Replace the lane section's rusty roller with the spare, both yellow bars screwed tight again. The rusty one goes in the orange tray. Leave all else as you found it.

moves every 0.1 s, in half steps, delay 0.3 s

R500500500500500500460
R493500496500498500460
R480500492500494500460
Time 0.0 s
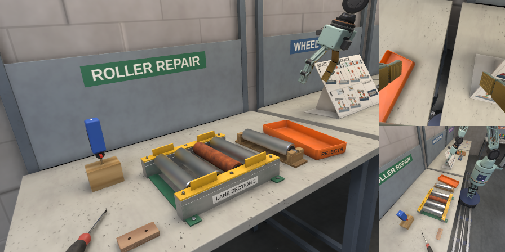C518 R638551522471592526582511556176e685361472

R458500481501488502460
R435498468503482505460
R415498458503476505460
R403498454502472507460
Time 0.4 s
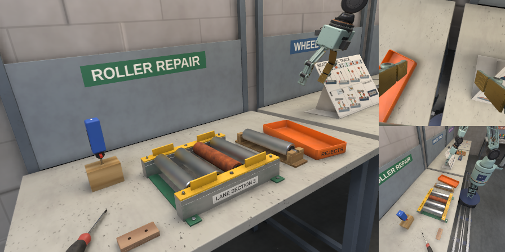C518 R636551522470592525581510557158e684361472

R399498453502472509463
R400498451501472511500
R400498451501472511500
R399500453501472511500
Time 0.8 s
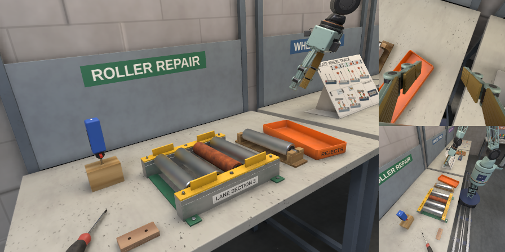C518 R616551512463590521569511572093e676362468

R400498451500474513500
R397498452500474513500
R399498453500474513500
R399498453500474513500
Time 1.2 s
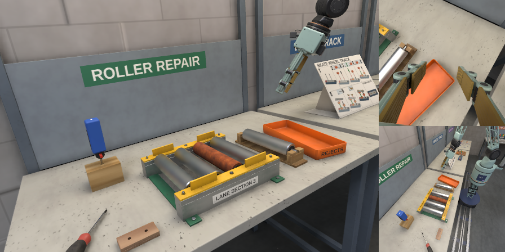C518 R595550502455588515553513584078e667365463

R401496453500474513500
R402496452500474513500
R399498453500474513500
R399496453500476513500
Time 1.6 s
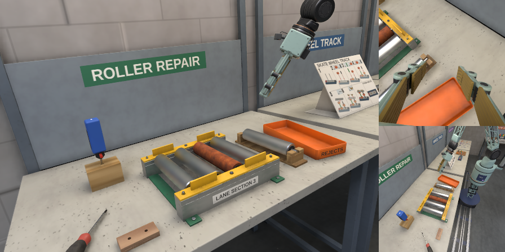C518 R573550492448585507536514592077e657369460

R399496453498476512500
R399496453498476512500
R399498453500476513500
R399496453500476513500
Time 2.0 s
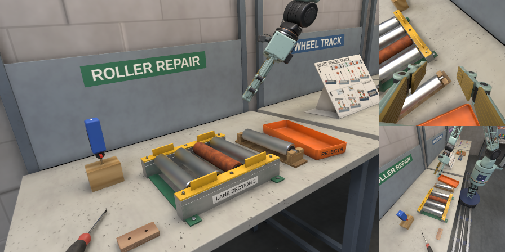C518 R552549481442581498518515597077e648374457

R399496453500476513500
R399496453500478513500
R399496453500478513500
R399494453502478513500
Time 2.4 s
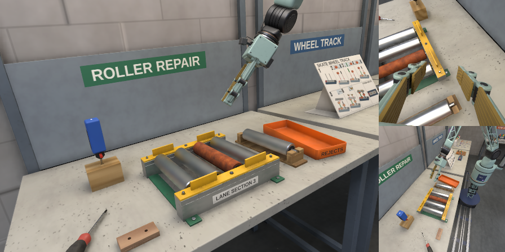C518 R530549471438578488500515599077e637380455

R399496455502478513500
R399496453502478513500
R399496453502478513500
R399496453502480513500
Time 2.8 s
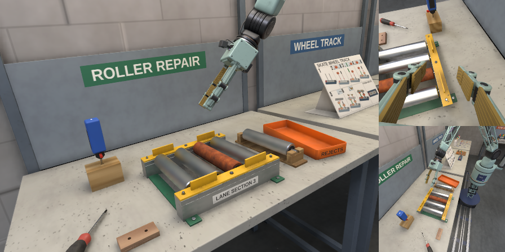C518 R509548460436574479483512598077e627388452

R399496453502480513500
R399496455504480514500
R403494456504482514500
R408496458504482514500
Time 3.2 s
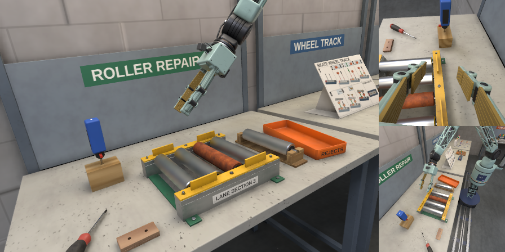C518 R487548450436571470466509594078e617398449

R428498468504486514500
R452498479501492511500
R476494491
R490498499501500504500
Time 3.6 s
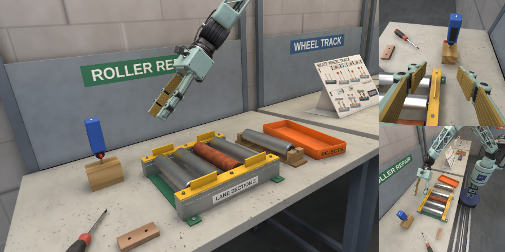C518 R467547440436568464452502588078e606410446

hold
hold
hold
hold
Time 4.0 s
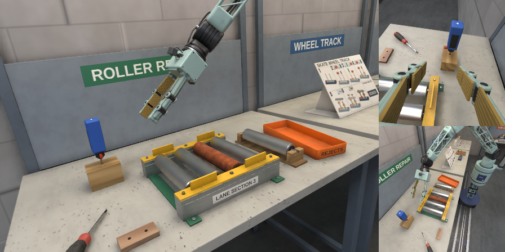C518 R463547438435566462450500586077e603414445

B502500500
B510500500
B523500500
B532500500
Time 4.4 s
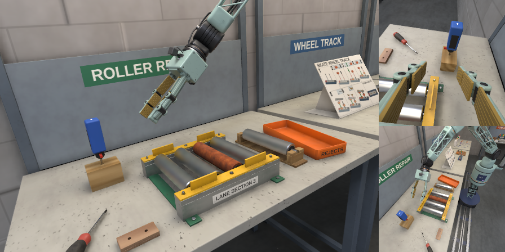C518 R462547438435566463450500587077e603414445

B530500500
B517500500
hold
hold
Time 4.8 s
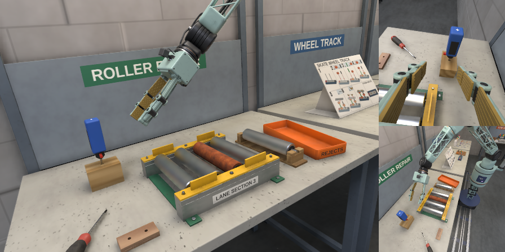C518 R455547434435566463450500587077e596414441

hold
hold
hold
hold
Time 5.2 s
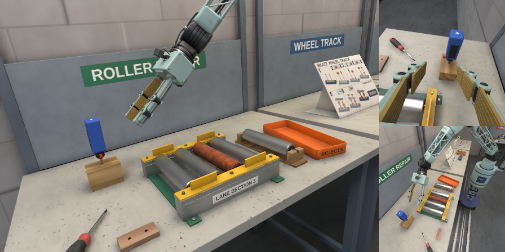C518 R452547432435566463450500587077e592414439

R489502501500496500500
R474506503498490501500
R450514506498480501500
R431518506499474502500
R427522507501472502500
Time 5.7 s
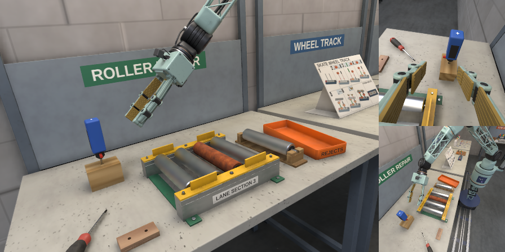C518 R451547432435566462449500586078e592415439

R429520506503472505500
R446514505503480505500
R462510501503488505500
R480502498
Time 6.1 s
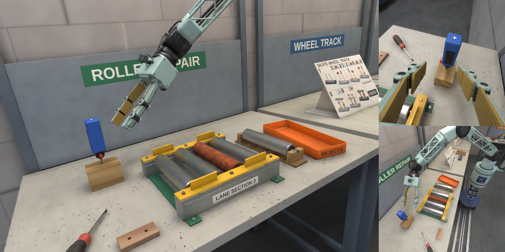C518 R438551433444567452435500576078e583434445

R492500500500500506500
hold
hold
R493506494
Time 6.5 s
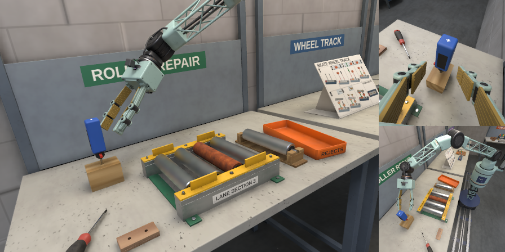C518 R430553434449568447426498567077e577450447

R487514488
R478528477
R469538470
R465544464
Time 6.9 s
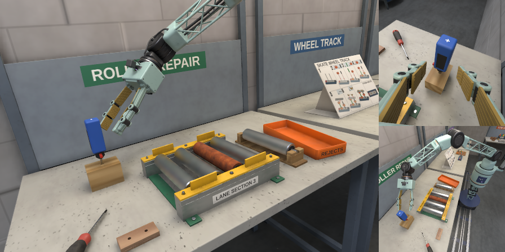C518 R429553434448567447427496568077e577449447

R467546465499502502500
R471536470
R476526476
R483520487
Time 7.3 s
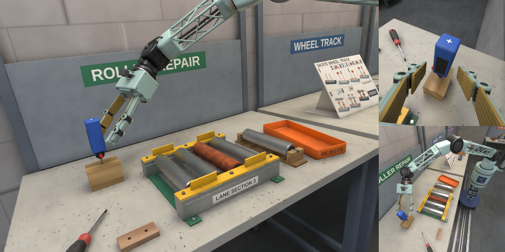C518 R425559429448567447426497568077e573460443

R488514490
R493506496
hold
hold
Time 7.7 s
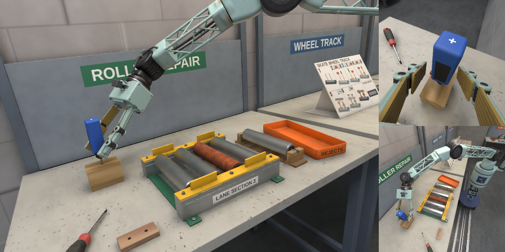C518 R418567422448567447427497568078e570469440

R500500500
hold
R501502498500500500473
hold
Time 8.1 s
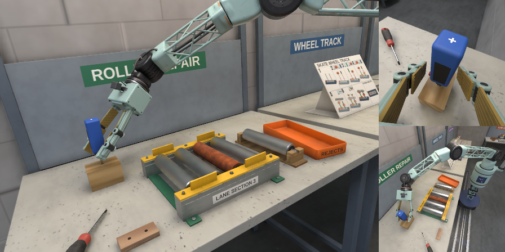C518 R418568422447567447427496568078e569470440

hold
hold
hold
hold
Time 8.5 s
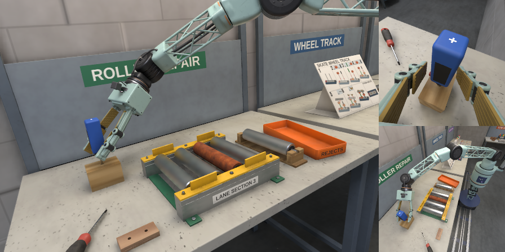C518 R418568422447567447427496568068e569470440

R500500500500500500523
hold
hold
hold
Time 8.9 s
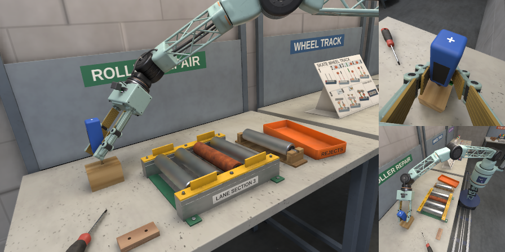C518 R418568422447567447427496568050e569470440

hold
hold
hold
hold
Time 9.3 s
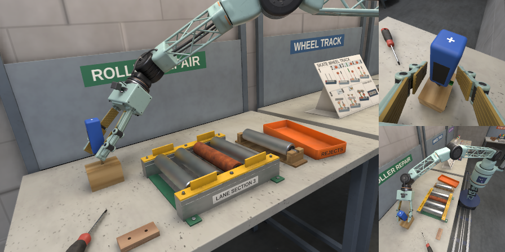C518 R418568422447567447427496568074e569470440

R500496500500504500500
R500492500498510499500
R500482500499518498500
R500476500499524498500
R501472498499528498500
R500476500499528496500
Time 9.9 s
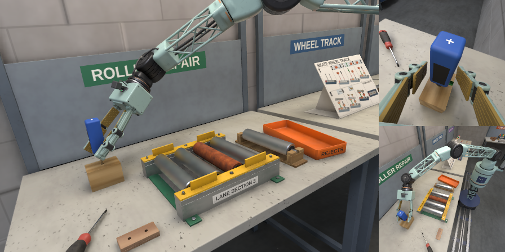C518 R418567422445566449431497572074e570467439

R499484502499522496500
R501490502501514496500
R500496500
R501498498
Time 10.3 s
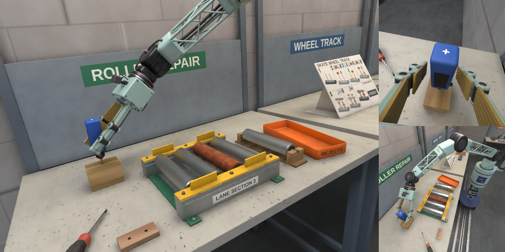C518 R417562421437566459446500584074e573453435

hold
R500498500500500500500
hold
R500500500500500500460
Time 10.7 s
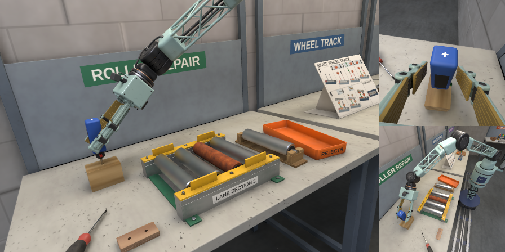C518 R417561422436567462450500586074e574449433

R500500500500500500460
R500500500500500500460
R500500500500500500460
R500500500500500500460
R500500500500500500460
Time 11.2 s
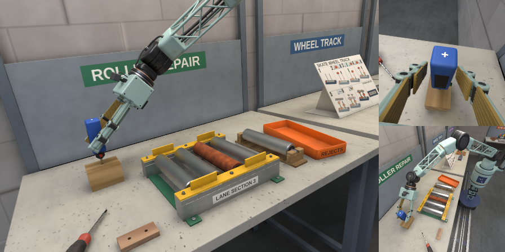C518 R417561422436567462450500586067e574449433

R500500500500500500490
R500500500500500500490
R500498500500500500490
R500488500
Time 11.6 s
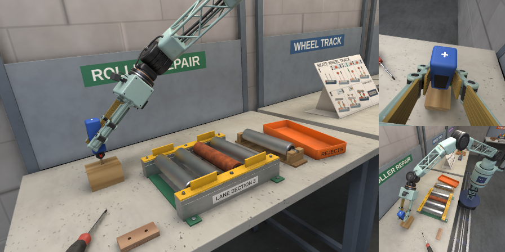C518 R417561422436567462450500586041e574449433

R500472500
R500442500
R500418500
R504404501
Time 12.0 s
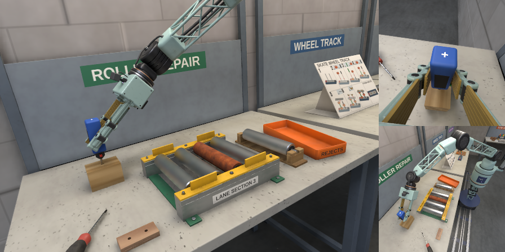C518 R417560422436567462450500586041e574448433

R508408502
R527432508
R547456516500498500500
R574480526498496499500
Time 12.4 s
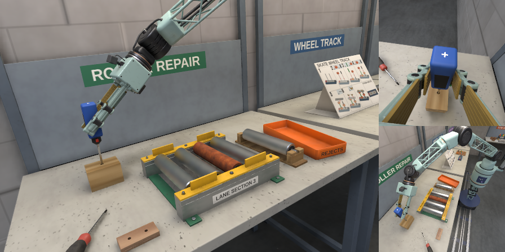C518 R418548422436567463450500587041e577439432

R594494535499494498500
R602500537499494498500
R602500535497494495500
R602500535498492493500
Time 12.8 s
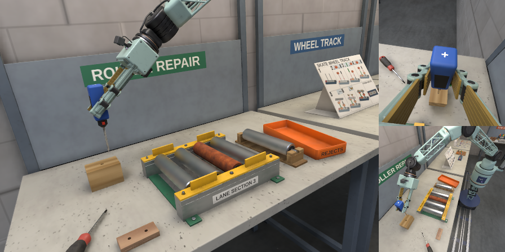C518 R427535425435566463450499586041e584425433

R604498536
R602500537500494494500
R602502535500492494500
R602502537499492496500
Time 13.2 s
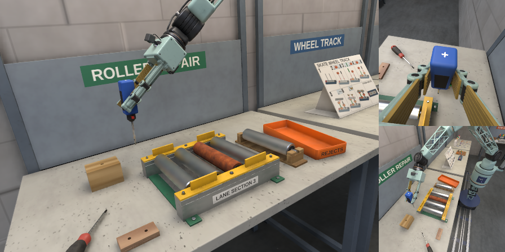C518 R449535433436566460447500585041e595410440

R600500534
R589508531499494496500
R572518524
R543528515499494496500
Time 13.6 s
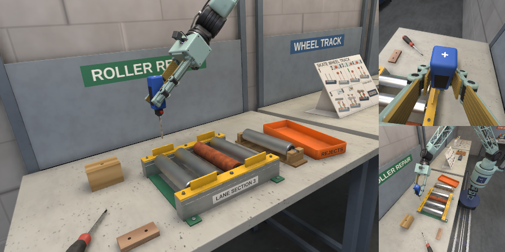C518 R471535441437566458445500583041e606400446

R519528508
R503520503
hold
hold
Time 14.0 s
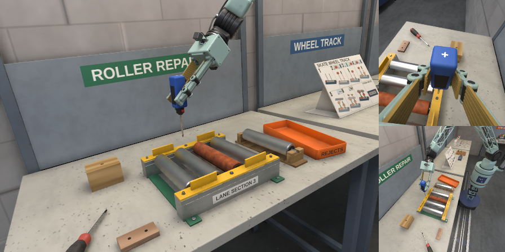C518 R486538446439566457443501582041e611395451

hold
hold
R500508500
R500520500
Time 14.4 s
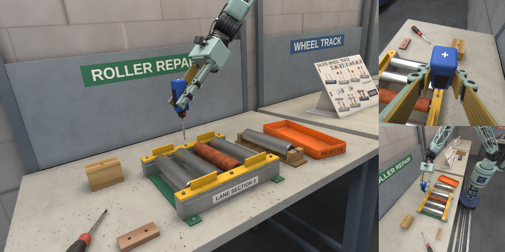C518 R487540447440567456442502581041e610397452

R500524500
R502522501
R502520501
R500522500
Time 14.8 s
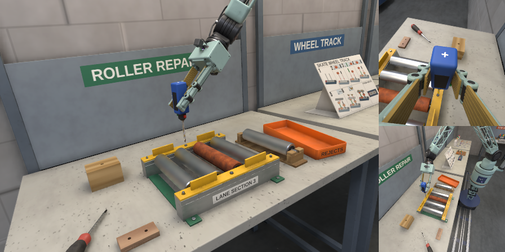C518 R486544447440567456442502581041e609398452

R500520500
hold
hold
R499516498
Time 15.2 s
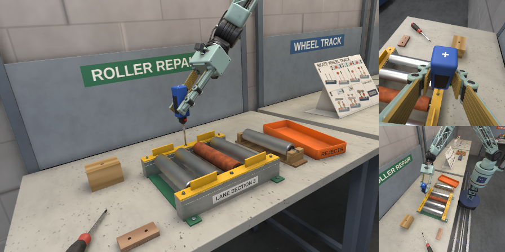C518 R487546447440567456442502581041e608401453

hold
hold
hold
hold
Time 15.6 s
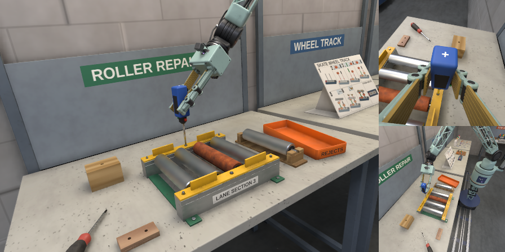C518 R487546447440567456442501581041e608400453

R501516498
R501516498
hold
R499516498
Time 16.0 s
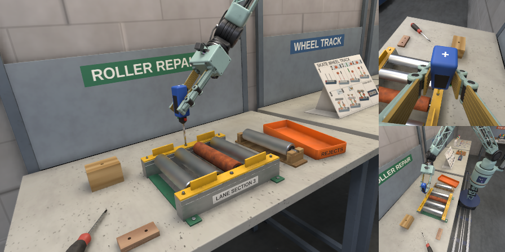C518 R487546447440567456442501581041e608400453

R501516498
hold
R500514500
hold
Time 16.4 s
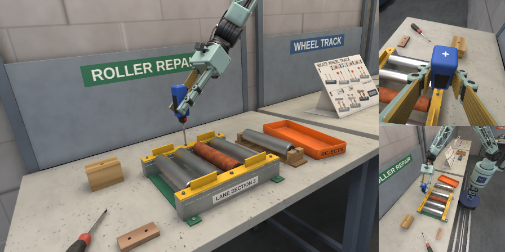C518 R487545447440566456442501581041e608400453

hold
hold
R501514498501500496500
hold
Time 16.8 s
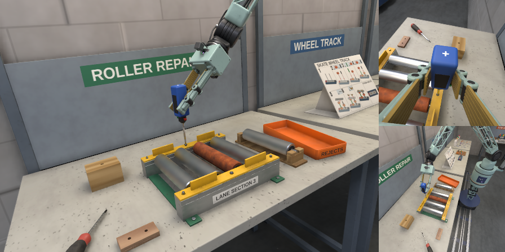C518 R486545447440566455442501581041e608400453

hold
hold
hold
hold
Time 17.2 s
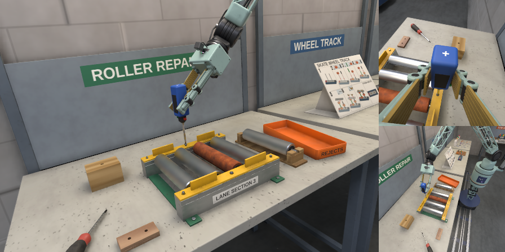C518 R486545447440566456442501581040e608400453

hold
hold
hold
hold
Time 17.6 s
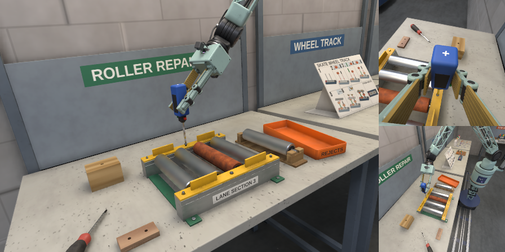C518 R486545447439566456442501581040e608400453

hold
hold
hold
hold
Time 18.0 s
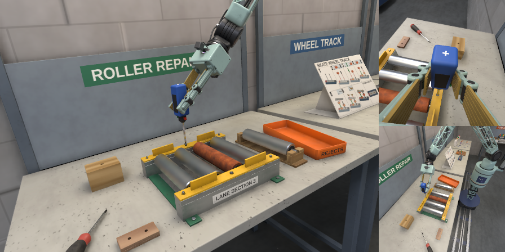C518 R486545447439566456442501581040e608400453

R502504499
R502490499
R506464493
R511440485
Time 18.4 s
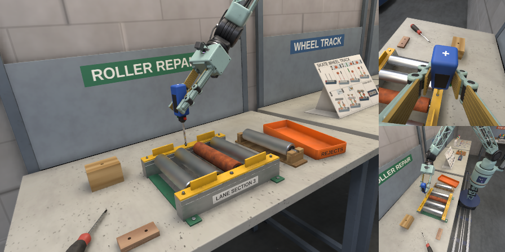C518 R486545447439566456442501581040e608400453

R524446463
R535474440
R543492419
R550496411
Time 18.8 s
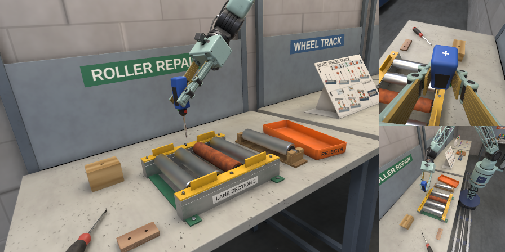C518 R488537445440567456442502582040e612395451

R555498408
R553498407
R554500405
R554500405
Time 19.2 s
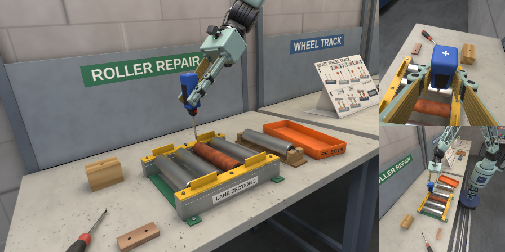C518 R498535427439567457443501582040e617386441

R553498407
R552500409
R546510418
R537518434
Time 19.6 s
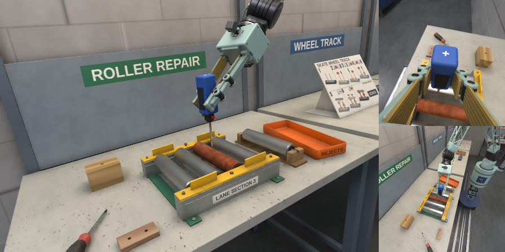C518 R510535407439567457443501582040e621379429

R522524461
R511524485
R503516497
hold
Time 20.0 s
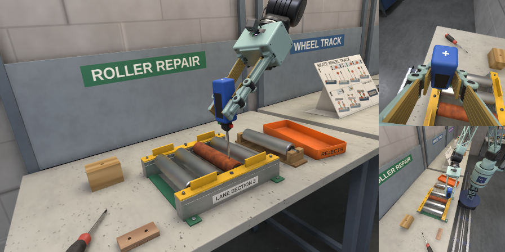C518 R519537391439567457443501582040e623375419

R499498502
hold
R500502500
R502510501499500504500
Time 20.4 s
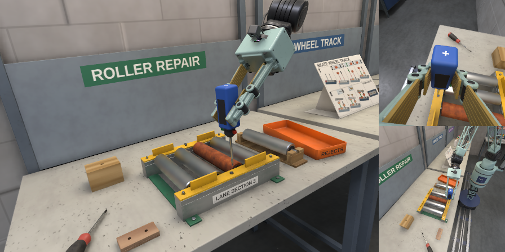C518 R520540390440567456442502581040e621377419

R500520500498500506500
R499524502
R500524500
R502522501
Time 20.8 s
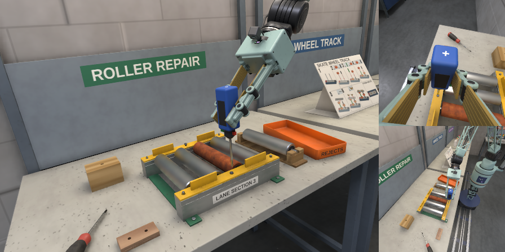C518 R520542390439566456442501581040e620378419

R502522501
R500518500
hold
hold
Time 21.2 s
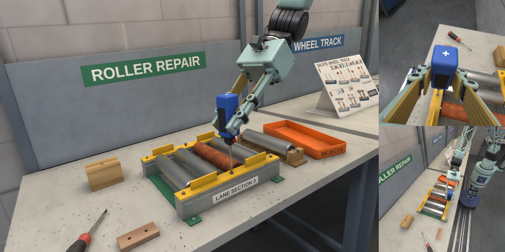C518 R519546391438565455442501581041e616382420

R502516499502502501500
hold
hold
hold
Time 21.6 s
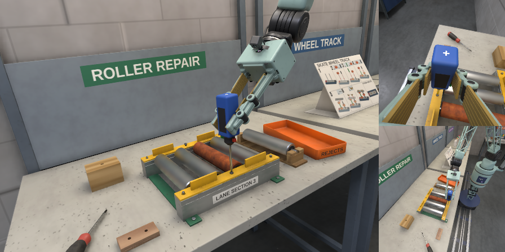C518 R520546391438564455442501582040e615382421

R502516499
R499516498
hold
hold
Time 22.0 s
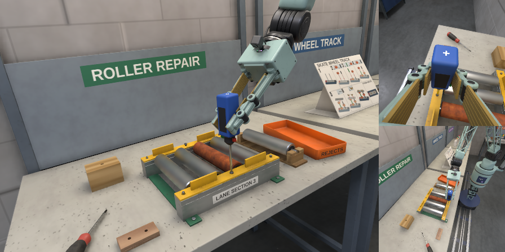C518 R520546391438564455442501582040e615382421

R501516498
hold
hold
R504516499
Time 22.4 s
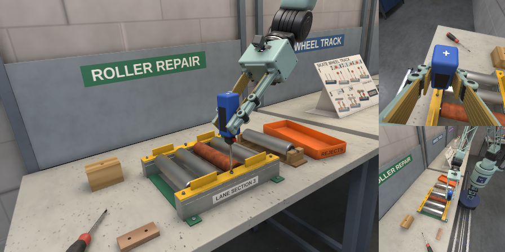C518 R520545391437564456443500582040e616382420

hold
R496516499
hold
hold
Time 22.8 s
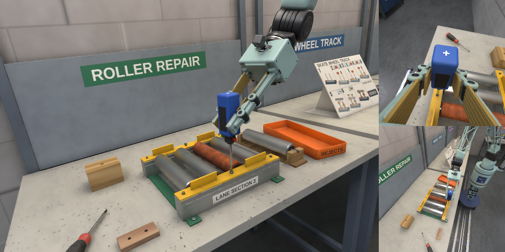C518 R520545390437564456443500582040e616382420

R499516498
hold
hold
hold
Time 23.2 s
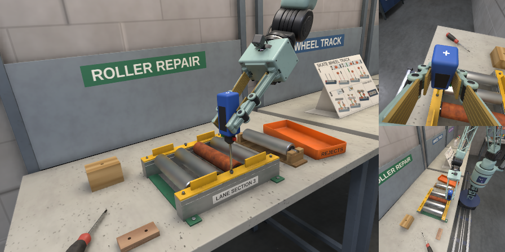C518 R520545390438565456443500582040e616382420

hold
hold
hold
hold
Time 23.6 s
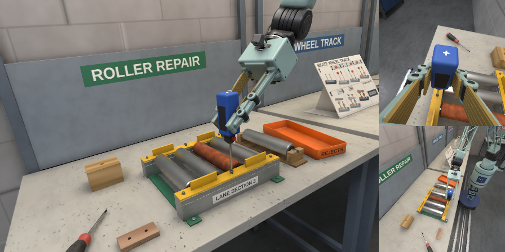C518 R519545390438565456442501582040e616381420

hold
hold
hold
hold
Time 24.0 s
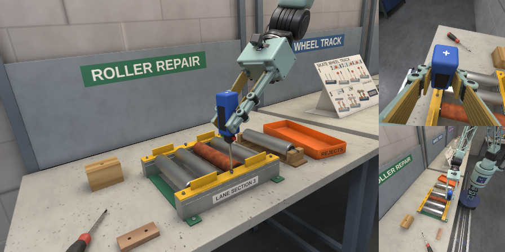C518 R520545391438565456442501582040e616381420

hold
hold
R501506498
R501492498
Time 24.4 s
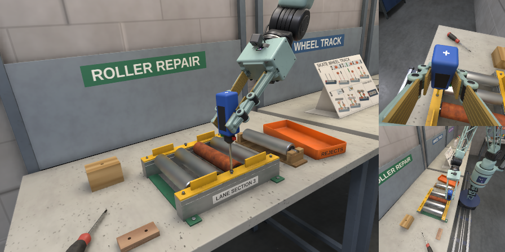C518 R520545391438565455442501581040e616381420

R496466501
R486442504
R465450512
R440472519
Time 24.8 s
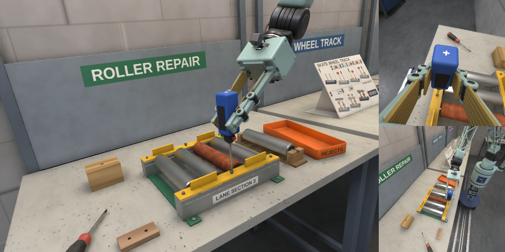C518 R519544390438565456442501581040e617381420

R417490525
R407494530
R402498533
R400498533
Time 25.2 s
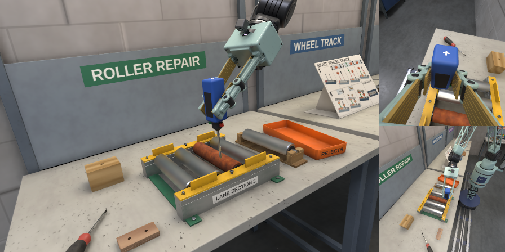C518 R510535393440566456441501581040e621377420

R403496531
R400498533
R400498533
R401498531
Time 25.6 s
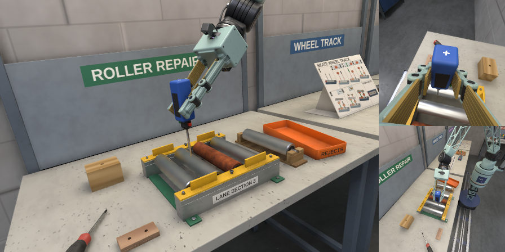C518 R489535400441567455441502581040e612385423

R401496531
R401496531
R401498531
R399498530498504506500
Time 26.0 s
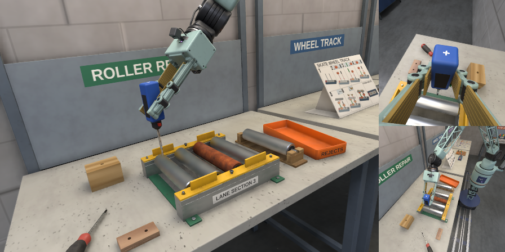C518 R468535407441567455441502581040e603396427

R399498530
R401498531
R401496531
R401498531
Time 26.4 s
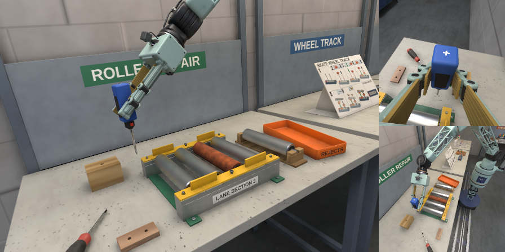C518 R446535413441567455441502581040e593410430

R410506527
R427514520
R455520511
R480520504
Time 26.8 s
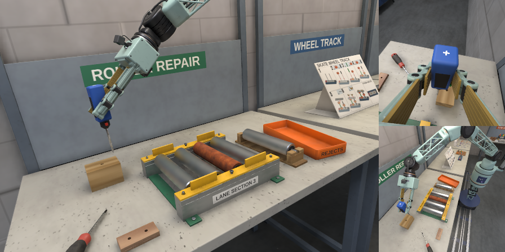C518 R426535420441568456441502581040e582429433

R496512501
R502504501
hold
hold
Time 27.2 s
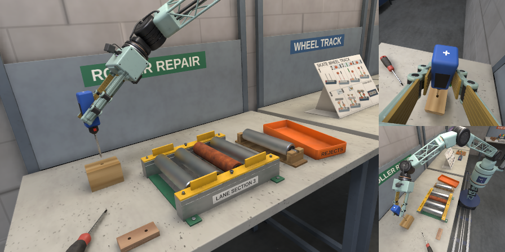C518 R417539422439566455442501581040e576442435

R500510500502500501500
R501522498501500502500
R501528498
R500530500
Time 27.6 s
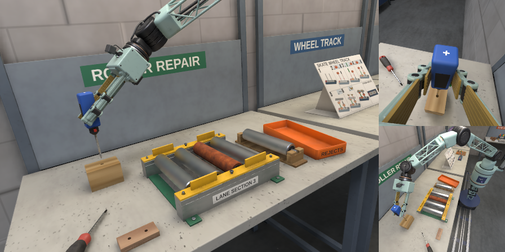C518 R417540422438565456442501582040e577442435

R500536500
R500550500
R500558500
R502556501499502502500
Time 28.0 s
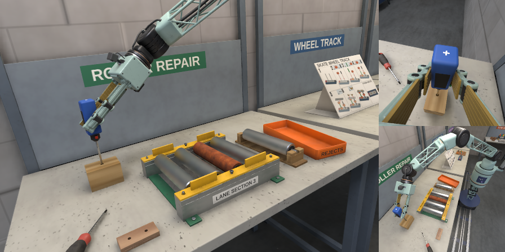C518 R417546422438565456442500582040e576444435

R502542501
R502526501
R502510501
hold
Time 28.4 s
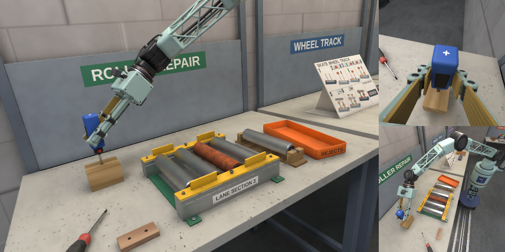C518 R417559422437564456443500582040e574451436

hold
R500500500500500500529
hold
hold
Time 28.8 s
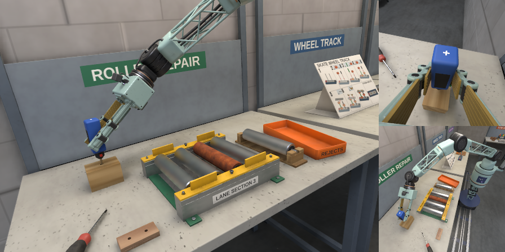C518 R417561422437565457443500582040e573453436

hold
hold
hold
R505500504
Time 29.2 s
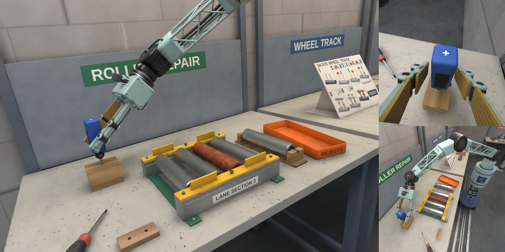C518 R417561422437564457443500582070e573453436

R514498510
R529492521
R550488536
R568488544
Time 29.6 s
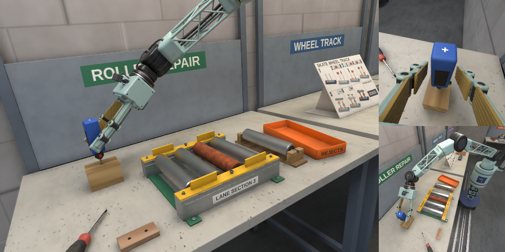C518 R418561422437564457443500582070e573452436

R582488548
R590494542502500492460
R596504527507502485460
R600514514508504480460
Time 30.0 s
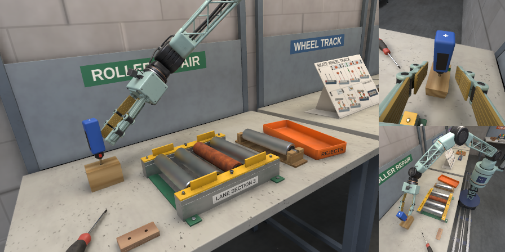C518 R430559431436564457444499583070e578442440

R602518508511506478462
R599520505511504478500
R598520502510502480500
R579528503510502482500
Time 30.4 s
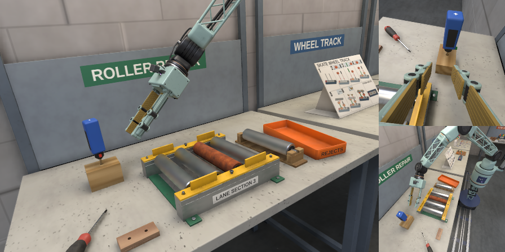C518 R450560437439570462447500585043e586426443

R554540500507502485500
R528550498
R511554499
R502540501
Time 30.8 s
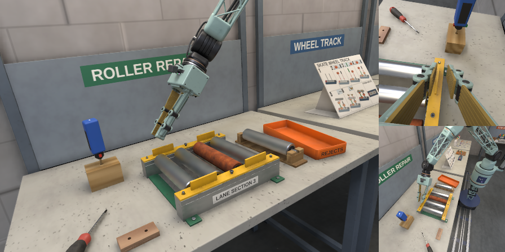C518 R468564438444577469450499587026e593414441

R500530500
R500520500
hold
hold
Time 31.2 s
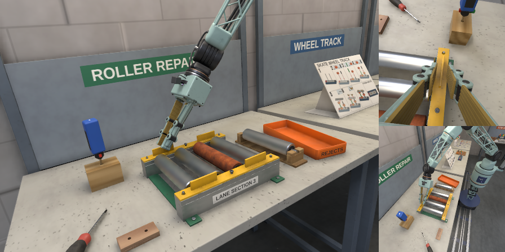C518 R471574438448580470450500587026e590418441

hold
hold
R500500500500500500474
hold
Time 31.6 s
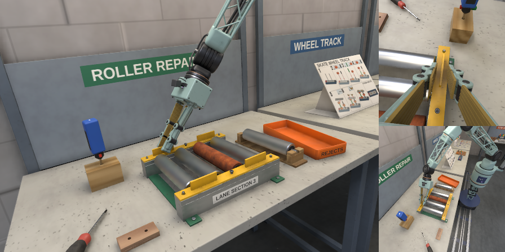C518 R471576438448580470450500587026e589420441

hold
hold
hold
hold
hold
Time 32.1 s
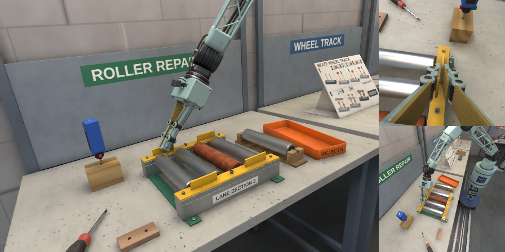C518 R471576438448580470450500587004e589420441

hold
R500498500
R500496500
R502492501
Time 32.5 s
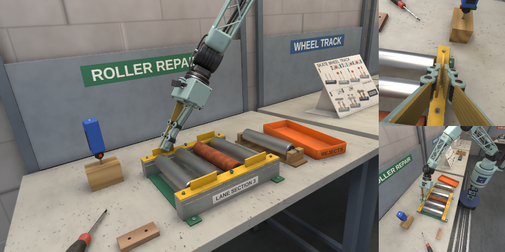C518 R471576438448580470450500587004e589420441

R500488500
R502486501
R500484500
R501482498
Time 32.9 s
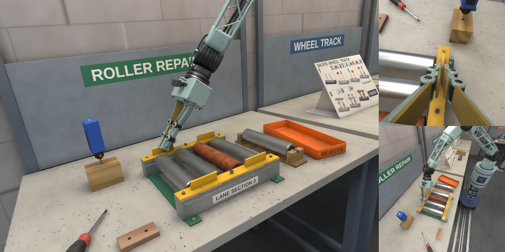C518 R471576438447579470450500587004e590420442

R502482499
R502478499
R502476501
R499476502
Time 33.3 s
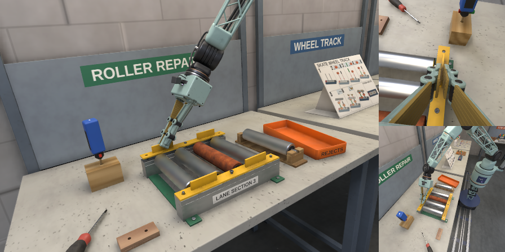C518 R471573438447579469450500587004e590418441

R496472505504500495500
R483478516504504495500
R462486530504510495500
R446500542503512497500
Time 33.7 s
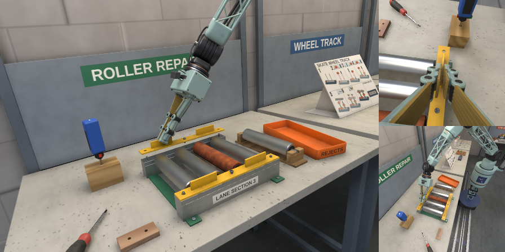C518 R470569438447579470450500587004e592416441

R441504545502514499500
R453518538502512501500
R473540521502508501500
R489560509
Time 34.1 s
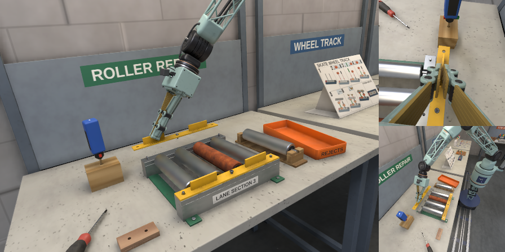C518 R462567445448581474455501590004e590418441

R498568501
R504560499
R507544498
R506524500
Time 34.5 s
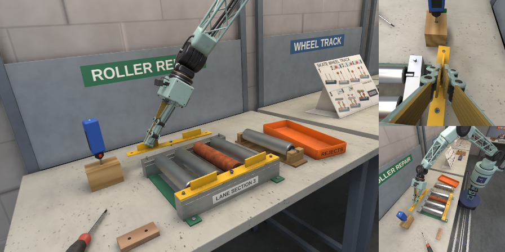C518 R455577449446580476460500591004e585428444

R504516499
R505514497
R505514497
R504512499
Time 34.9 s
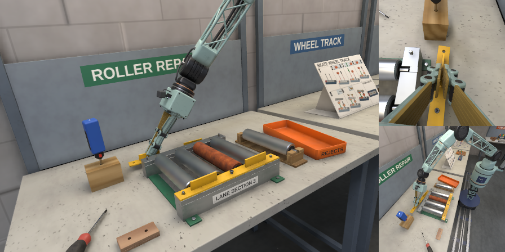C518 R455586449445580476460500592004e582435445

R502510499502500494500
R502506499
hold
hold
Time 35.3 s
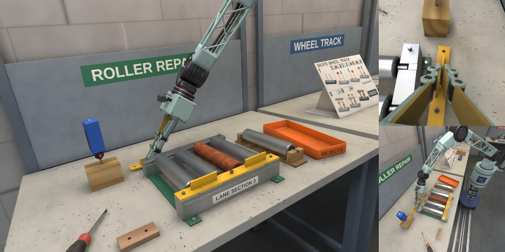C518 R456590449445580476460500592004e581438445

hold
hold
R504496499
R506496500
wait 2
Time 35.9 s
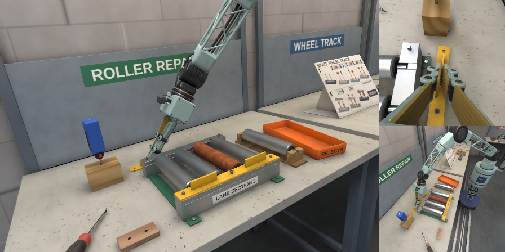C518 R455591449446581476460500592004e581439445

hold
hold
R502500499500500500520
hold
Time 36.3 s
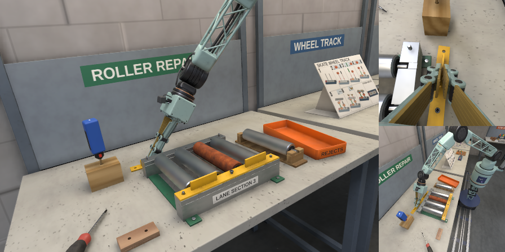C518 R456591449446581476460500592004e581438445

hold
hold
hold
hold
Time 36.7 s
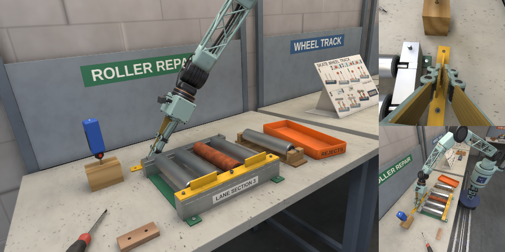C518 R456591449446581476460500592006e581438445

R500494500
R500482500
R500458500
R500430500
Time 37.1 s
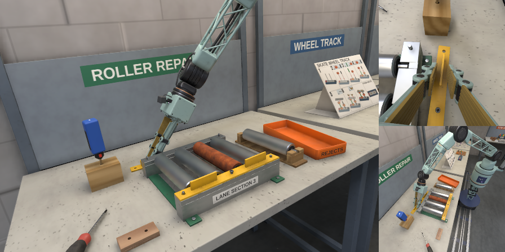C518 R456591449446581476460500592026e581438445

R503414497
R506408493
R515424479
R530450457496498499500
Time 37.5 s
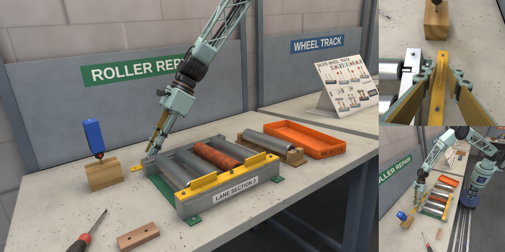C518 R456582449446581476460500592026e583432444

R545476434496496501500
R555492421494496500500
R562498412494496498500
R563500410497496497500
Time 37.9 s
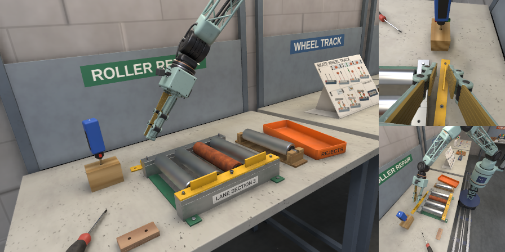C518 R460566444446580476460501592026e590419440

R563500410497494497500
R563500410
R563500410499494498500
R565500409501494498500
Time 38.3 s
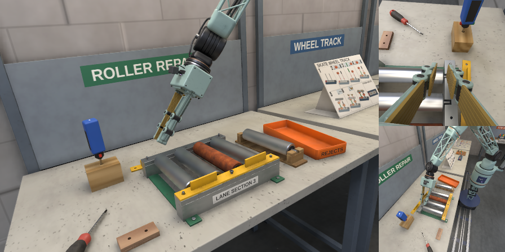C518 R472564426445579473458502591026e594409432

R565502409501494496500
R563502410501492496500
R561500410503492497500
R561500414503492497500
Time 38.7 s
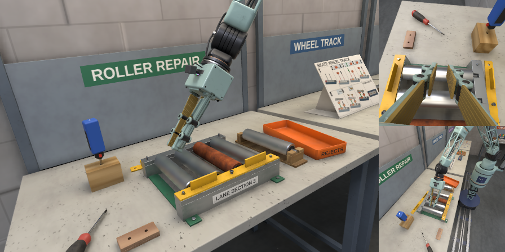C518 R486564407446579471456502590026e598400421

R554510426503494497500
R536528448503494497500
R519544470
R507550490
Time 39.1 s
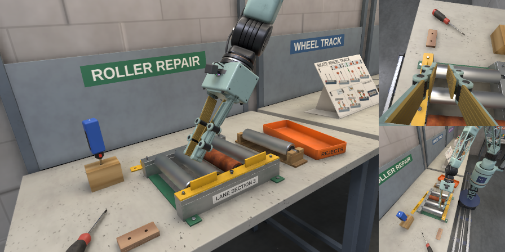C518 R498564391447580472453500588026e603394409

R502544499
R502534501
R500520500
hold
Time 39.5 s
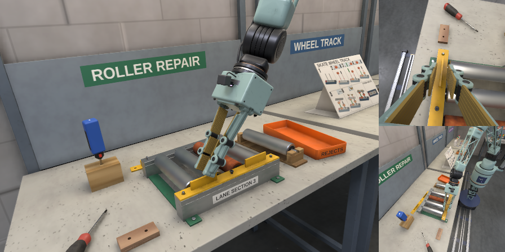C518 R504571381449581472450499587026e600397404

R500502500
hold
hold
hold
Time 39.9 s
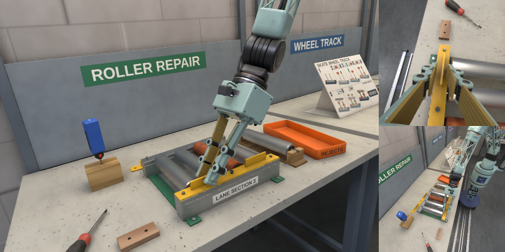C518 R504576381449581471450499587026e597400404

hold
R498500499
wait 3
R500500500500500500474
hold
hold
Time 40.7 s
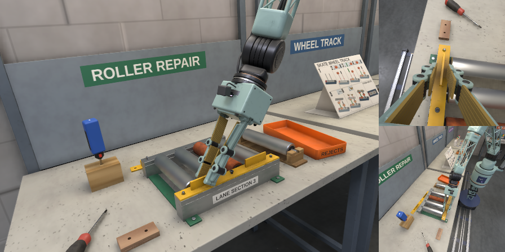C518 R504576381450581471450500587026e597401404

hold
hold
hold
hold
hold
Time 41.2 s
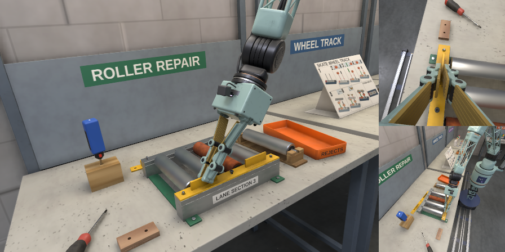C518 R504576381449581471450499587004e597401404

R500498500
R500496500
R500492500
R500488500
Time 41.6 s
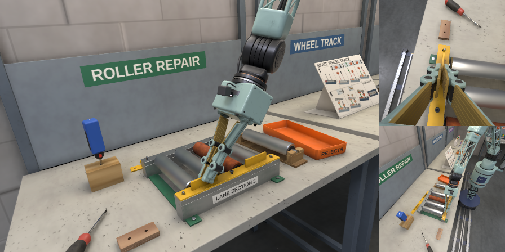C518 R504576381449581471450499587004e597401404

R502486501
R502486501
R502484501
R502480501
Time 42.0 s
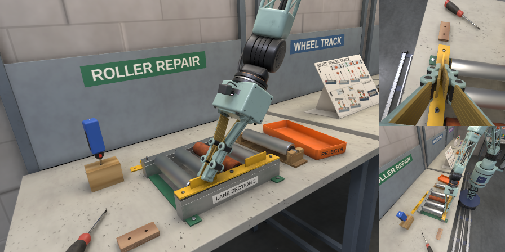C518 R504575381448580471450499587004e597400405

R502478499
R502476499
R503472497
R504474493502498494500
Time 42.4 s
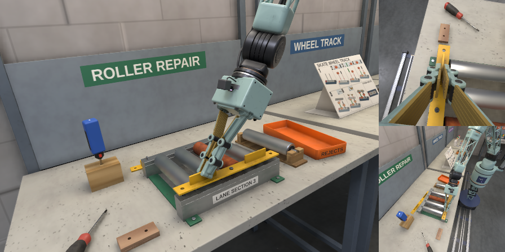C518 R504572381449581471450500587004e599398405

R506482475504496495500
R507490450504490495500
R511498430503488497500
R512504426504488495500
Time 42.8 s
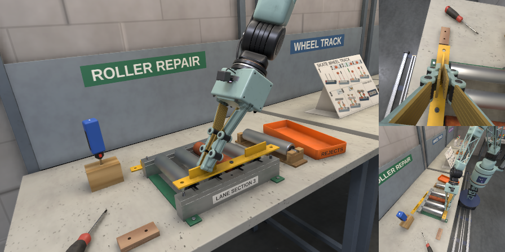C518 R504567380450581470449500586004e602395404

R510520438501488496500
R508542465
R505560485
R506570495
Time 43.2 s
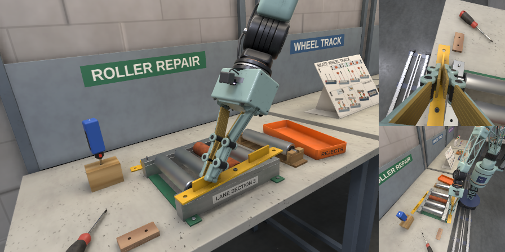C518 R506568366454583468442499582004e602394397

R506562502
R505542504
R508526502
R504516501
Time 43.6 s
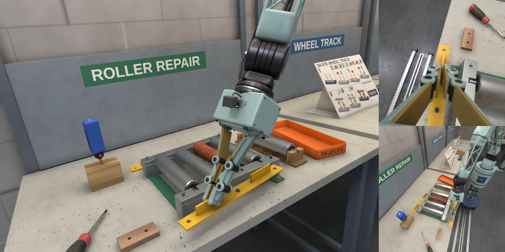C518 R506581362454582466440500580004e595403394

R504514499
R504514501
R502512501503500497500
R502510501
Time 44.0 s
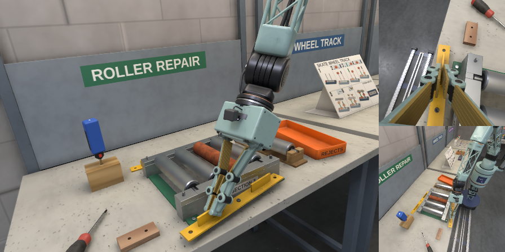C518 R506587363454582466440500580004e591409394

R504506499
hold
R502498501
hold
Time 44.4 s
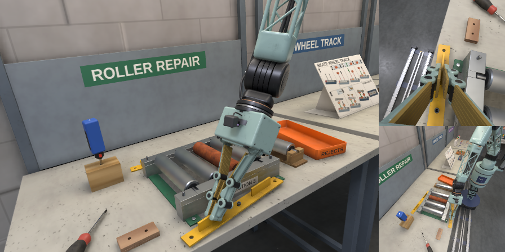C518 R506590363454582466440500580004e589411394

hold
hold
hold
R504496499
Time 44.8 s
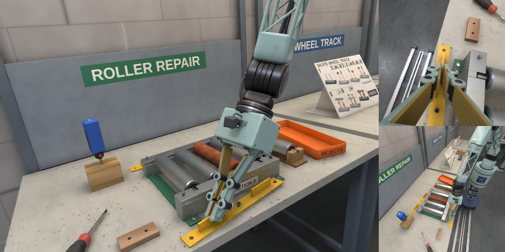C518 R506591363454582466440500580004e589412394

R506496500
hold
hold
hold
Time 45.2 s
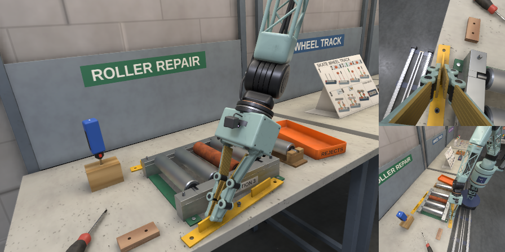C518 R506591363454582466440500580004e589412394

R502500501500500500520
hold
R501500498
hold
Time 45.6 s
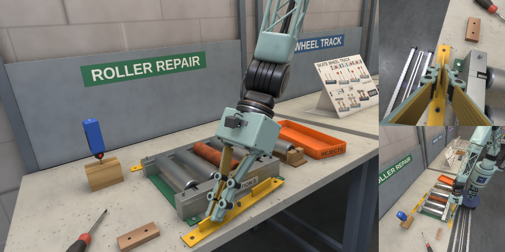C518 R507591363454582466440500580004e589411394

hold
hold
R502494501
R500482500
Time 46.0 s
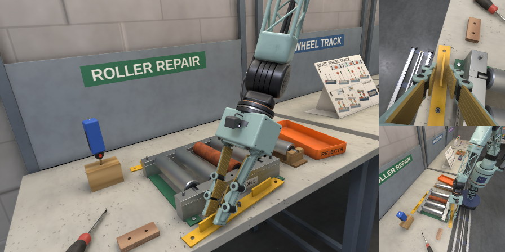C518 R507591362454582466440500580026e589412393

R500458500
R500432500
R503418505501500498500
R505418512
R505436518501508496534
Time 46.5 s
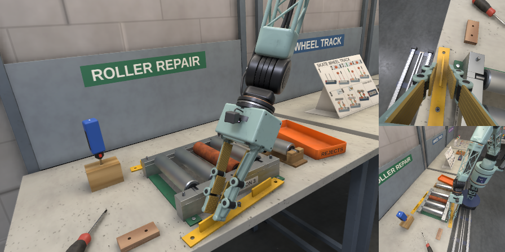C518 R507586362454582466440500580026e591408394

R504464520500520492500
R506486523502530488500
R505496531502534486500
R509496534502536488500
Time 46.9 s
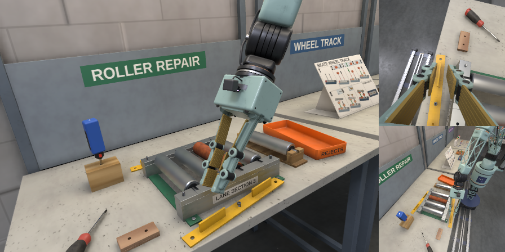C518 R507570365454583468443500582026e601395395

R507500538503536490500
R510502536505536491500
R510500536505538491500
R510500536505538491500
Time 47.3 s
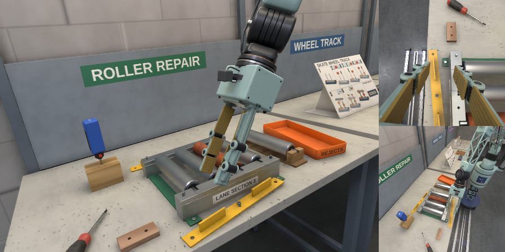C518 R509567371455587479464504593060e605391393

R510500536504536493500
R509500538504538495500
R509502538506538495500
R509502538507538498500
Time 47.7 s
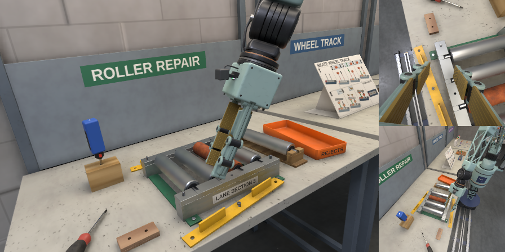C518 R511567379457590492491504599060e607390391

R507500538507538498500
R508500536506536500500
R510502536506536500500
R510500536506538502500
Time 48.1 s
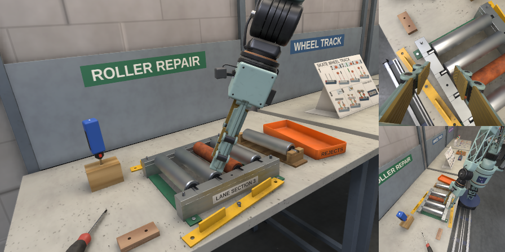C518 R513568388460591506519502598060e607389389

R510500536506538502500
R510502536508538502500
R510502536509536505500
R510500536508536507500
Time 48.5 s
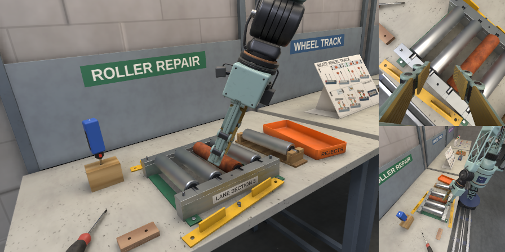C518 R515567396463591519545500589060e607390387

R510498536508536507500
R506502535510536507500
R505506533510536509500
R503514532508530507500
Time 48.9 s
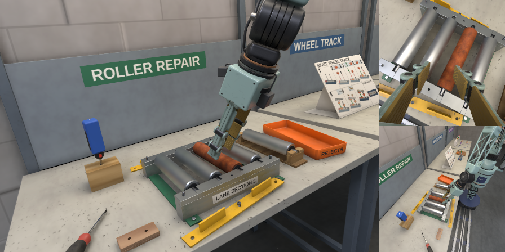C518 R517567404467589532568499574060e605392385

R497524537507518504500
R491540537505510504500
R487554536
R484554531
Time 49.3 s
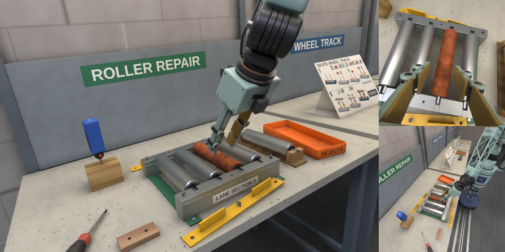C518 R518569412472585544584500554060e602396383

R486544527
R488532519
R492524512
R494516507
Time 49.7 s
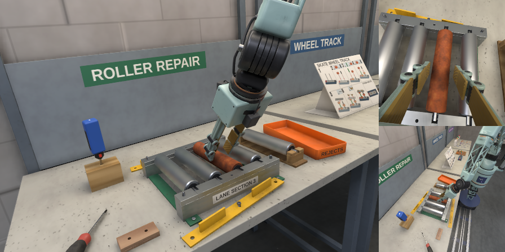C518 R516579419473584547587499550060e595404386

hold
hold
hold
hold
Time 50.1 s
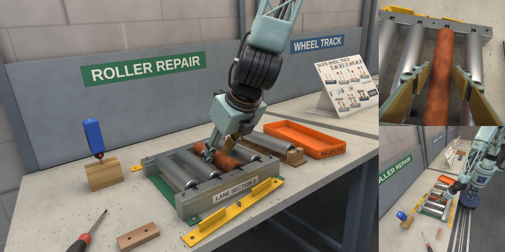C518 R513584422473584547586500550060e591409388

R499500502
hold
R498500501
hold
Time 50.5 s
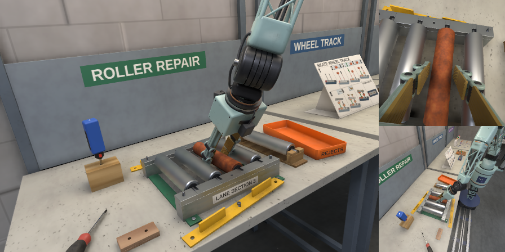C518 R513584422472584547586500551060e591409388

hold
hold
R500500500500500500460
R500500500500500500460
R500500500500500500460
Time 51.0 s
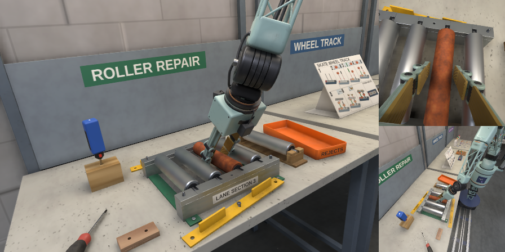C518 R513584423472584547586500551060e591409388

hold
R500500500500500500460
R500500500500500500490
R500500500500500500490
R500500500500500500490
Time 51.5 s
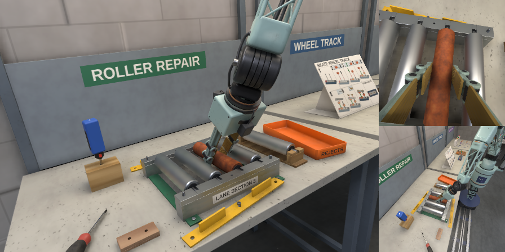C518 R513584423472584547586500550047e591409388

R500494500
R500484500
R500464500
R502444499
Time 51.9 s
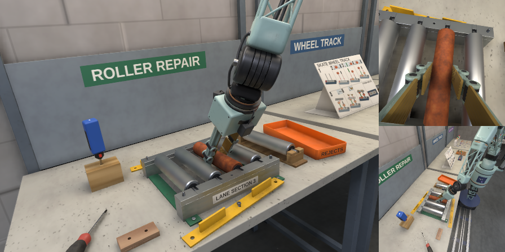C518 R513584423472584547586500550046e591409388

R511432503500502500500
R528438512500504500500
R549458525500508500500
R572480538500510500500
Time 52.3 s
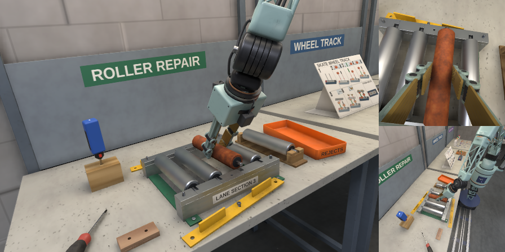C518 R513576423472584547586500551046e594404388

R589494546501512498500
R594498547501514498500
R596500548501516496500
R596500550503516497500
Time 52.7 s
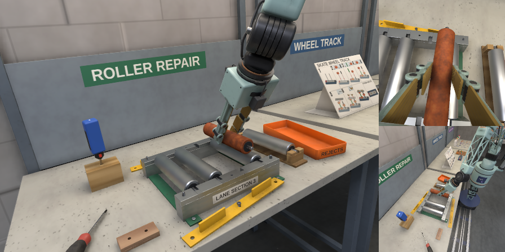C518 R526569429474584548589501546046e602394392

R594498549503516497500
R596498548501516496500
R596500548501516496500
R596500548501514496500
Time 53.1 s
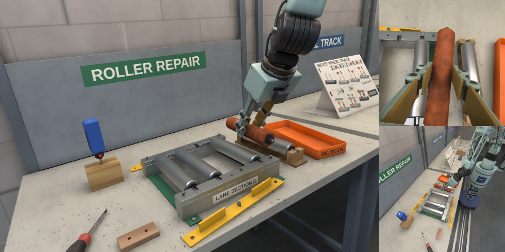C518 R546569439478584550593502537046e607389397

R596500548501514496500
R596500550501516496500
R596498550502516499500
R596498548502516499500
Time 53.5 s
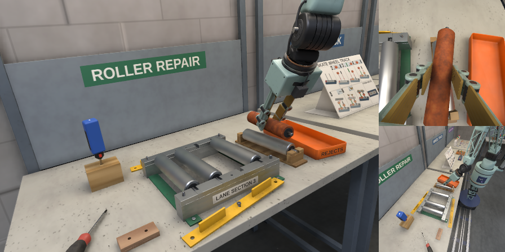C518 R566569450484584552596501528046e611384404

R592500547501514496500
R587504545501514496500
R570516538501512496500
R547536525503508497500
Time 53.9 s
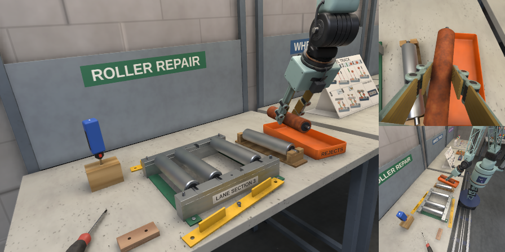C518 R587569460488584553598502518046e615381412

R524546511
R508542502
R502524499
hold
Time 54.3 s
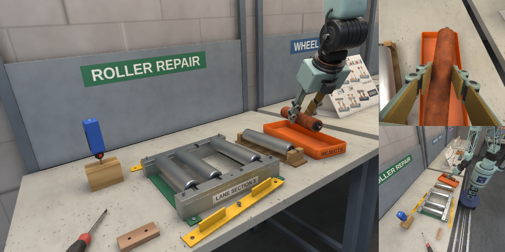C518 R600574467493584554599501512046e614384420

hold
hold
hold
R500508500
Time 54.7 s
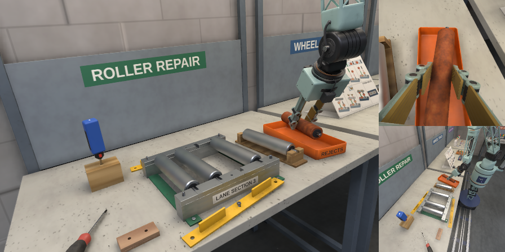C518 R601579467494583555599499512046e607390420

R500520500
R498534501499500502500
R499542504498500501500
R499538504
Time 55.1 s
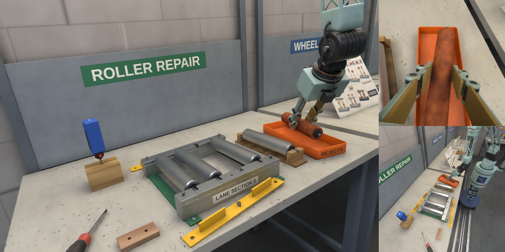C518 R601580467494584555599500511046e607391421

R499526502
R501516498
R501512498
R500508500
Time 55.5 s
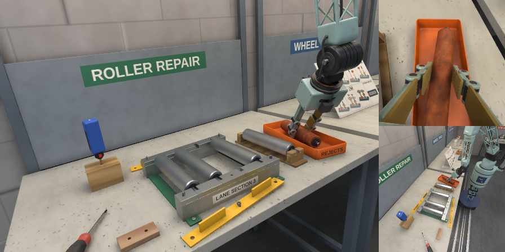C518 R600589468494584554599500512046e600399424

hold
hold
R500504500498500499517
hold
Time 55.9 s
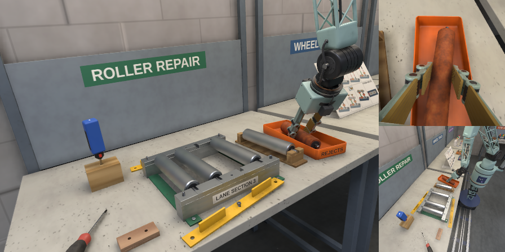C518 R600590468493584554599500512046e598402424

hold
hold
hold
hold
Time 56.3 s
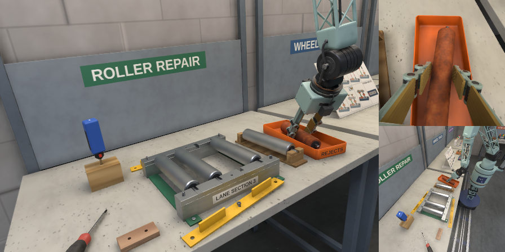C518 R600591468494584554599500512060e598402424

R500494500
R500484500
R502464501
R502440501
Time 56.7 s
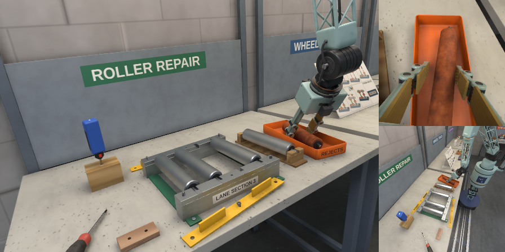C518 R600591468494584553599500512064e598402424

R498424499
R495418496
R485432489501496498509
R470458476502490499500
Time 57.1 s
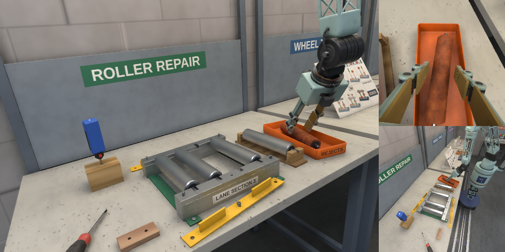C518 R600581468493584553599500512064e604394423

R451484462502482499500
R434502449502474501500
R426508440502470501500
R421512436502470501500
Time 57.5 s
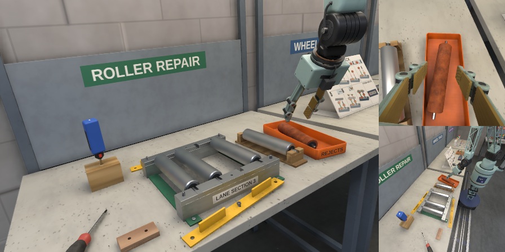C518 R596569464491584553599500517072e617380419

R424512440501472502500
R433510446501474504500
R446506457499480504500
R463504470499486504500
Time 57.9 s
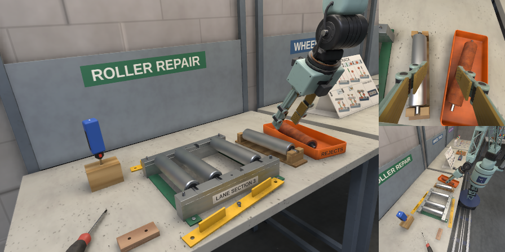C518 R582570453482584552594499535072e613383408

R479504485
R491502495498496501500
hold
hold
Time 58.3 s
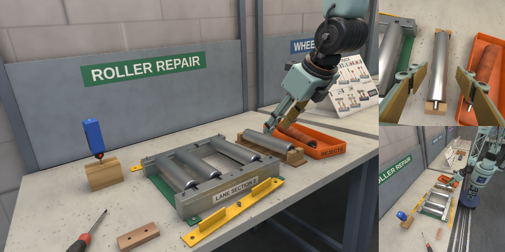C518 R570572443473583550588499548072e611385401

hold
R498510508
R493522515
R486542525500498500500
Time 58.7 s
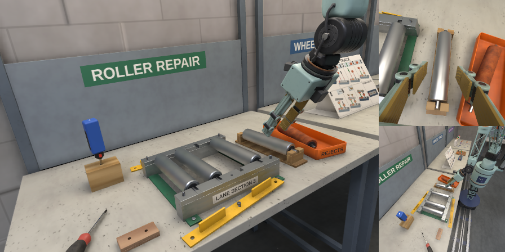C518 R569572443473583549587500549072e611385402

R483552530
R484552531499498502500
R486542525499498502500
R491528516
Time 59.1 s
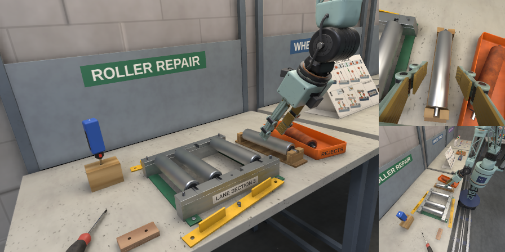C518 R567578447472583548587500550072e606389405

R495518511
R496510507
hold
hold
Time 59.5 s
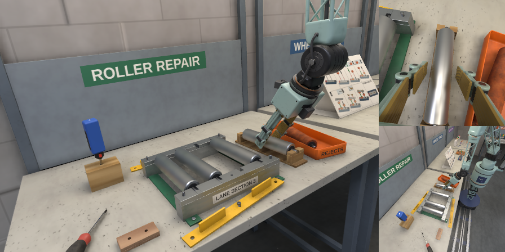C518 R565587452472583548586500550072e599398410

hold
R500500500500500500460
R500500500500500500460
R500500500500500500460
R500500500500500500460
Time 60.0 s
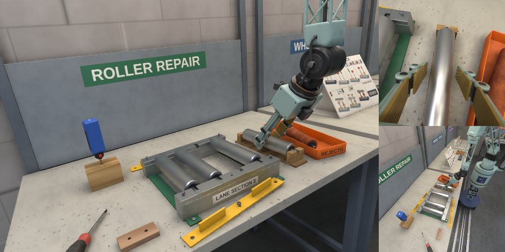C518 R564587452471583548586501550072e598400411

R500500500500500500460
R500500500500500500490
R500500500500500500490
R500500500500500500490
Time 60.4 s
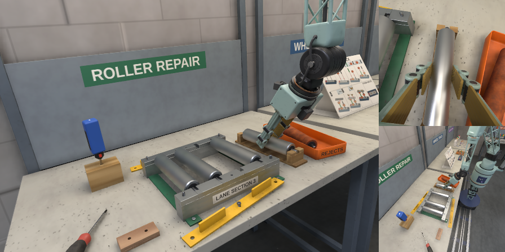C518 R564587452471583548586500550047e598400411

R500494500
R500482500
R500460500
R501436498
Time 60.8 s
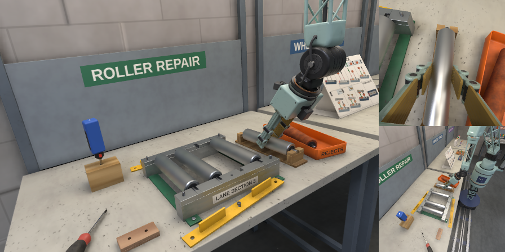C518 R564587452471583548586500550046e598400411

R493424494
R477428487
R452450473
R427476459
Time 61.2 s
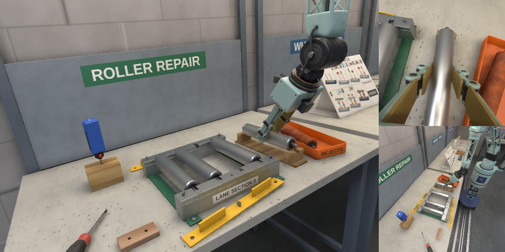C518 R564580452471583548586501551046e604392411

R409494448
R404500444
R404498444
R405496446
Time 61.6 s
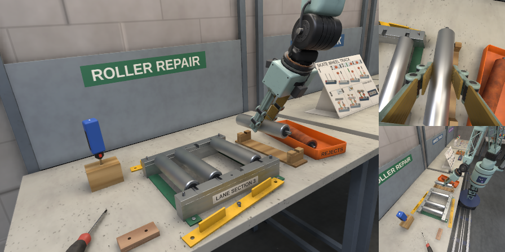C518 R555569447472583548587500550046e611385405

R403496448
R403496448
R414504453
R431516460
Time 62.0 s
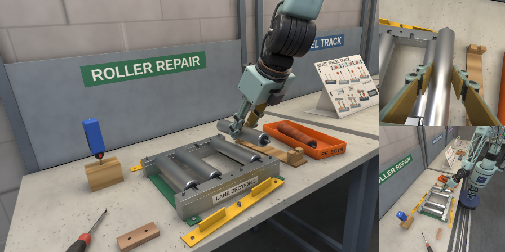C518 R534569435474583549587499549046e605391396

R454526473
R478528489
R496522499
R501510502
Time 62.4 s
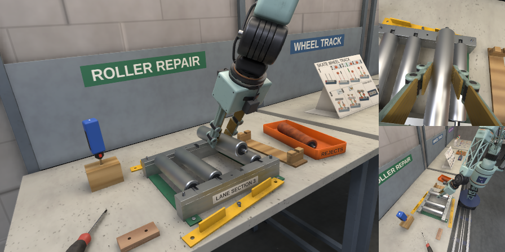C518 R516571424474583548587499550046e599399389

hold
hold
hold
R500510500
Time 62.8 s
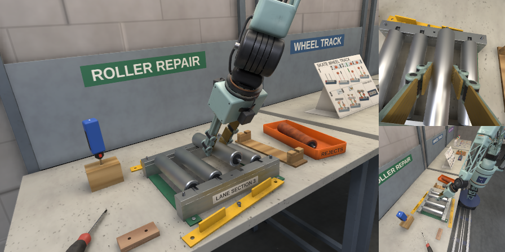C518 R513576422471583548586501551046e595403388

R502522501
R500526500
R500524500
R501520498501500498500
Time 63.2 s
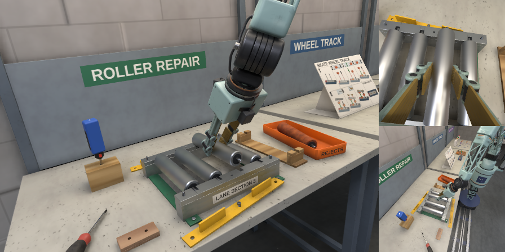C518 R513576422472583548586500550046e595404388

R500516500
R500512500
R502512501
R502508501
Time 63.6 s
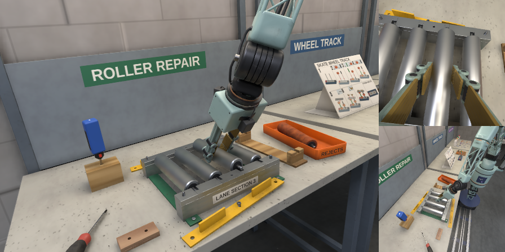C518 R513582423472583548586500550046e592408388

hold
R501498498
hold
R500500500500500500514
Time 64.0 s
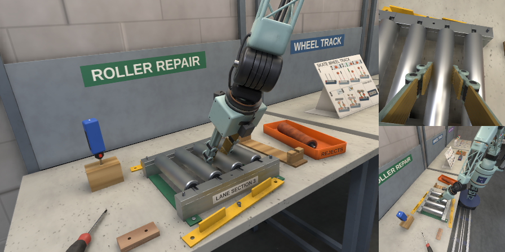C518 R513585423472583548586500550046e591410387

hold
hold
hold
hold
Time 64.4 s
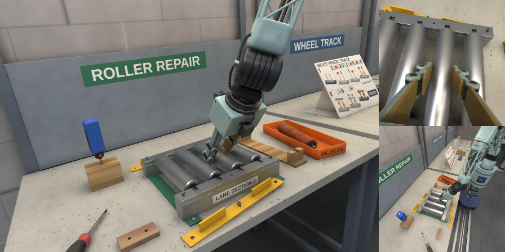C518 R513585423472583548586500550046e591410387

hold
R500498500
R500488500
R500472500
R501446498
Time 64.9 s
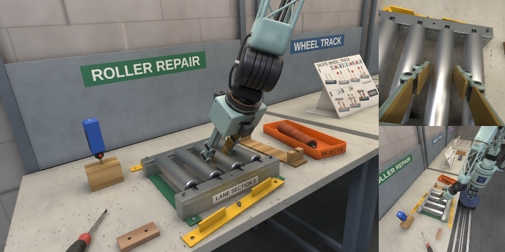C518 R513585423472583548586500551060e591410387

R499430496498498499466
R500436487497494497500
R498458479497486495500
R495478469496476493500
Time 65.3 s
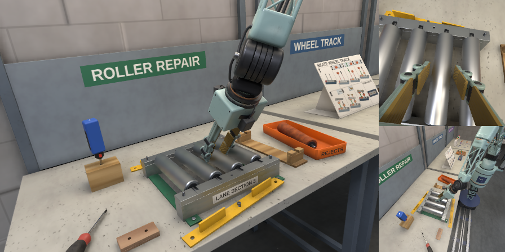C518 R513579423472583548586500551060e594405388

R494486465494468492500
R495494461492466491500
R496500457492464491500
R494500457492464493500
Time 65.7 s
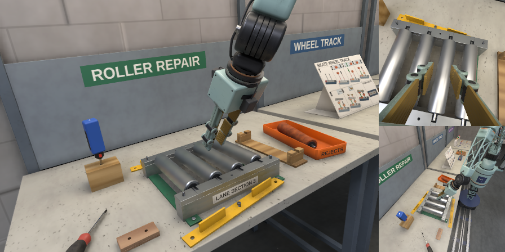C518 R513568418470585543580498560036e601396388

R494500457492464493500
R494502457493462496500
R494502457493462496500
R496502457492462498500
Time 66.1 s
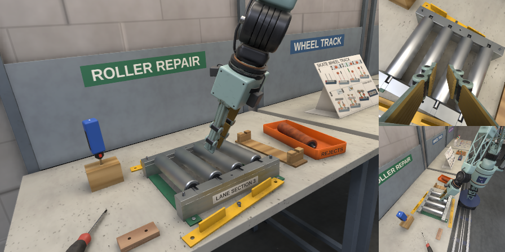C518 R512567409465588531562497579026e604393389

R494500457492462498500
R497500455494462500500
R494500457493464502500
R497502455493464502500
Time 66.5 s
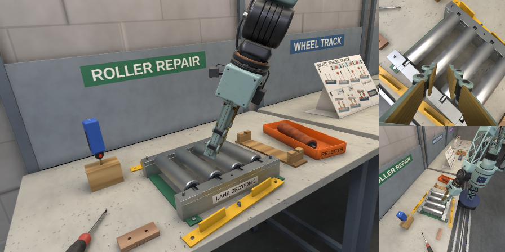C518 R510567399461590517538498593026e605391390

R494502457495462503500
R495502455495462503500
R495502455494462505500
R497500455494462507500
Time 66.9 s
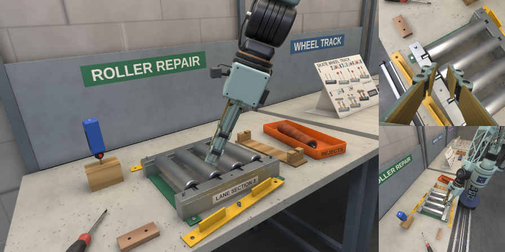C518 R509567390458591504511501599026e606390392

R497500455495462509500
R495500455495464511500
R495502455495464511500
R494502457495464511500
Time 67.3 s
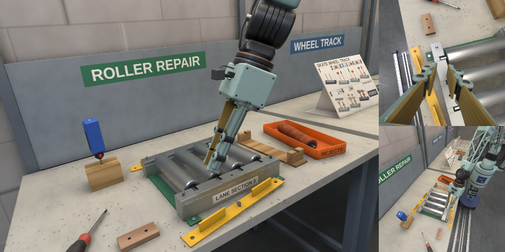C518 R508567380456589490483503599026e606391393

R496502457497464511500
R496506463497466511500
R498516472497472511500
R497538482496484507500
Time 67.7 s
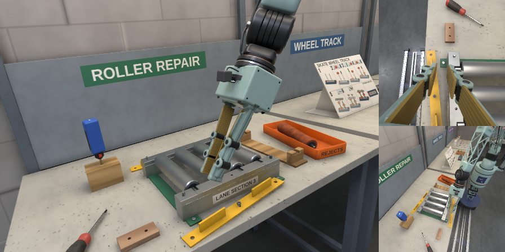C518 R507567370454586476457502590026e604392394

R498556487
R498554493
R501536498
R502516501
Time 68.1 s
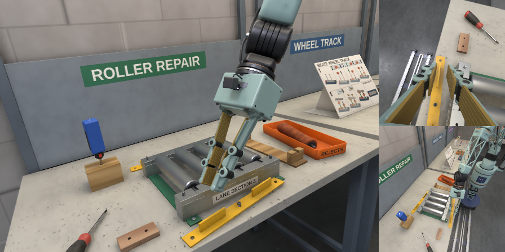C518 R507571364454582466441499580026e600397395

hold
hold
hold
R502512501
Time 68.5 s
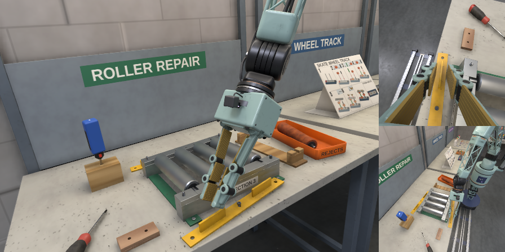C518 R506580363453581465440500580026e595403394

R502526501
R500542500
R502546501
R502538501
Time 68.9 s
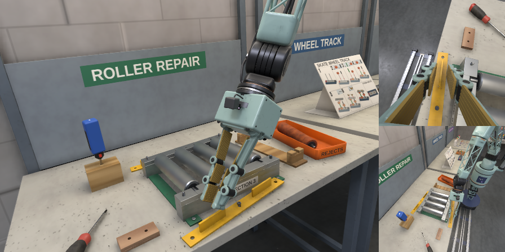C518 R507581363454582465440500580026e594404394

R500524500
R500512500
R500504500
hold
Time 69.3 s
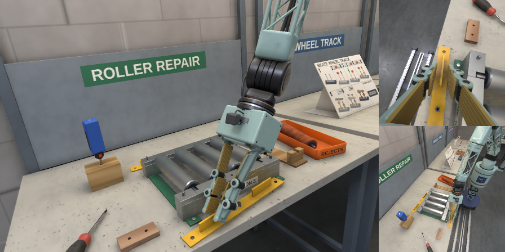C518 R507590363454581465440500580026e590410394

hold
R500500500500500500474
hold
hold
hold
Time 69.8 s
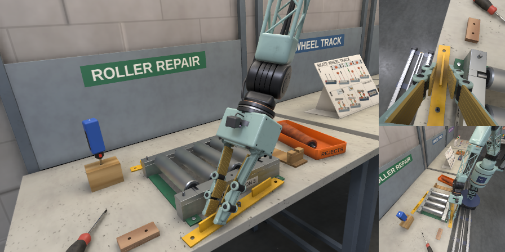C518 R507591363454581465440500580026e589412394

hold
hold
hold
hold
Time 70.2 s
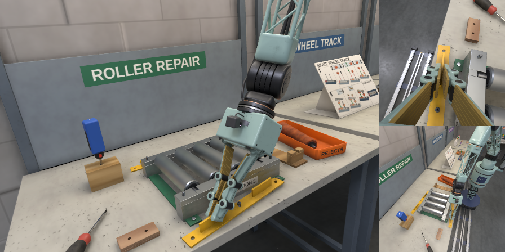C518 R507591363453581465440500580004e589412394

R500496500
R500486500
R500470500
R502452501
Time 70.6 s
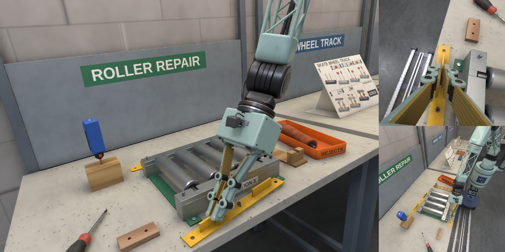C518 R507591363453581465440500580004e589412394

R502436501
R502416499
R500414506
R501428517501502498500
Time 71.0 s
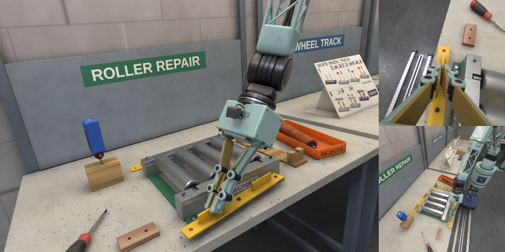C518 R507584363452581465441500580004e591408395

R495454538500506500500
R494476563500510500500
R492492575500512500500
R492506569500512500500
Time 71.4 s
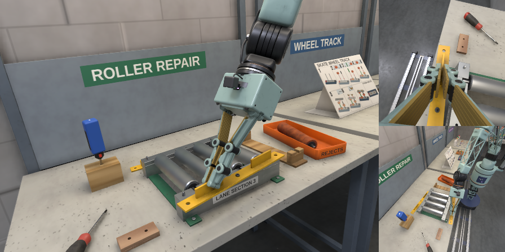C518 R507568365452581465442500581004e601396396

R496514547502510499500
R499518523
R502516507
hold
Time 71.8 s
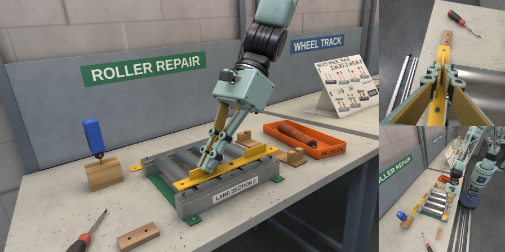C518 R504568380448579468448501586004e601395405

hold
hold
hold
R504498499502500494500
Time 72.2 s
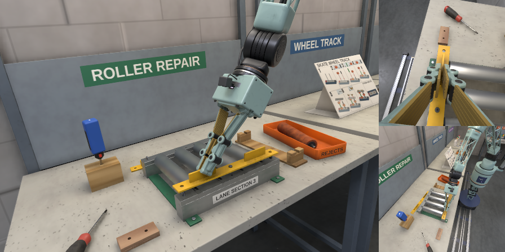C518 R504571382447579469450500586004e599397406

hold
R502504501
R502510501504500495500
R502510501
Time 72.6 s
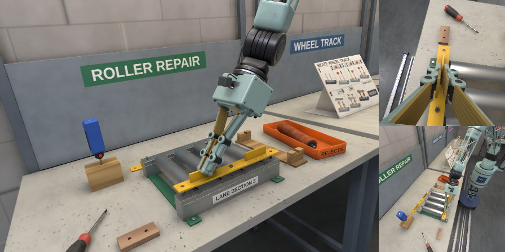C518 R504571381448580470450500586004e600397406

R504502499
R504498499
R502498499
hold
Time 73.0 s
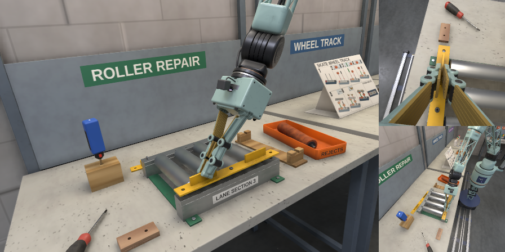C518 R504573382449581470449500586004e599398405

hold
hold
hold
hold
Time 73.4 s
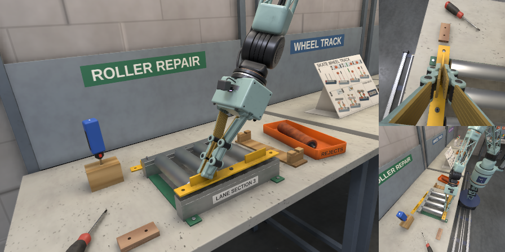C518 R504573381449581470450500586004e598399405

R506498500
hold
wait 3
R502496499
R501500498501502498500
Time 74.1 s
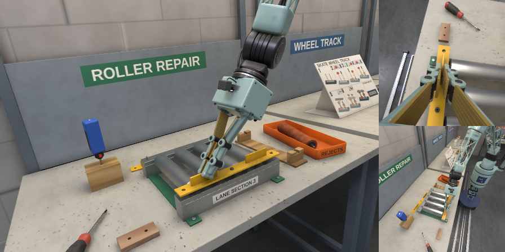C518 R504573381449581470450500586004e598398405

R502512499
R502522501
R502516501
hold
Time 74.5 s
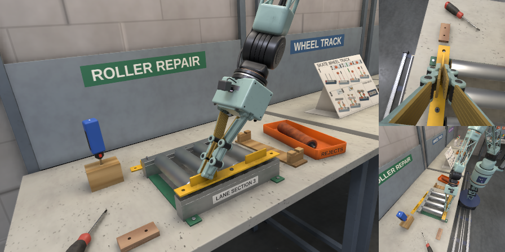C518 R504574381449581470450500587004e598399405

hold
hold
R501508502499498502500
hold
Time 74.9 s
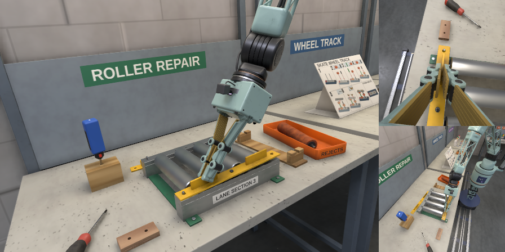C518 R504575381450582471450500587004e597400404

R501508502500496500500
hold
R501508502500498500500
hold
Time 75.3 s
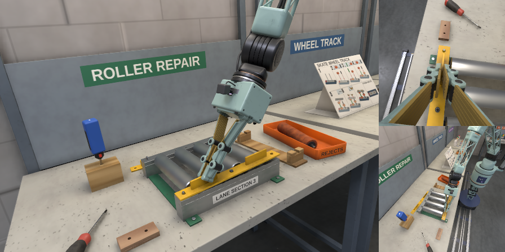C518 R504575381450581471450500587004e597400405

R502502499504500495500
hold
hold
R502506499501500498520
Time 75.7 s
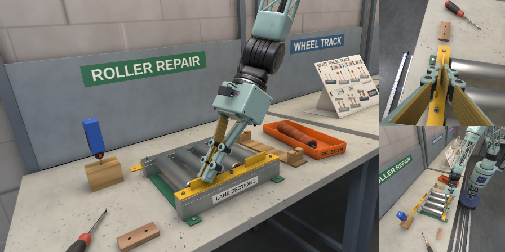C518 R504576382448580469449500586004e596401406

hold
hold
hold
hold
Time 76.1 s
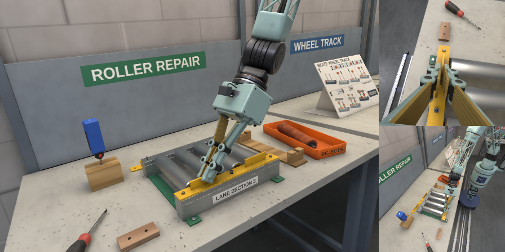C518 R504577382448580469450501586009e596401406

hold
R500496500
R500484500
R495468509
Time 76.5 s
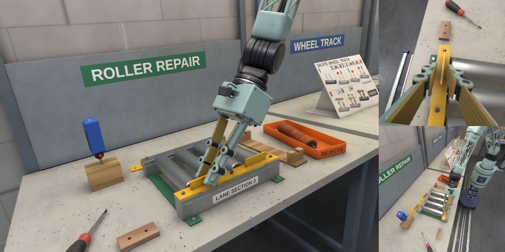C518 R504577381449580470449500586026e596401405

R485454521500502500500
R470460543498504501500
R454478563496504501500
R442496581494504500500
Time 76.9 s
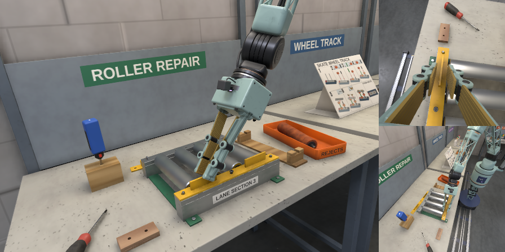C518 R503572383449580470450500586026e598399406

R439500586494506500500
R440498588495506503500
R438500588497506503500
R436500587
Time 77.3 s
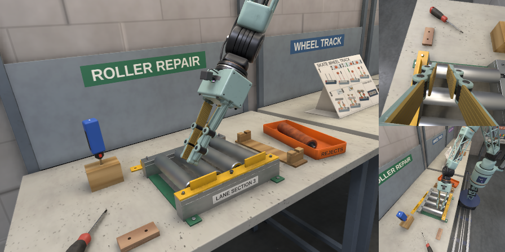C518 R493568397448580469452503588026e599399414

R436498587501506502500
R438498588
R437498585503506503500
R436498587
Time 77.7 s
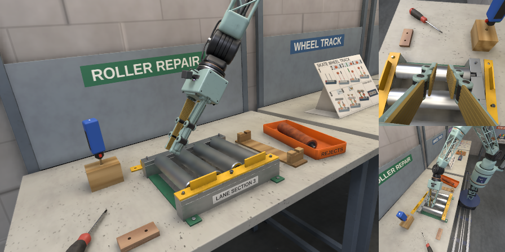C518 R480568416447579469455505589026e595406427

R436498587505506504500
R440502582505506504500
R448506568505506504500
R460524551505504504500
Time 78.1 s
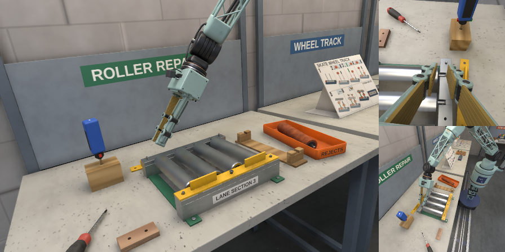C518 R467568435447580471457504590026e591415437

R477546529
R489556507503502505500
R494544498
R499524498
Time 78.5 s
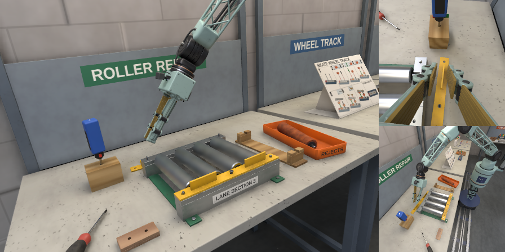C518 R457571449447581474459502591026e587424444

R501510498
hold
hold
hold
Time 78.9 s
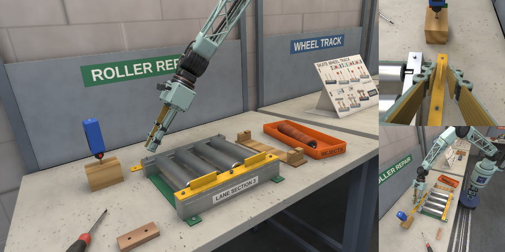C518 R456580449445580475460501592026e584431445

hold
R498500499
hold
hold
hold
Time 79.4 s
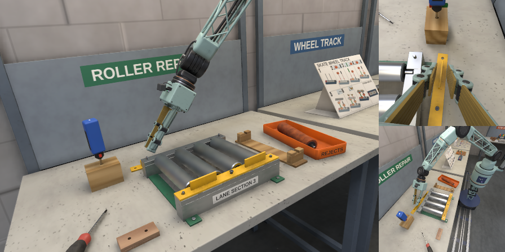C518 R456580449445580476460500592026e584431445

R500512500
R500526500
R500542500
R500544500
R500536500
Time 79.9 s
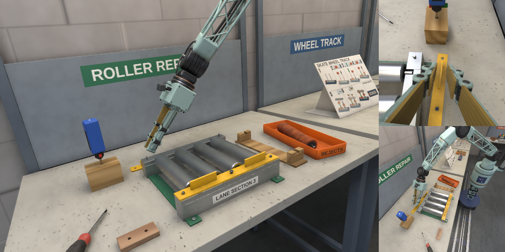C518 R456580449445580476460500592026e584431445

R500524500
R500512500
R500504500
hold
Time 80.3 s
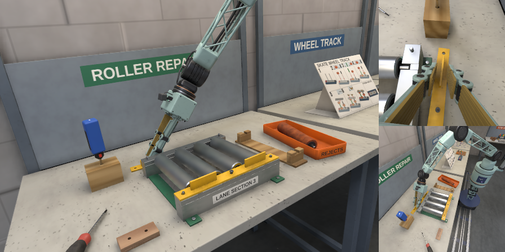C518 R456589449445580475460500592026e581437445

hold
R500500500500500500474
hold
hold
hold
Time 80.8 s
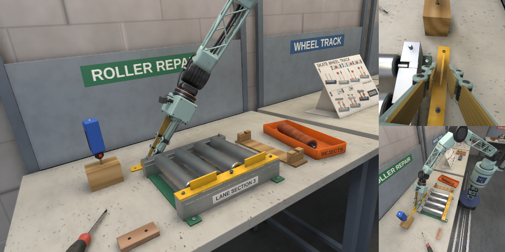C518 R456591449445580476460500592026e581438446

hold
hold
hold
hold
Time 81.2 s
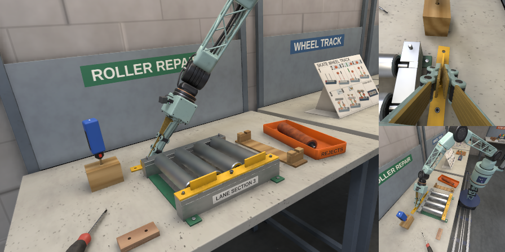C518 R456591449445580476460500592004e581438446

R500498500
R500490500
R500478500
R500460500
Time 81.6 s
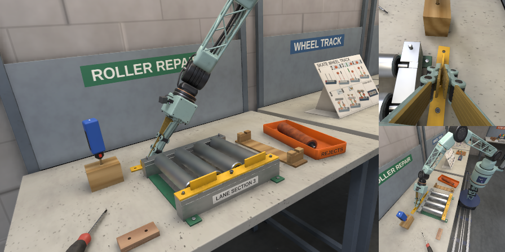C518 R456591449444579476460500591004e581438446

R502444501
R504428499
R505414497
R512418493503498497500
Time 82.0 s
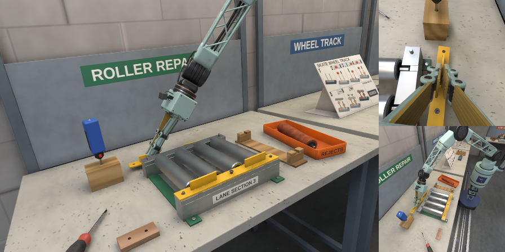C518 R456585449443578475460500592004e582436446

R524438484501496496500
R541466468501490498500
R558484459500486500500
R559498457498486499500
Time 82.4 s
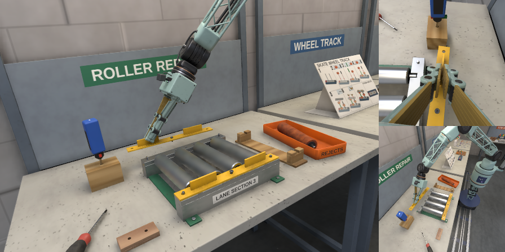C518 R457569448444579476459499591004e587424444

R551510461497488495500
R530518476500492494500
R516518490
R505512497
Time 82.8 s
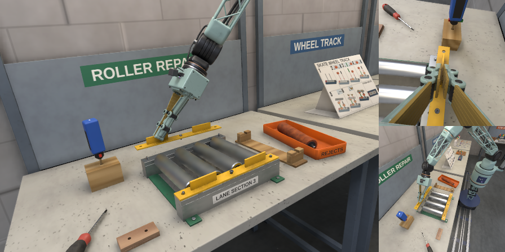C518 R468567440444577471453499588004e592416442

R502502499501498496500
hold
hold
hold
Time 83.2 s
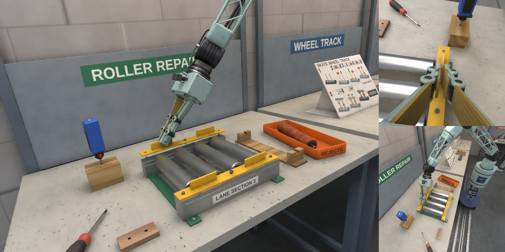C518 R471571438445578469450500587004e592416442

R502498501502500494500
hold
R502500499
R504506499
R504510501
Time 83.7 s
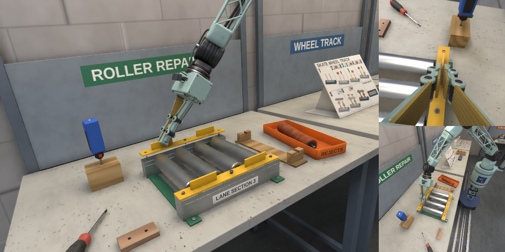C518 R471571438446578469450500586004e592417442

R502506501503500497500
R502502499
hold
hold
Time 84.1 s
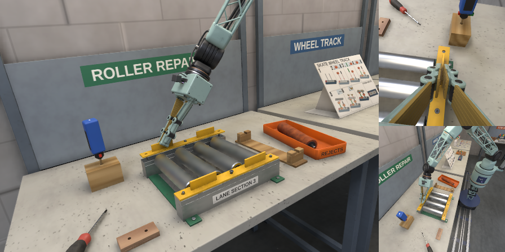C518 R471572438446578469450500587004e591418442

hold
hold
hold
R504498501
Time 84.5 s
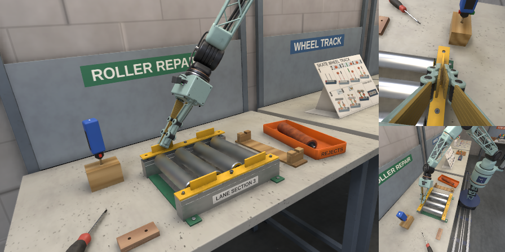C518 R471573438447579469450500587004e591418441

hold
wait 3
R502496499501500498500
R504508499
R504522499
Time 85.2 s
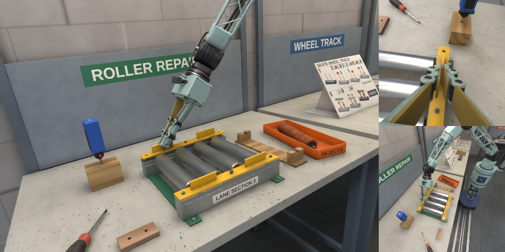C518 R471573438447579469450500587004e591418442

R502518501
hold
hold
R502500499
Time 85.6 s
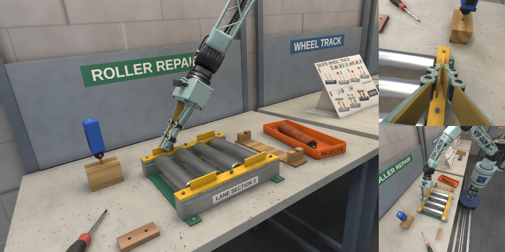C518 R471576438446578469450500587004e590420442

hold
R501504498500500500520
hold
hold
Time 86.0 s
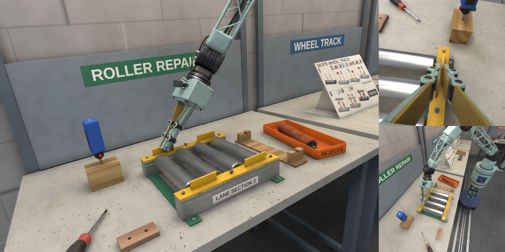C518 R471576438446578469450500587004e590420442

hold
hold
hold
R500496500
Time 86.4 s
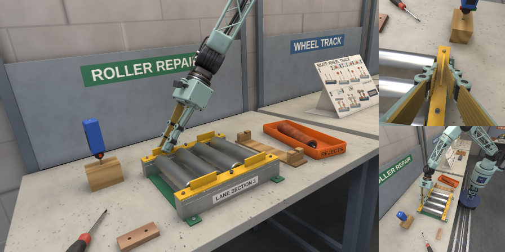C518 R471577438446578469450500587026e589420442

R500486500
R498468499
R492446498
R476440495498502501540
R452448487496508505540
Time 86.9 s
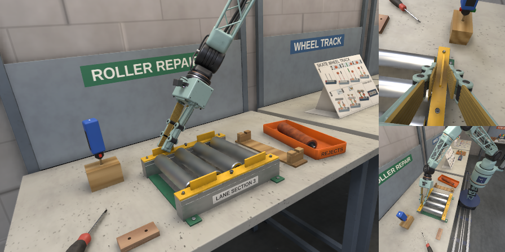C518 R471575438446578469450500586026e590419442

R430460483496512507540
R417466479495514509540
R412468480495514511540
R411472477494516513500
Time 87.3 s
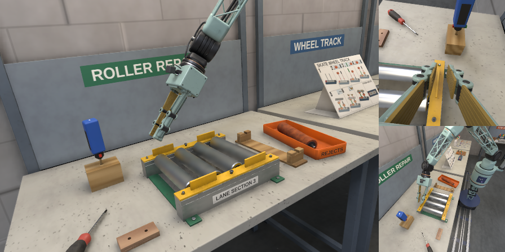C518 R464563436443577469453501588031e592415440

R415472478492516512500
R420476480492514512500
R437480487495510511500
R459486492497508510500
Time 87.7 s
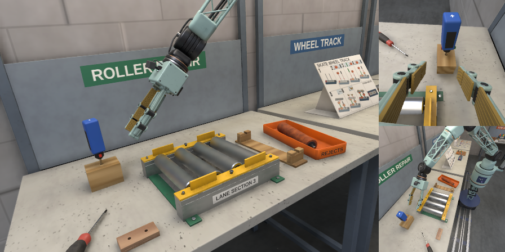C518 R446556431436572472462502593078e588419434

R478492496
R490496497
hold
hold
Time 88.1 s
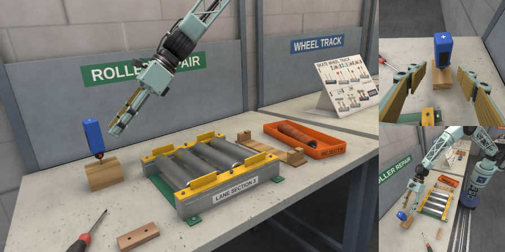C518 R434553429431568474468504595078e584424431

hold
hold
hold
R498500501
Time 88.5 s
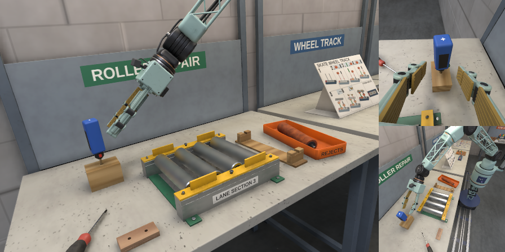C518 R434552428430567475469503595078e584424431

hold
hold
hold
R492506498
R485514493
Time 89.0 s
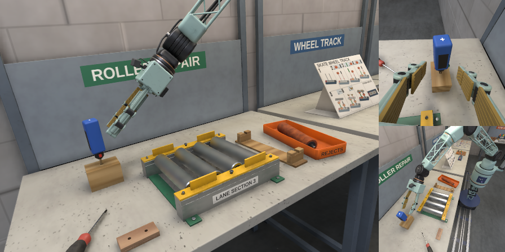C518 R433553428430567475469503595077e584424431

R471528487
R461540484
R453546482499500502500
R453544482
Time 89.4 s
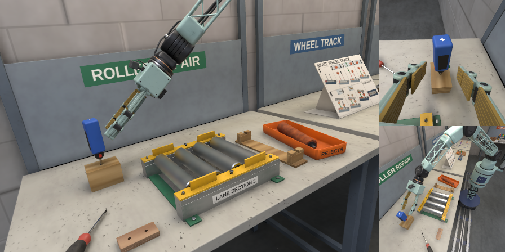C518 R431554428431567475468503595078e583426430

R458534485
R468528488
R478518491
R483510495
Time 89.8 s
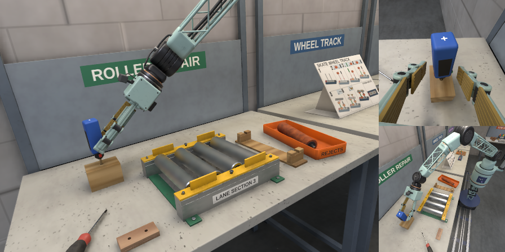C518 R422564423431568474468504595078e577439428

R492506498
R496502499
hold
hold
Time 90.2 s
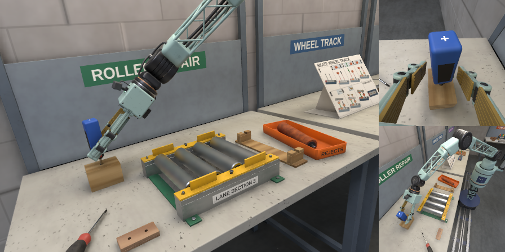C518 R417568422431567474468504595078e573446427

hold
R500500500500500500472
hold
hold
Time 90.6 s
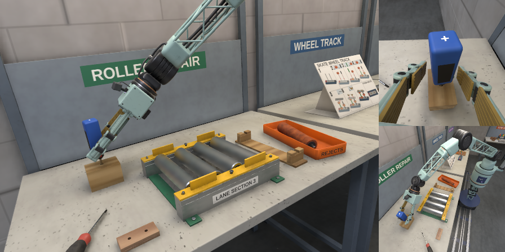C518 R417568422430567474468504595078e573447427

hold
hold
hold
R500500500500500500524
hold
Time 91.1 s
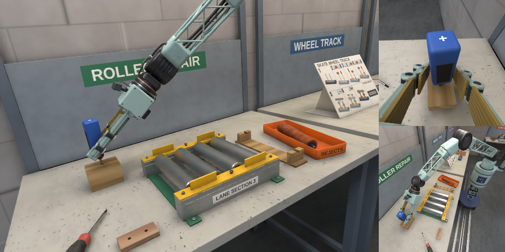C518 R417568422430567474468504595052e573447427

hold
hold
hold
hold
hold
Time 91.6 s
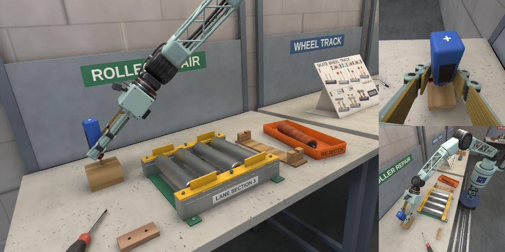C518 R417568422430567474468503595050e573447427

hold
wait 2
R500496500500496500500
R498492499500490500500
R498484499502480501500
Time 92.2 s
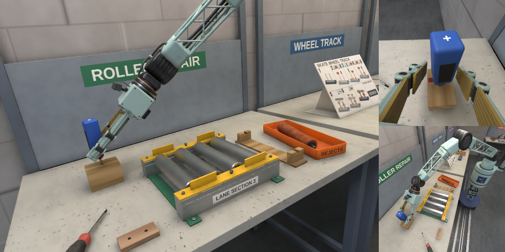C518 R417568422430567474468503595074e573447427

R499480498501472502500
R498476499501468502500
R498478499501468502500
R500484500500476500500
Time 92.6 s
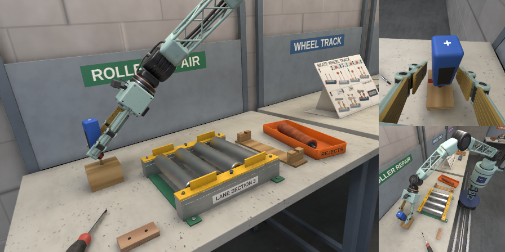C518 R417565421433567468459502591074e573448429

R500490500499484502500
R500496500499492502500
hold
hold
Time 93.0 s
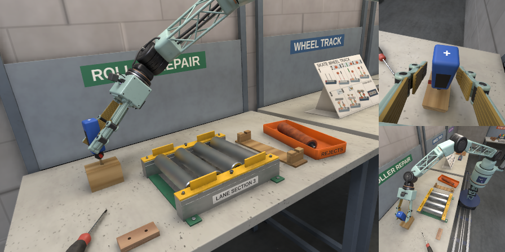C518 R417561421440567457442500581074e572454434

hold
hold
R500500500500500500460
R500500500500500500460
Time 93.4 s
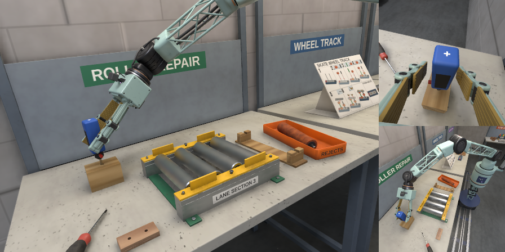C518 R417561421441567456440500580074e572456435

R500500500500500500460
R500500500500500500460
R500500500500500500460
R500500500500500500460
R500500500500500500490
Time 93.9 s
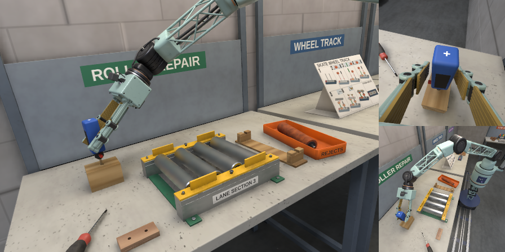C518 R417561421441567455440500580056e572456435

R500500500500500500490
R500498500500500500490
R500486500
R500470500
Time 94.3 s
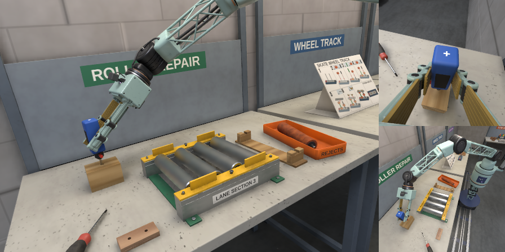C518 R417561421441567455440500580041e572456435

R500442500
R500422500
R502408501
R508408502
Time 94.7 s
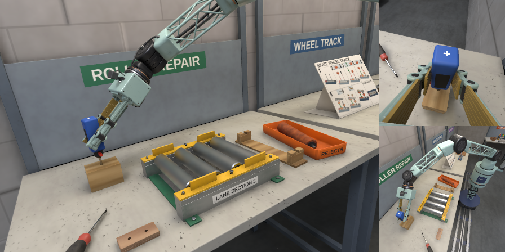C518 R416558421440567455440500580040e572454435

R526430510
R551458519
R575480529498500501500
R593492532
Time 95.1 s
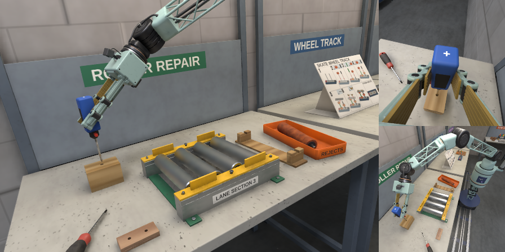C518 R417540421440567456440500580040e576444434

R601498533499498498500
R602500535
R601500533499498496500
R601498533
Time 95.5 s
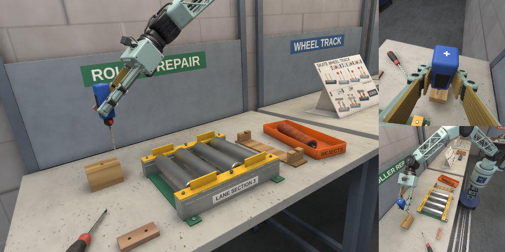C518 R432535427438565456442499581040e585425438

R601498533
R600498534501498496500
R600498534
R598500534
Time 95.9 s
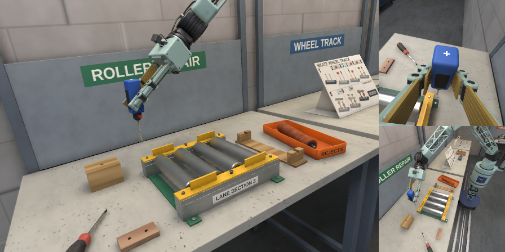C518 R454535435437564457443499582040e597409443

R589506531
R576512525499498498500
R549518517499498498500
R522522509
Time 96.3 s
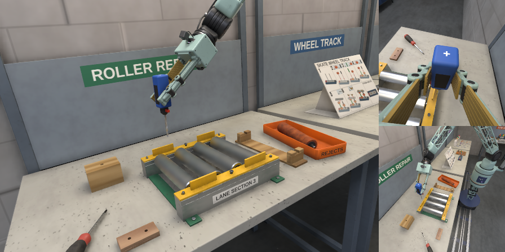C518 R475535443436564458443498582040e608398447

R504516501
hold
hold
hold
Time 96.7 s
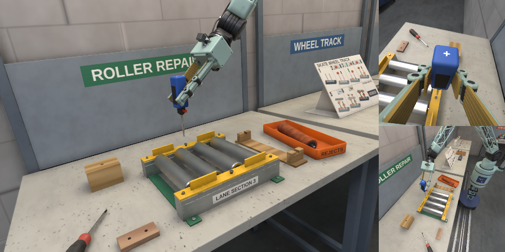C518 R487538447437564457443499582040e612395452

R500512500
R500524500
R499528502
R500522500
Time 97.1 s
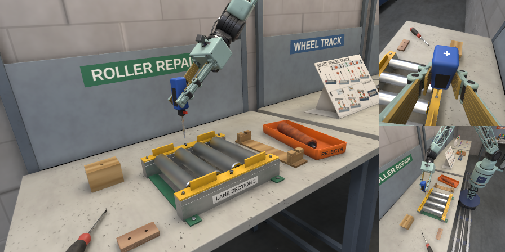C518 R487539447438565457442499582040e611396452

R502520501
R500522500
R498522499
R498522499
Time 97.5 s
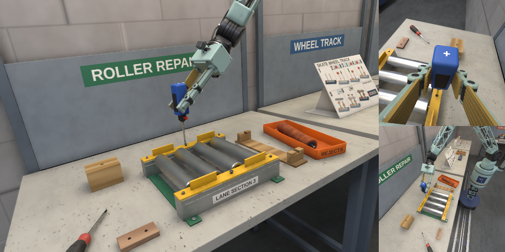C518 R487544447437565456442499582040e609399453

hold
R499524498
hold
hold
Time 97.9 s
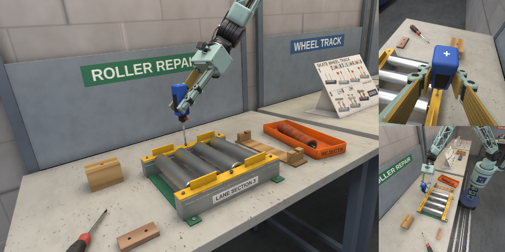C518 R487544447438565456442500582040e608400453

R498524499
hold
hold
R499524498
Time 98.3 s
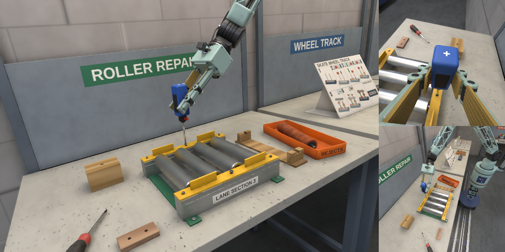C518 R487545447437565456442499582040e608400453

hold
R498524499
hold
R498524499
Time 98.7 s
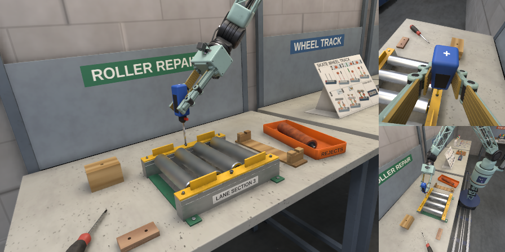C518 R487545447437564456442499582040e608400453

hold
hold
R499524498
hold
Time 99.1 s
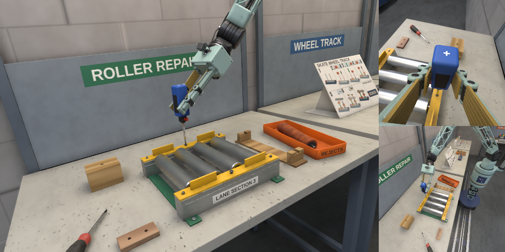C518 R487545447437564456442500582040e608400454

R498524499
R498524499
hold
hold
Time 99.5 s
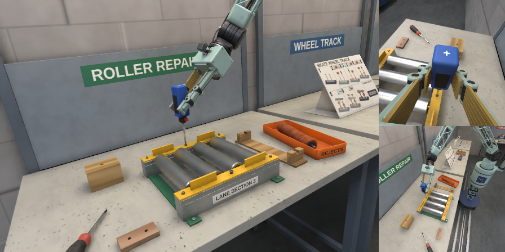C518 R487545447437564456443499582040e608400453

hold
hold
hold
hold
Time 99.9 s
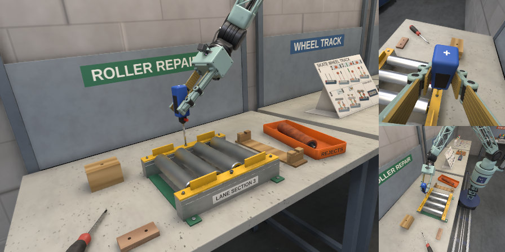C518 R487546447437564456443499582040e608400454

hold
hold
hold
hold
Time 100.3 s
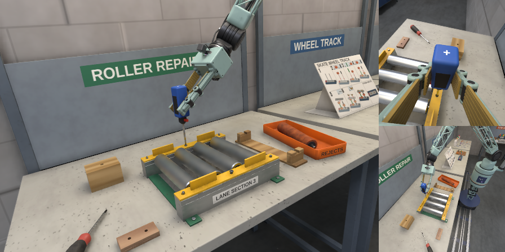C518 R487546447438564455441499581040e608401454

hold
hold
hold
hold
hold
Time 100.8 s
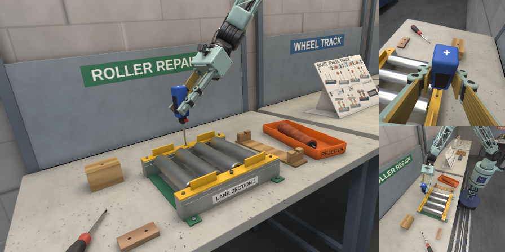C518 R487546447437564455441499581040e608401454

R500506500
R500490500
R503462497
R507434490
R520422468
R507492498499500502500
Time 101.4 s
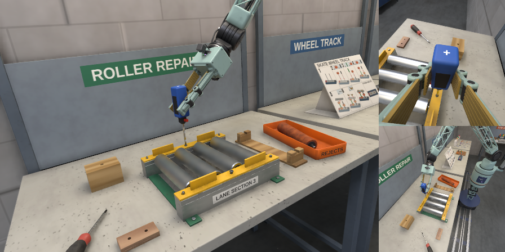C518 R486546447438564455441499581040e608401454

hold
hold
hold
hold
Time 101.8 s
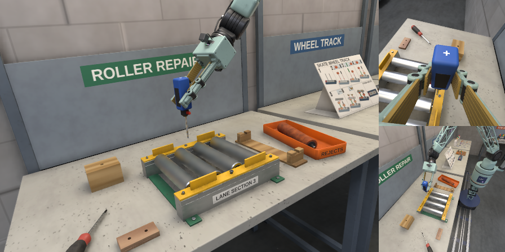C518 R488543445438567459442497582040e611395450

R498496499
R502474499
R502462499
R505458491
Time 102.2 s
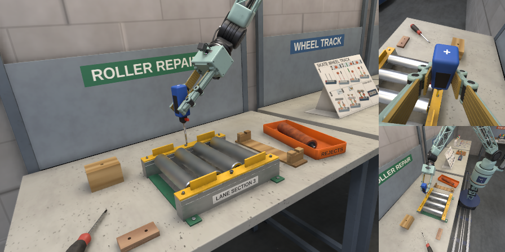C518 R487545446438565456441498581040e609399452

R518466468
R531480445
R542492423500502500500
R547498412498502499500
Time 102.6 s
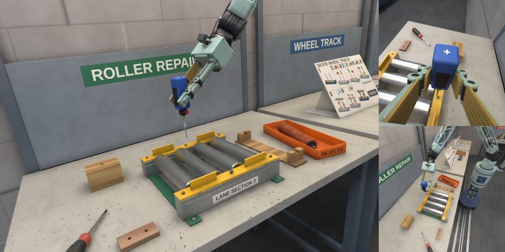C518 R488537444438565456441498581040e612395451

R551500407
R551500409
R552498409497498497500
R551498409496498499500
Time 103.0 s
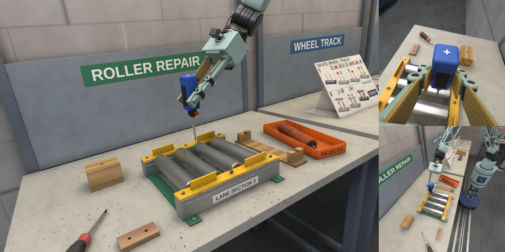C518 R498536427436564458444497583040e616387441

R551498407
R549500408498498499500
R546504416498500499500
R538512430
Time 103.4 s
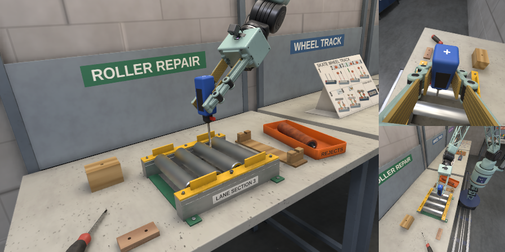C518 R509536408435563458444498583040e620380430

R523518457
R512520481
R503514497
hold
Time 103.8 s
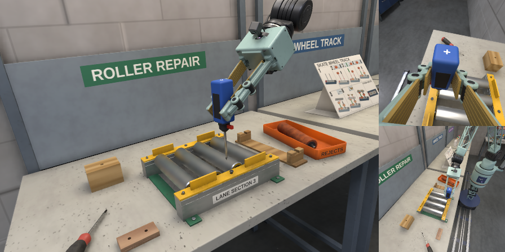C518 R518538391434563458445498584040e621377419

hold
hold
R504506501
R508514500499500502500
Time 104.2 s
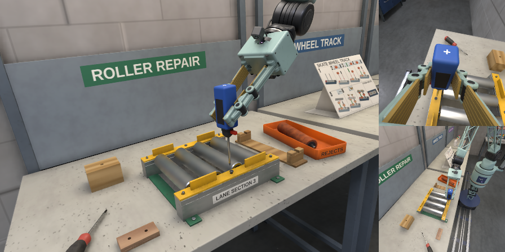C518 R519540390435563457444499583040e619379419

R506520502
R504522501498500501500
R502522501
R502522501
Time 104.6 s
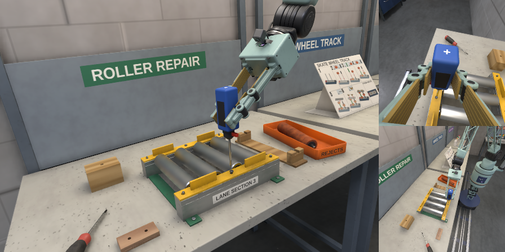C518 R520542390435562457444499583040e618379419

R497520497
R499520498
hold
R501522498
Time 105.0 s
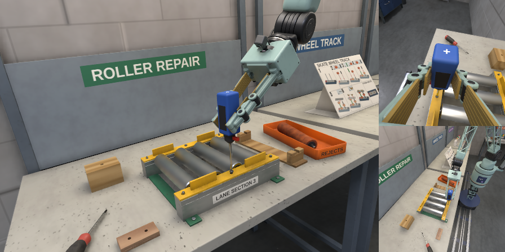C518 R520545391435561456444500583041e615382421

hold
hold
hold
R499522498
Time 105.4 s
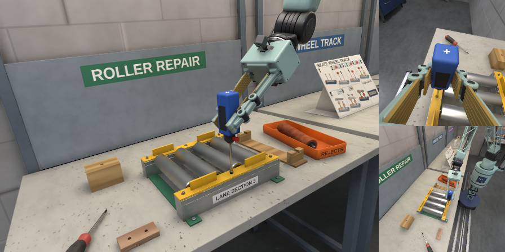C518 R520545391435561456444499583040e615382421

hold
hold
R500522500
hold
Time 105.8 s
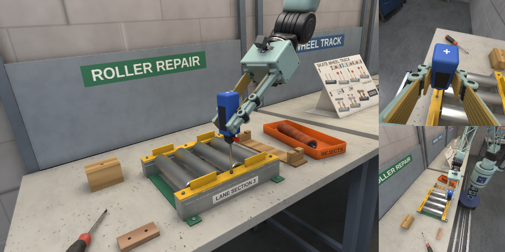C518 R520545390435561456444499583040e615382421

R498522499
R499522498
hold
R499522498
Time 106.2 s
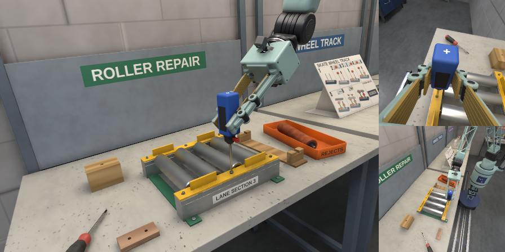C518 R520545391434561456444500583040e615383421

hold
R500522500
R501522498
hold
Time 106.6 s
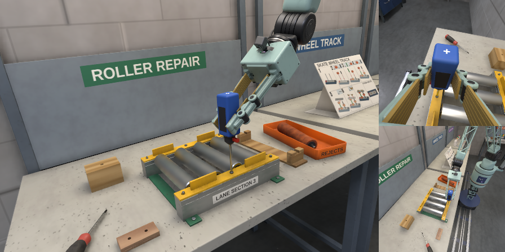C518 R520546390435562456444499583040e615383421

hold
hold
hold
hold
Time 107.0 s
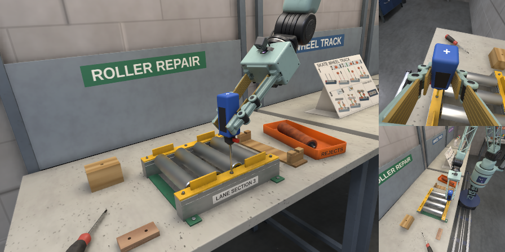C518 R520546390435562456444499583040e615383421

R498520499
hold
hold
hold
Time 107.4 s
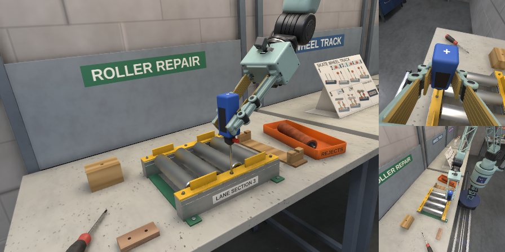C518 R520546390435562456444499583041e614383421

hold
hold
hold
hold
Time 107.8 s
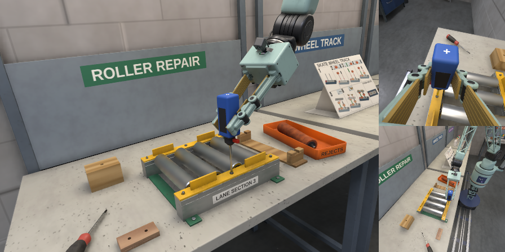C518 R520546390435561455442499582040e614383421

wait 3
R499510498
R499504498
R498494499
R500484500
R500470500
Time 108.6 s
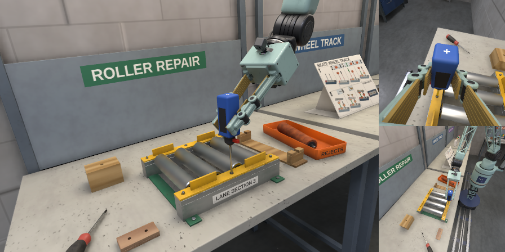C518 R520546391435561455443499582040e614383421

R498454501500504500500
R488436505
R476422511
R446468519501504502500
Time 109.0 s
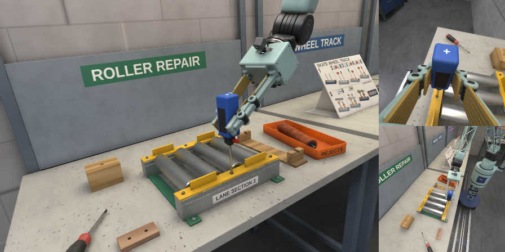C518 R520546390436562456443499582040e615383421

R415496526
R402502533499502502500
R399500538499504502500
R395500537
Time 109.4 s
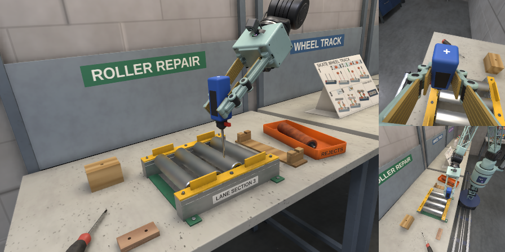C518 R515535392435563457445499583040e621377419

R395500535
R397502536501506504500
R397500536
R397500536499506504500
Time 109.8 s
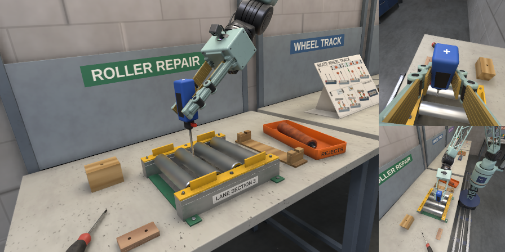C518 R491535399435563457445500583040e612385423

R397502536499506504500
R395500535501506504500
R395500535
R395500535501506504500
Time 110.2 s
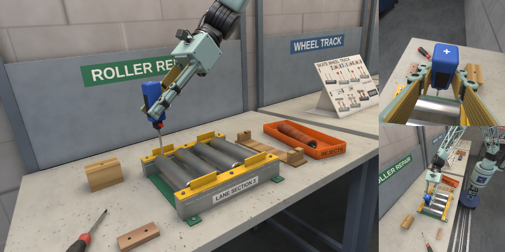C518 R469535406435563458446501584040e603396426

R395502535
R393500535500506506500
R395502535
R405508530498506506500
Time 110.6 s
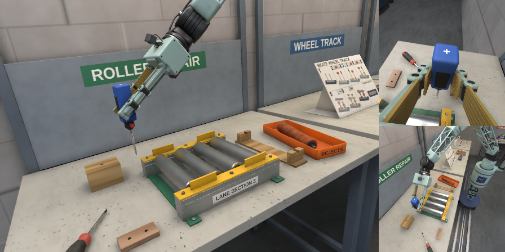C518 R446536414435564459447501585040e593410429

R419514526
R449522516
R477526508
R495516503
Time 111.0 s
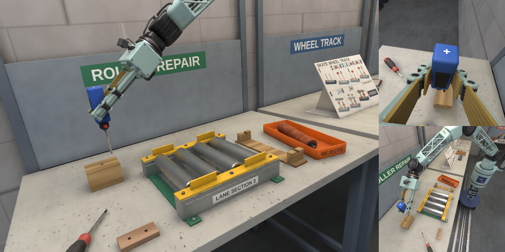C518 R425537421434564460449501586040e582428432

R501508502
hold
hold
hold
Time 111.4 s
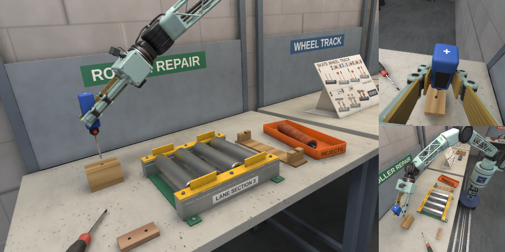C518 R417541422432562461450500587040e579436433

hold
hold
R501500502
hold
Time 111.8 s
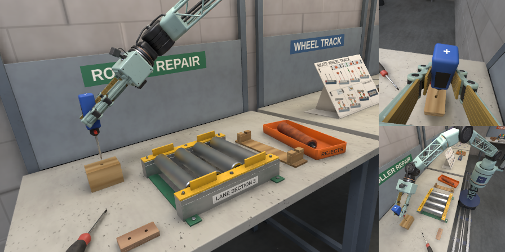C518 R418541423432562461450500587040e579436433

R499498502499500502500
R500498500
hold
R501504498
R498512493
R498520491502500501500
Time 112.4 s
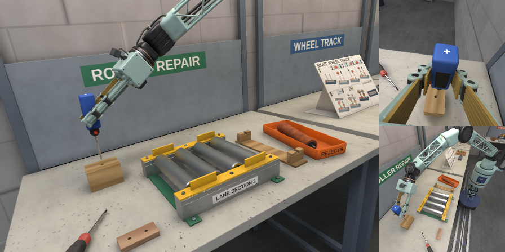C518 R418541423431561461450500587040e579436433

R500522494
R501530498
R500544500
R500556500
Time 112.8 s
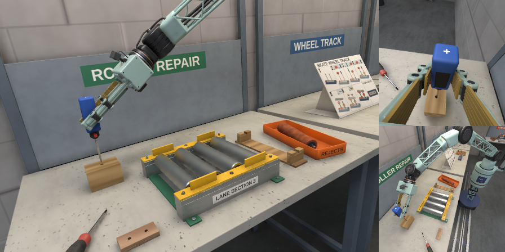C518 R417544422431562461450499587040e578438433

R502576501
R496574499
R502528499
R504508501
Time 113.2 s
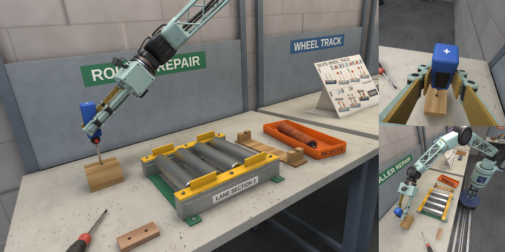C518 R418550422431561461450499587041e576441433

hold
hold
hold
R500502500500500500529
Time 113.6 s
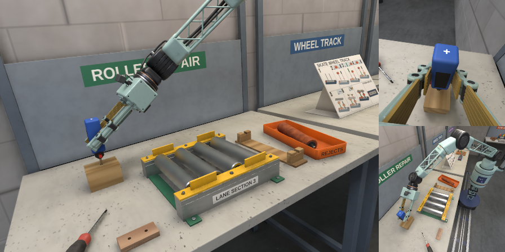C518 R417561422431561461451499587040e574448433

hold
hold
R500500500
hold
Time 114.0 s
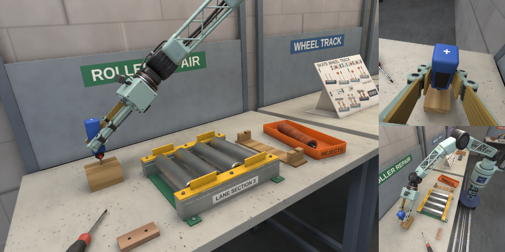C518 R417561422431562462450499587040e574448433

hold
R505498504
R516496509
R535492521
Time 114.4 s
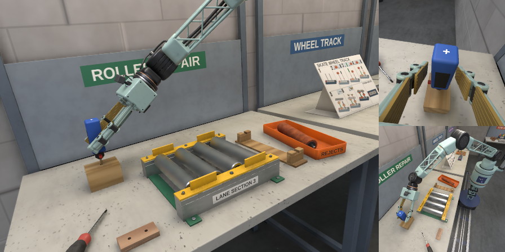C518 R417561422431562462450499587070e574448433

R560488535
R578480545
R586468547
R579456543499498498540
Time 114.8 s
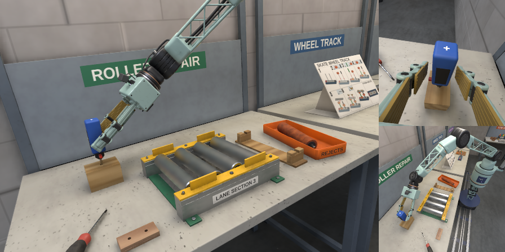C518 R421560424431561462451499587070e576444434

R566444537
R547444525
R531460514
R515480507
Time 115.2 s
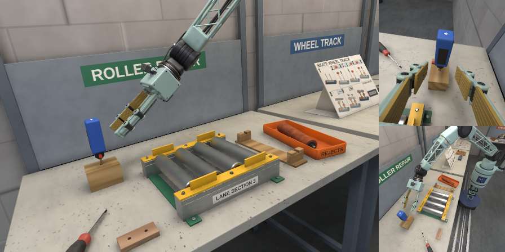C518 R438554434430560462452498588070e585428441

R506492502
R500498500
R500500500501498498500
hold
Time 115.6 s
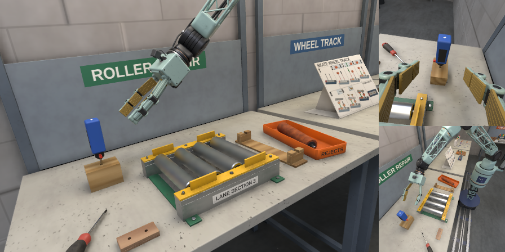C518 R445545438430561462451499587110e591418443

hold
hold
hold
hold
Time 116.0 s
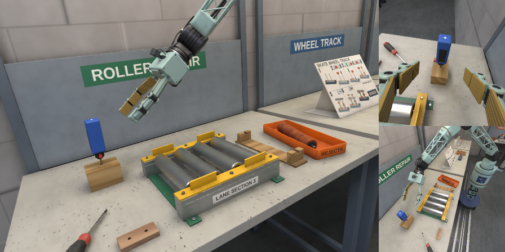C518 R445545438432562461450499587109e591418443

hold
hold
hold
hold
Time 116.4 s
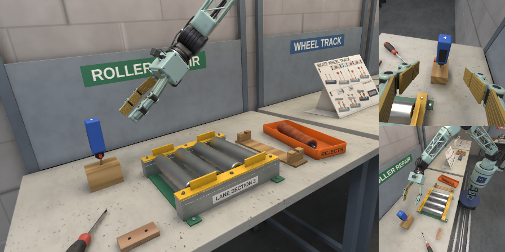C518 R446545438432562461450499587109e591418443

hold
hold
hold
hold
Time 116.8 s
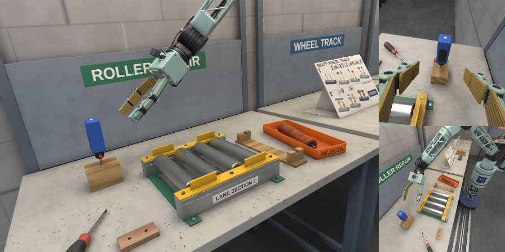C518 R446545438432562461450499587110e591418443

done
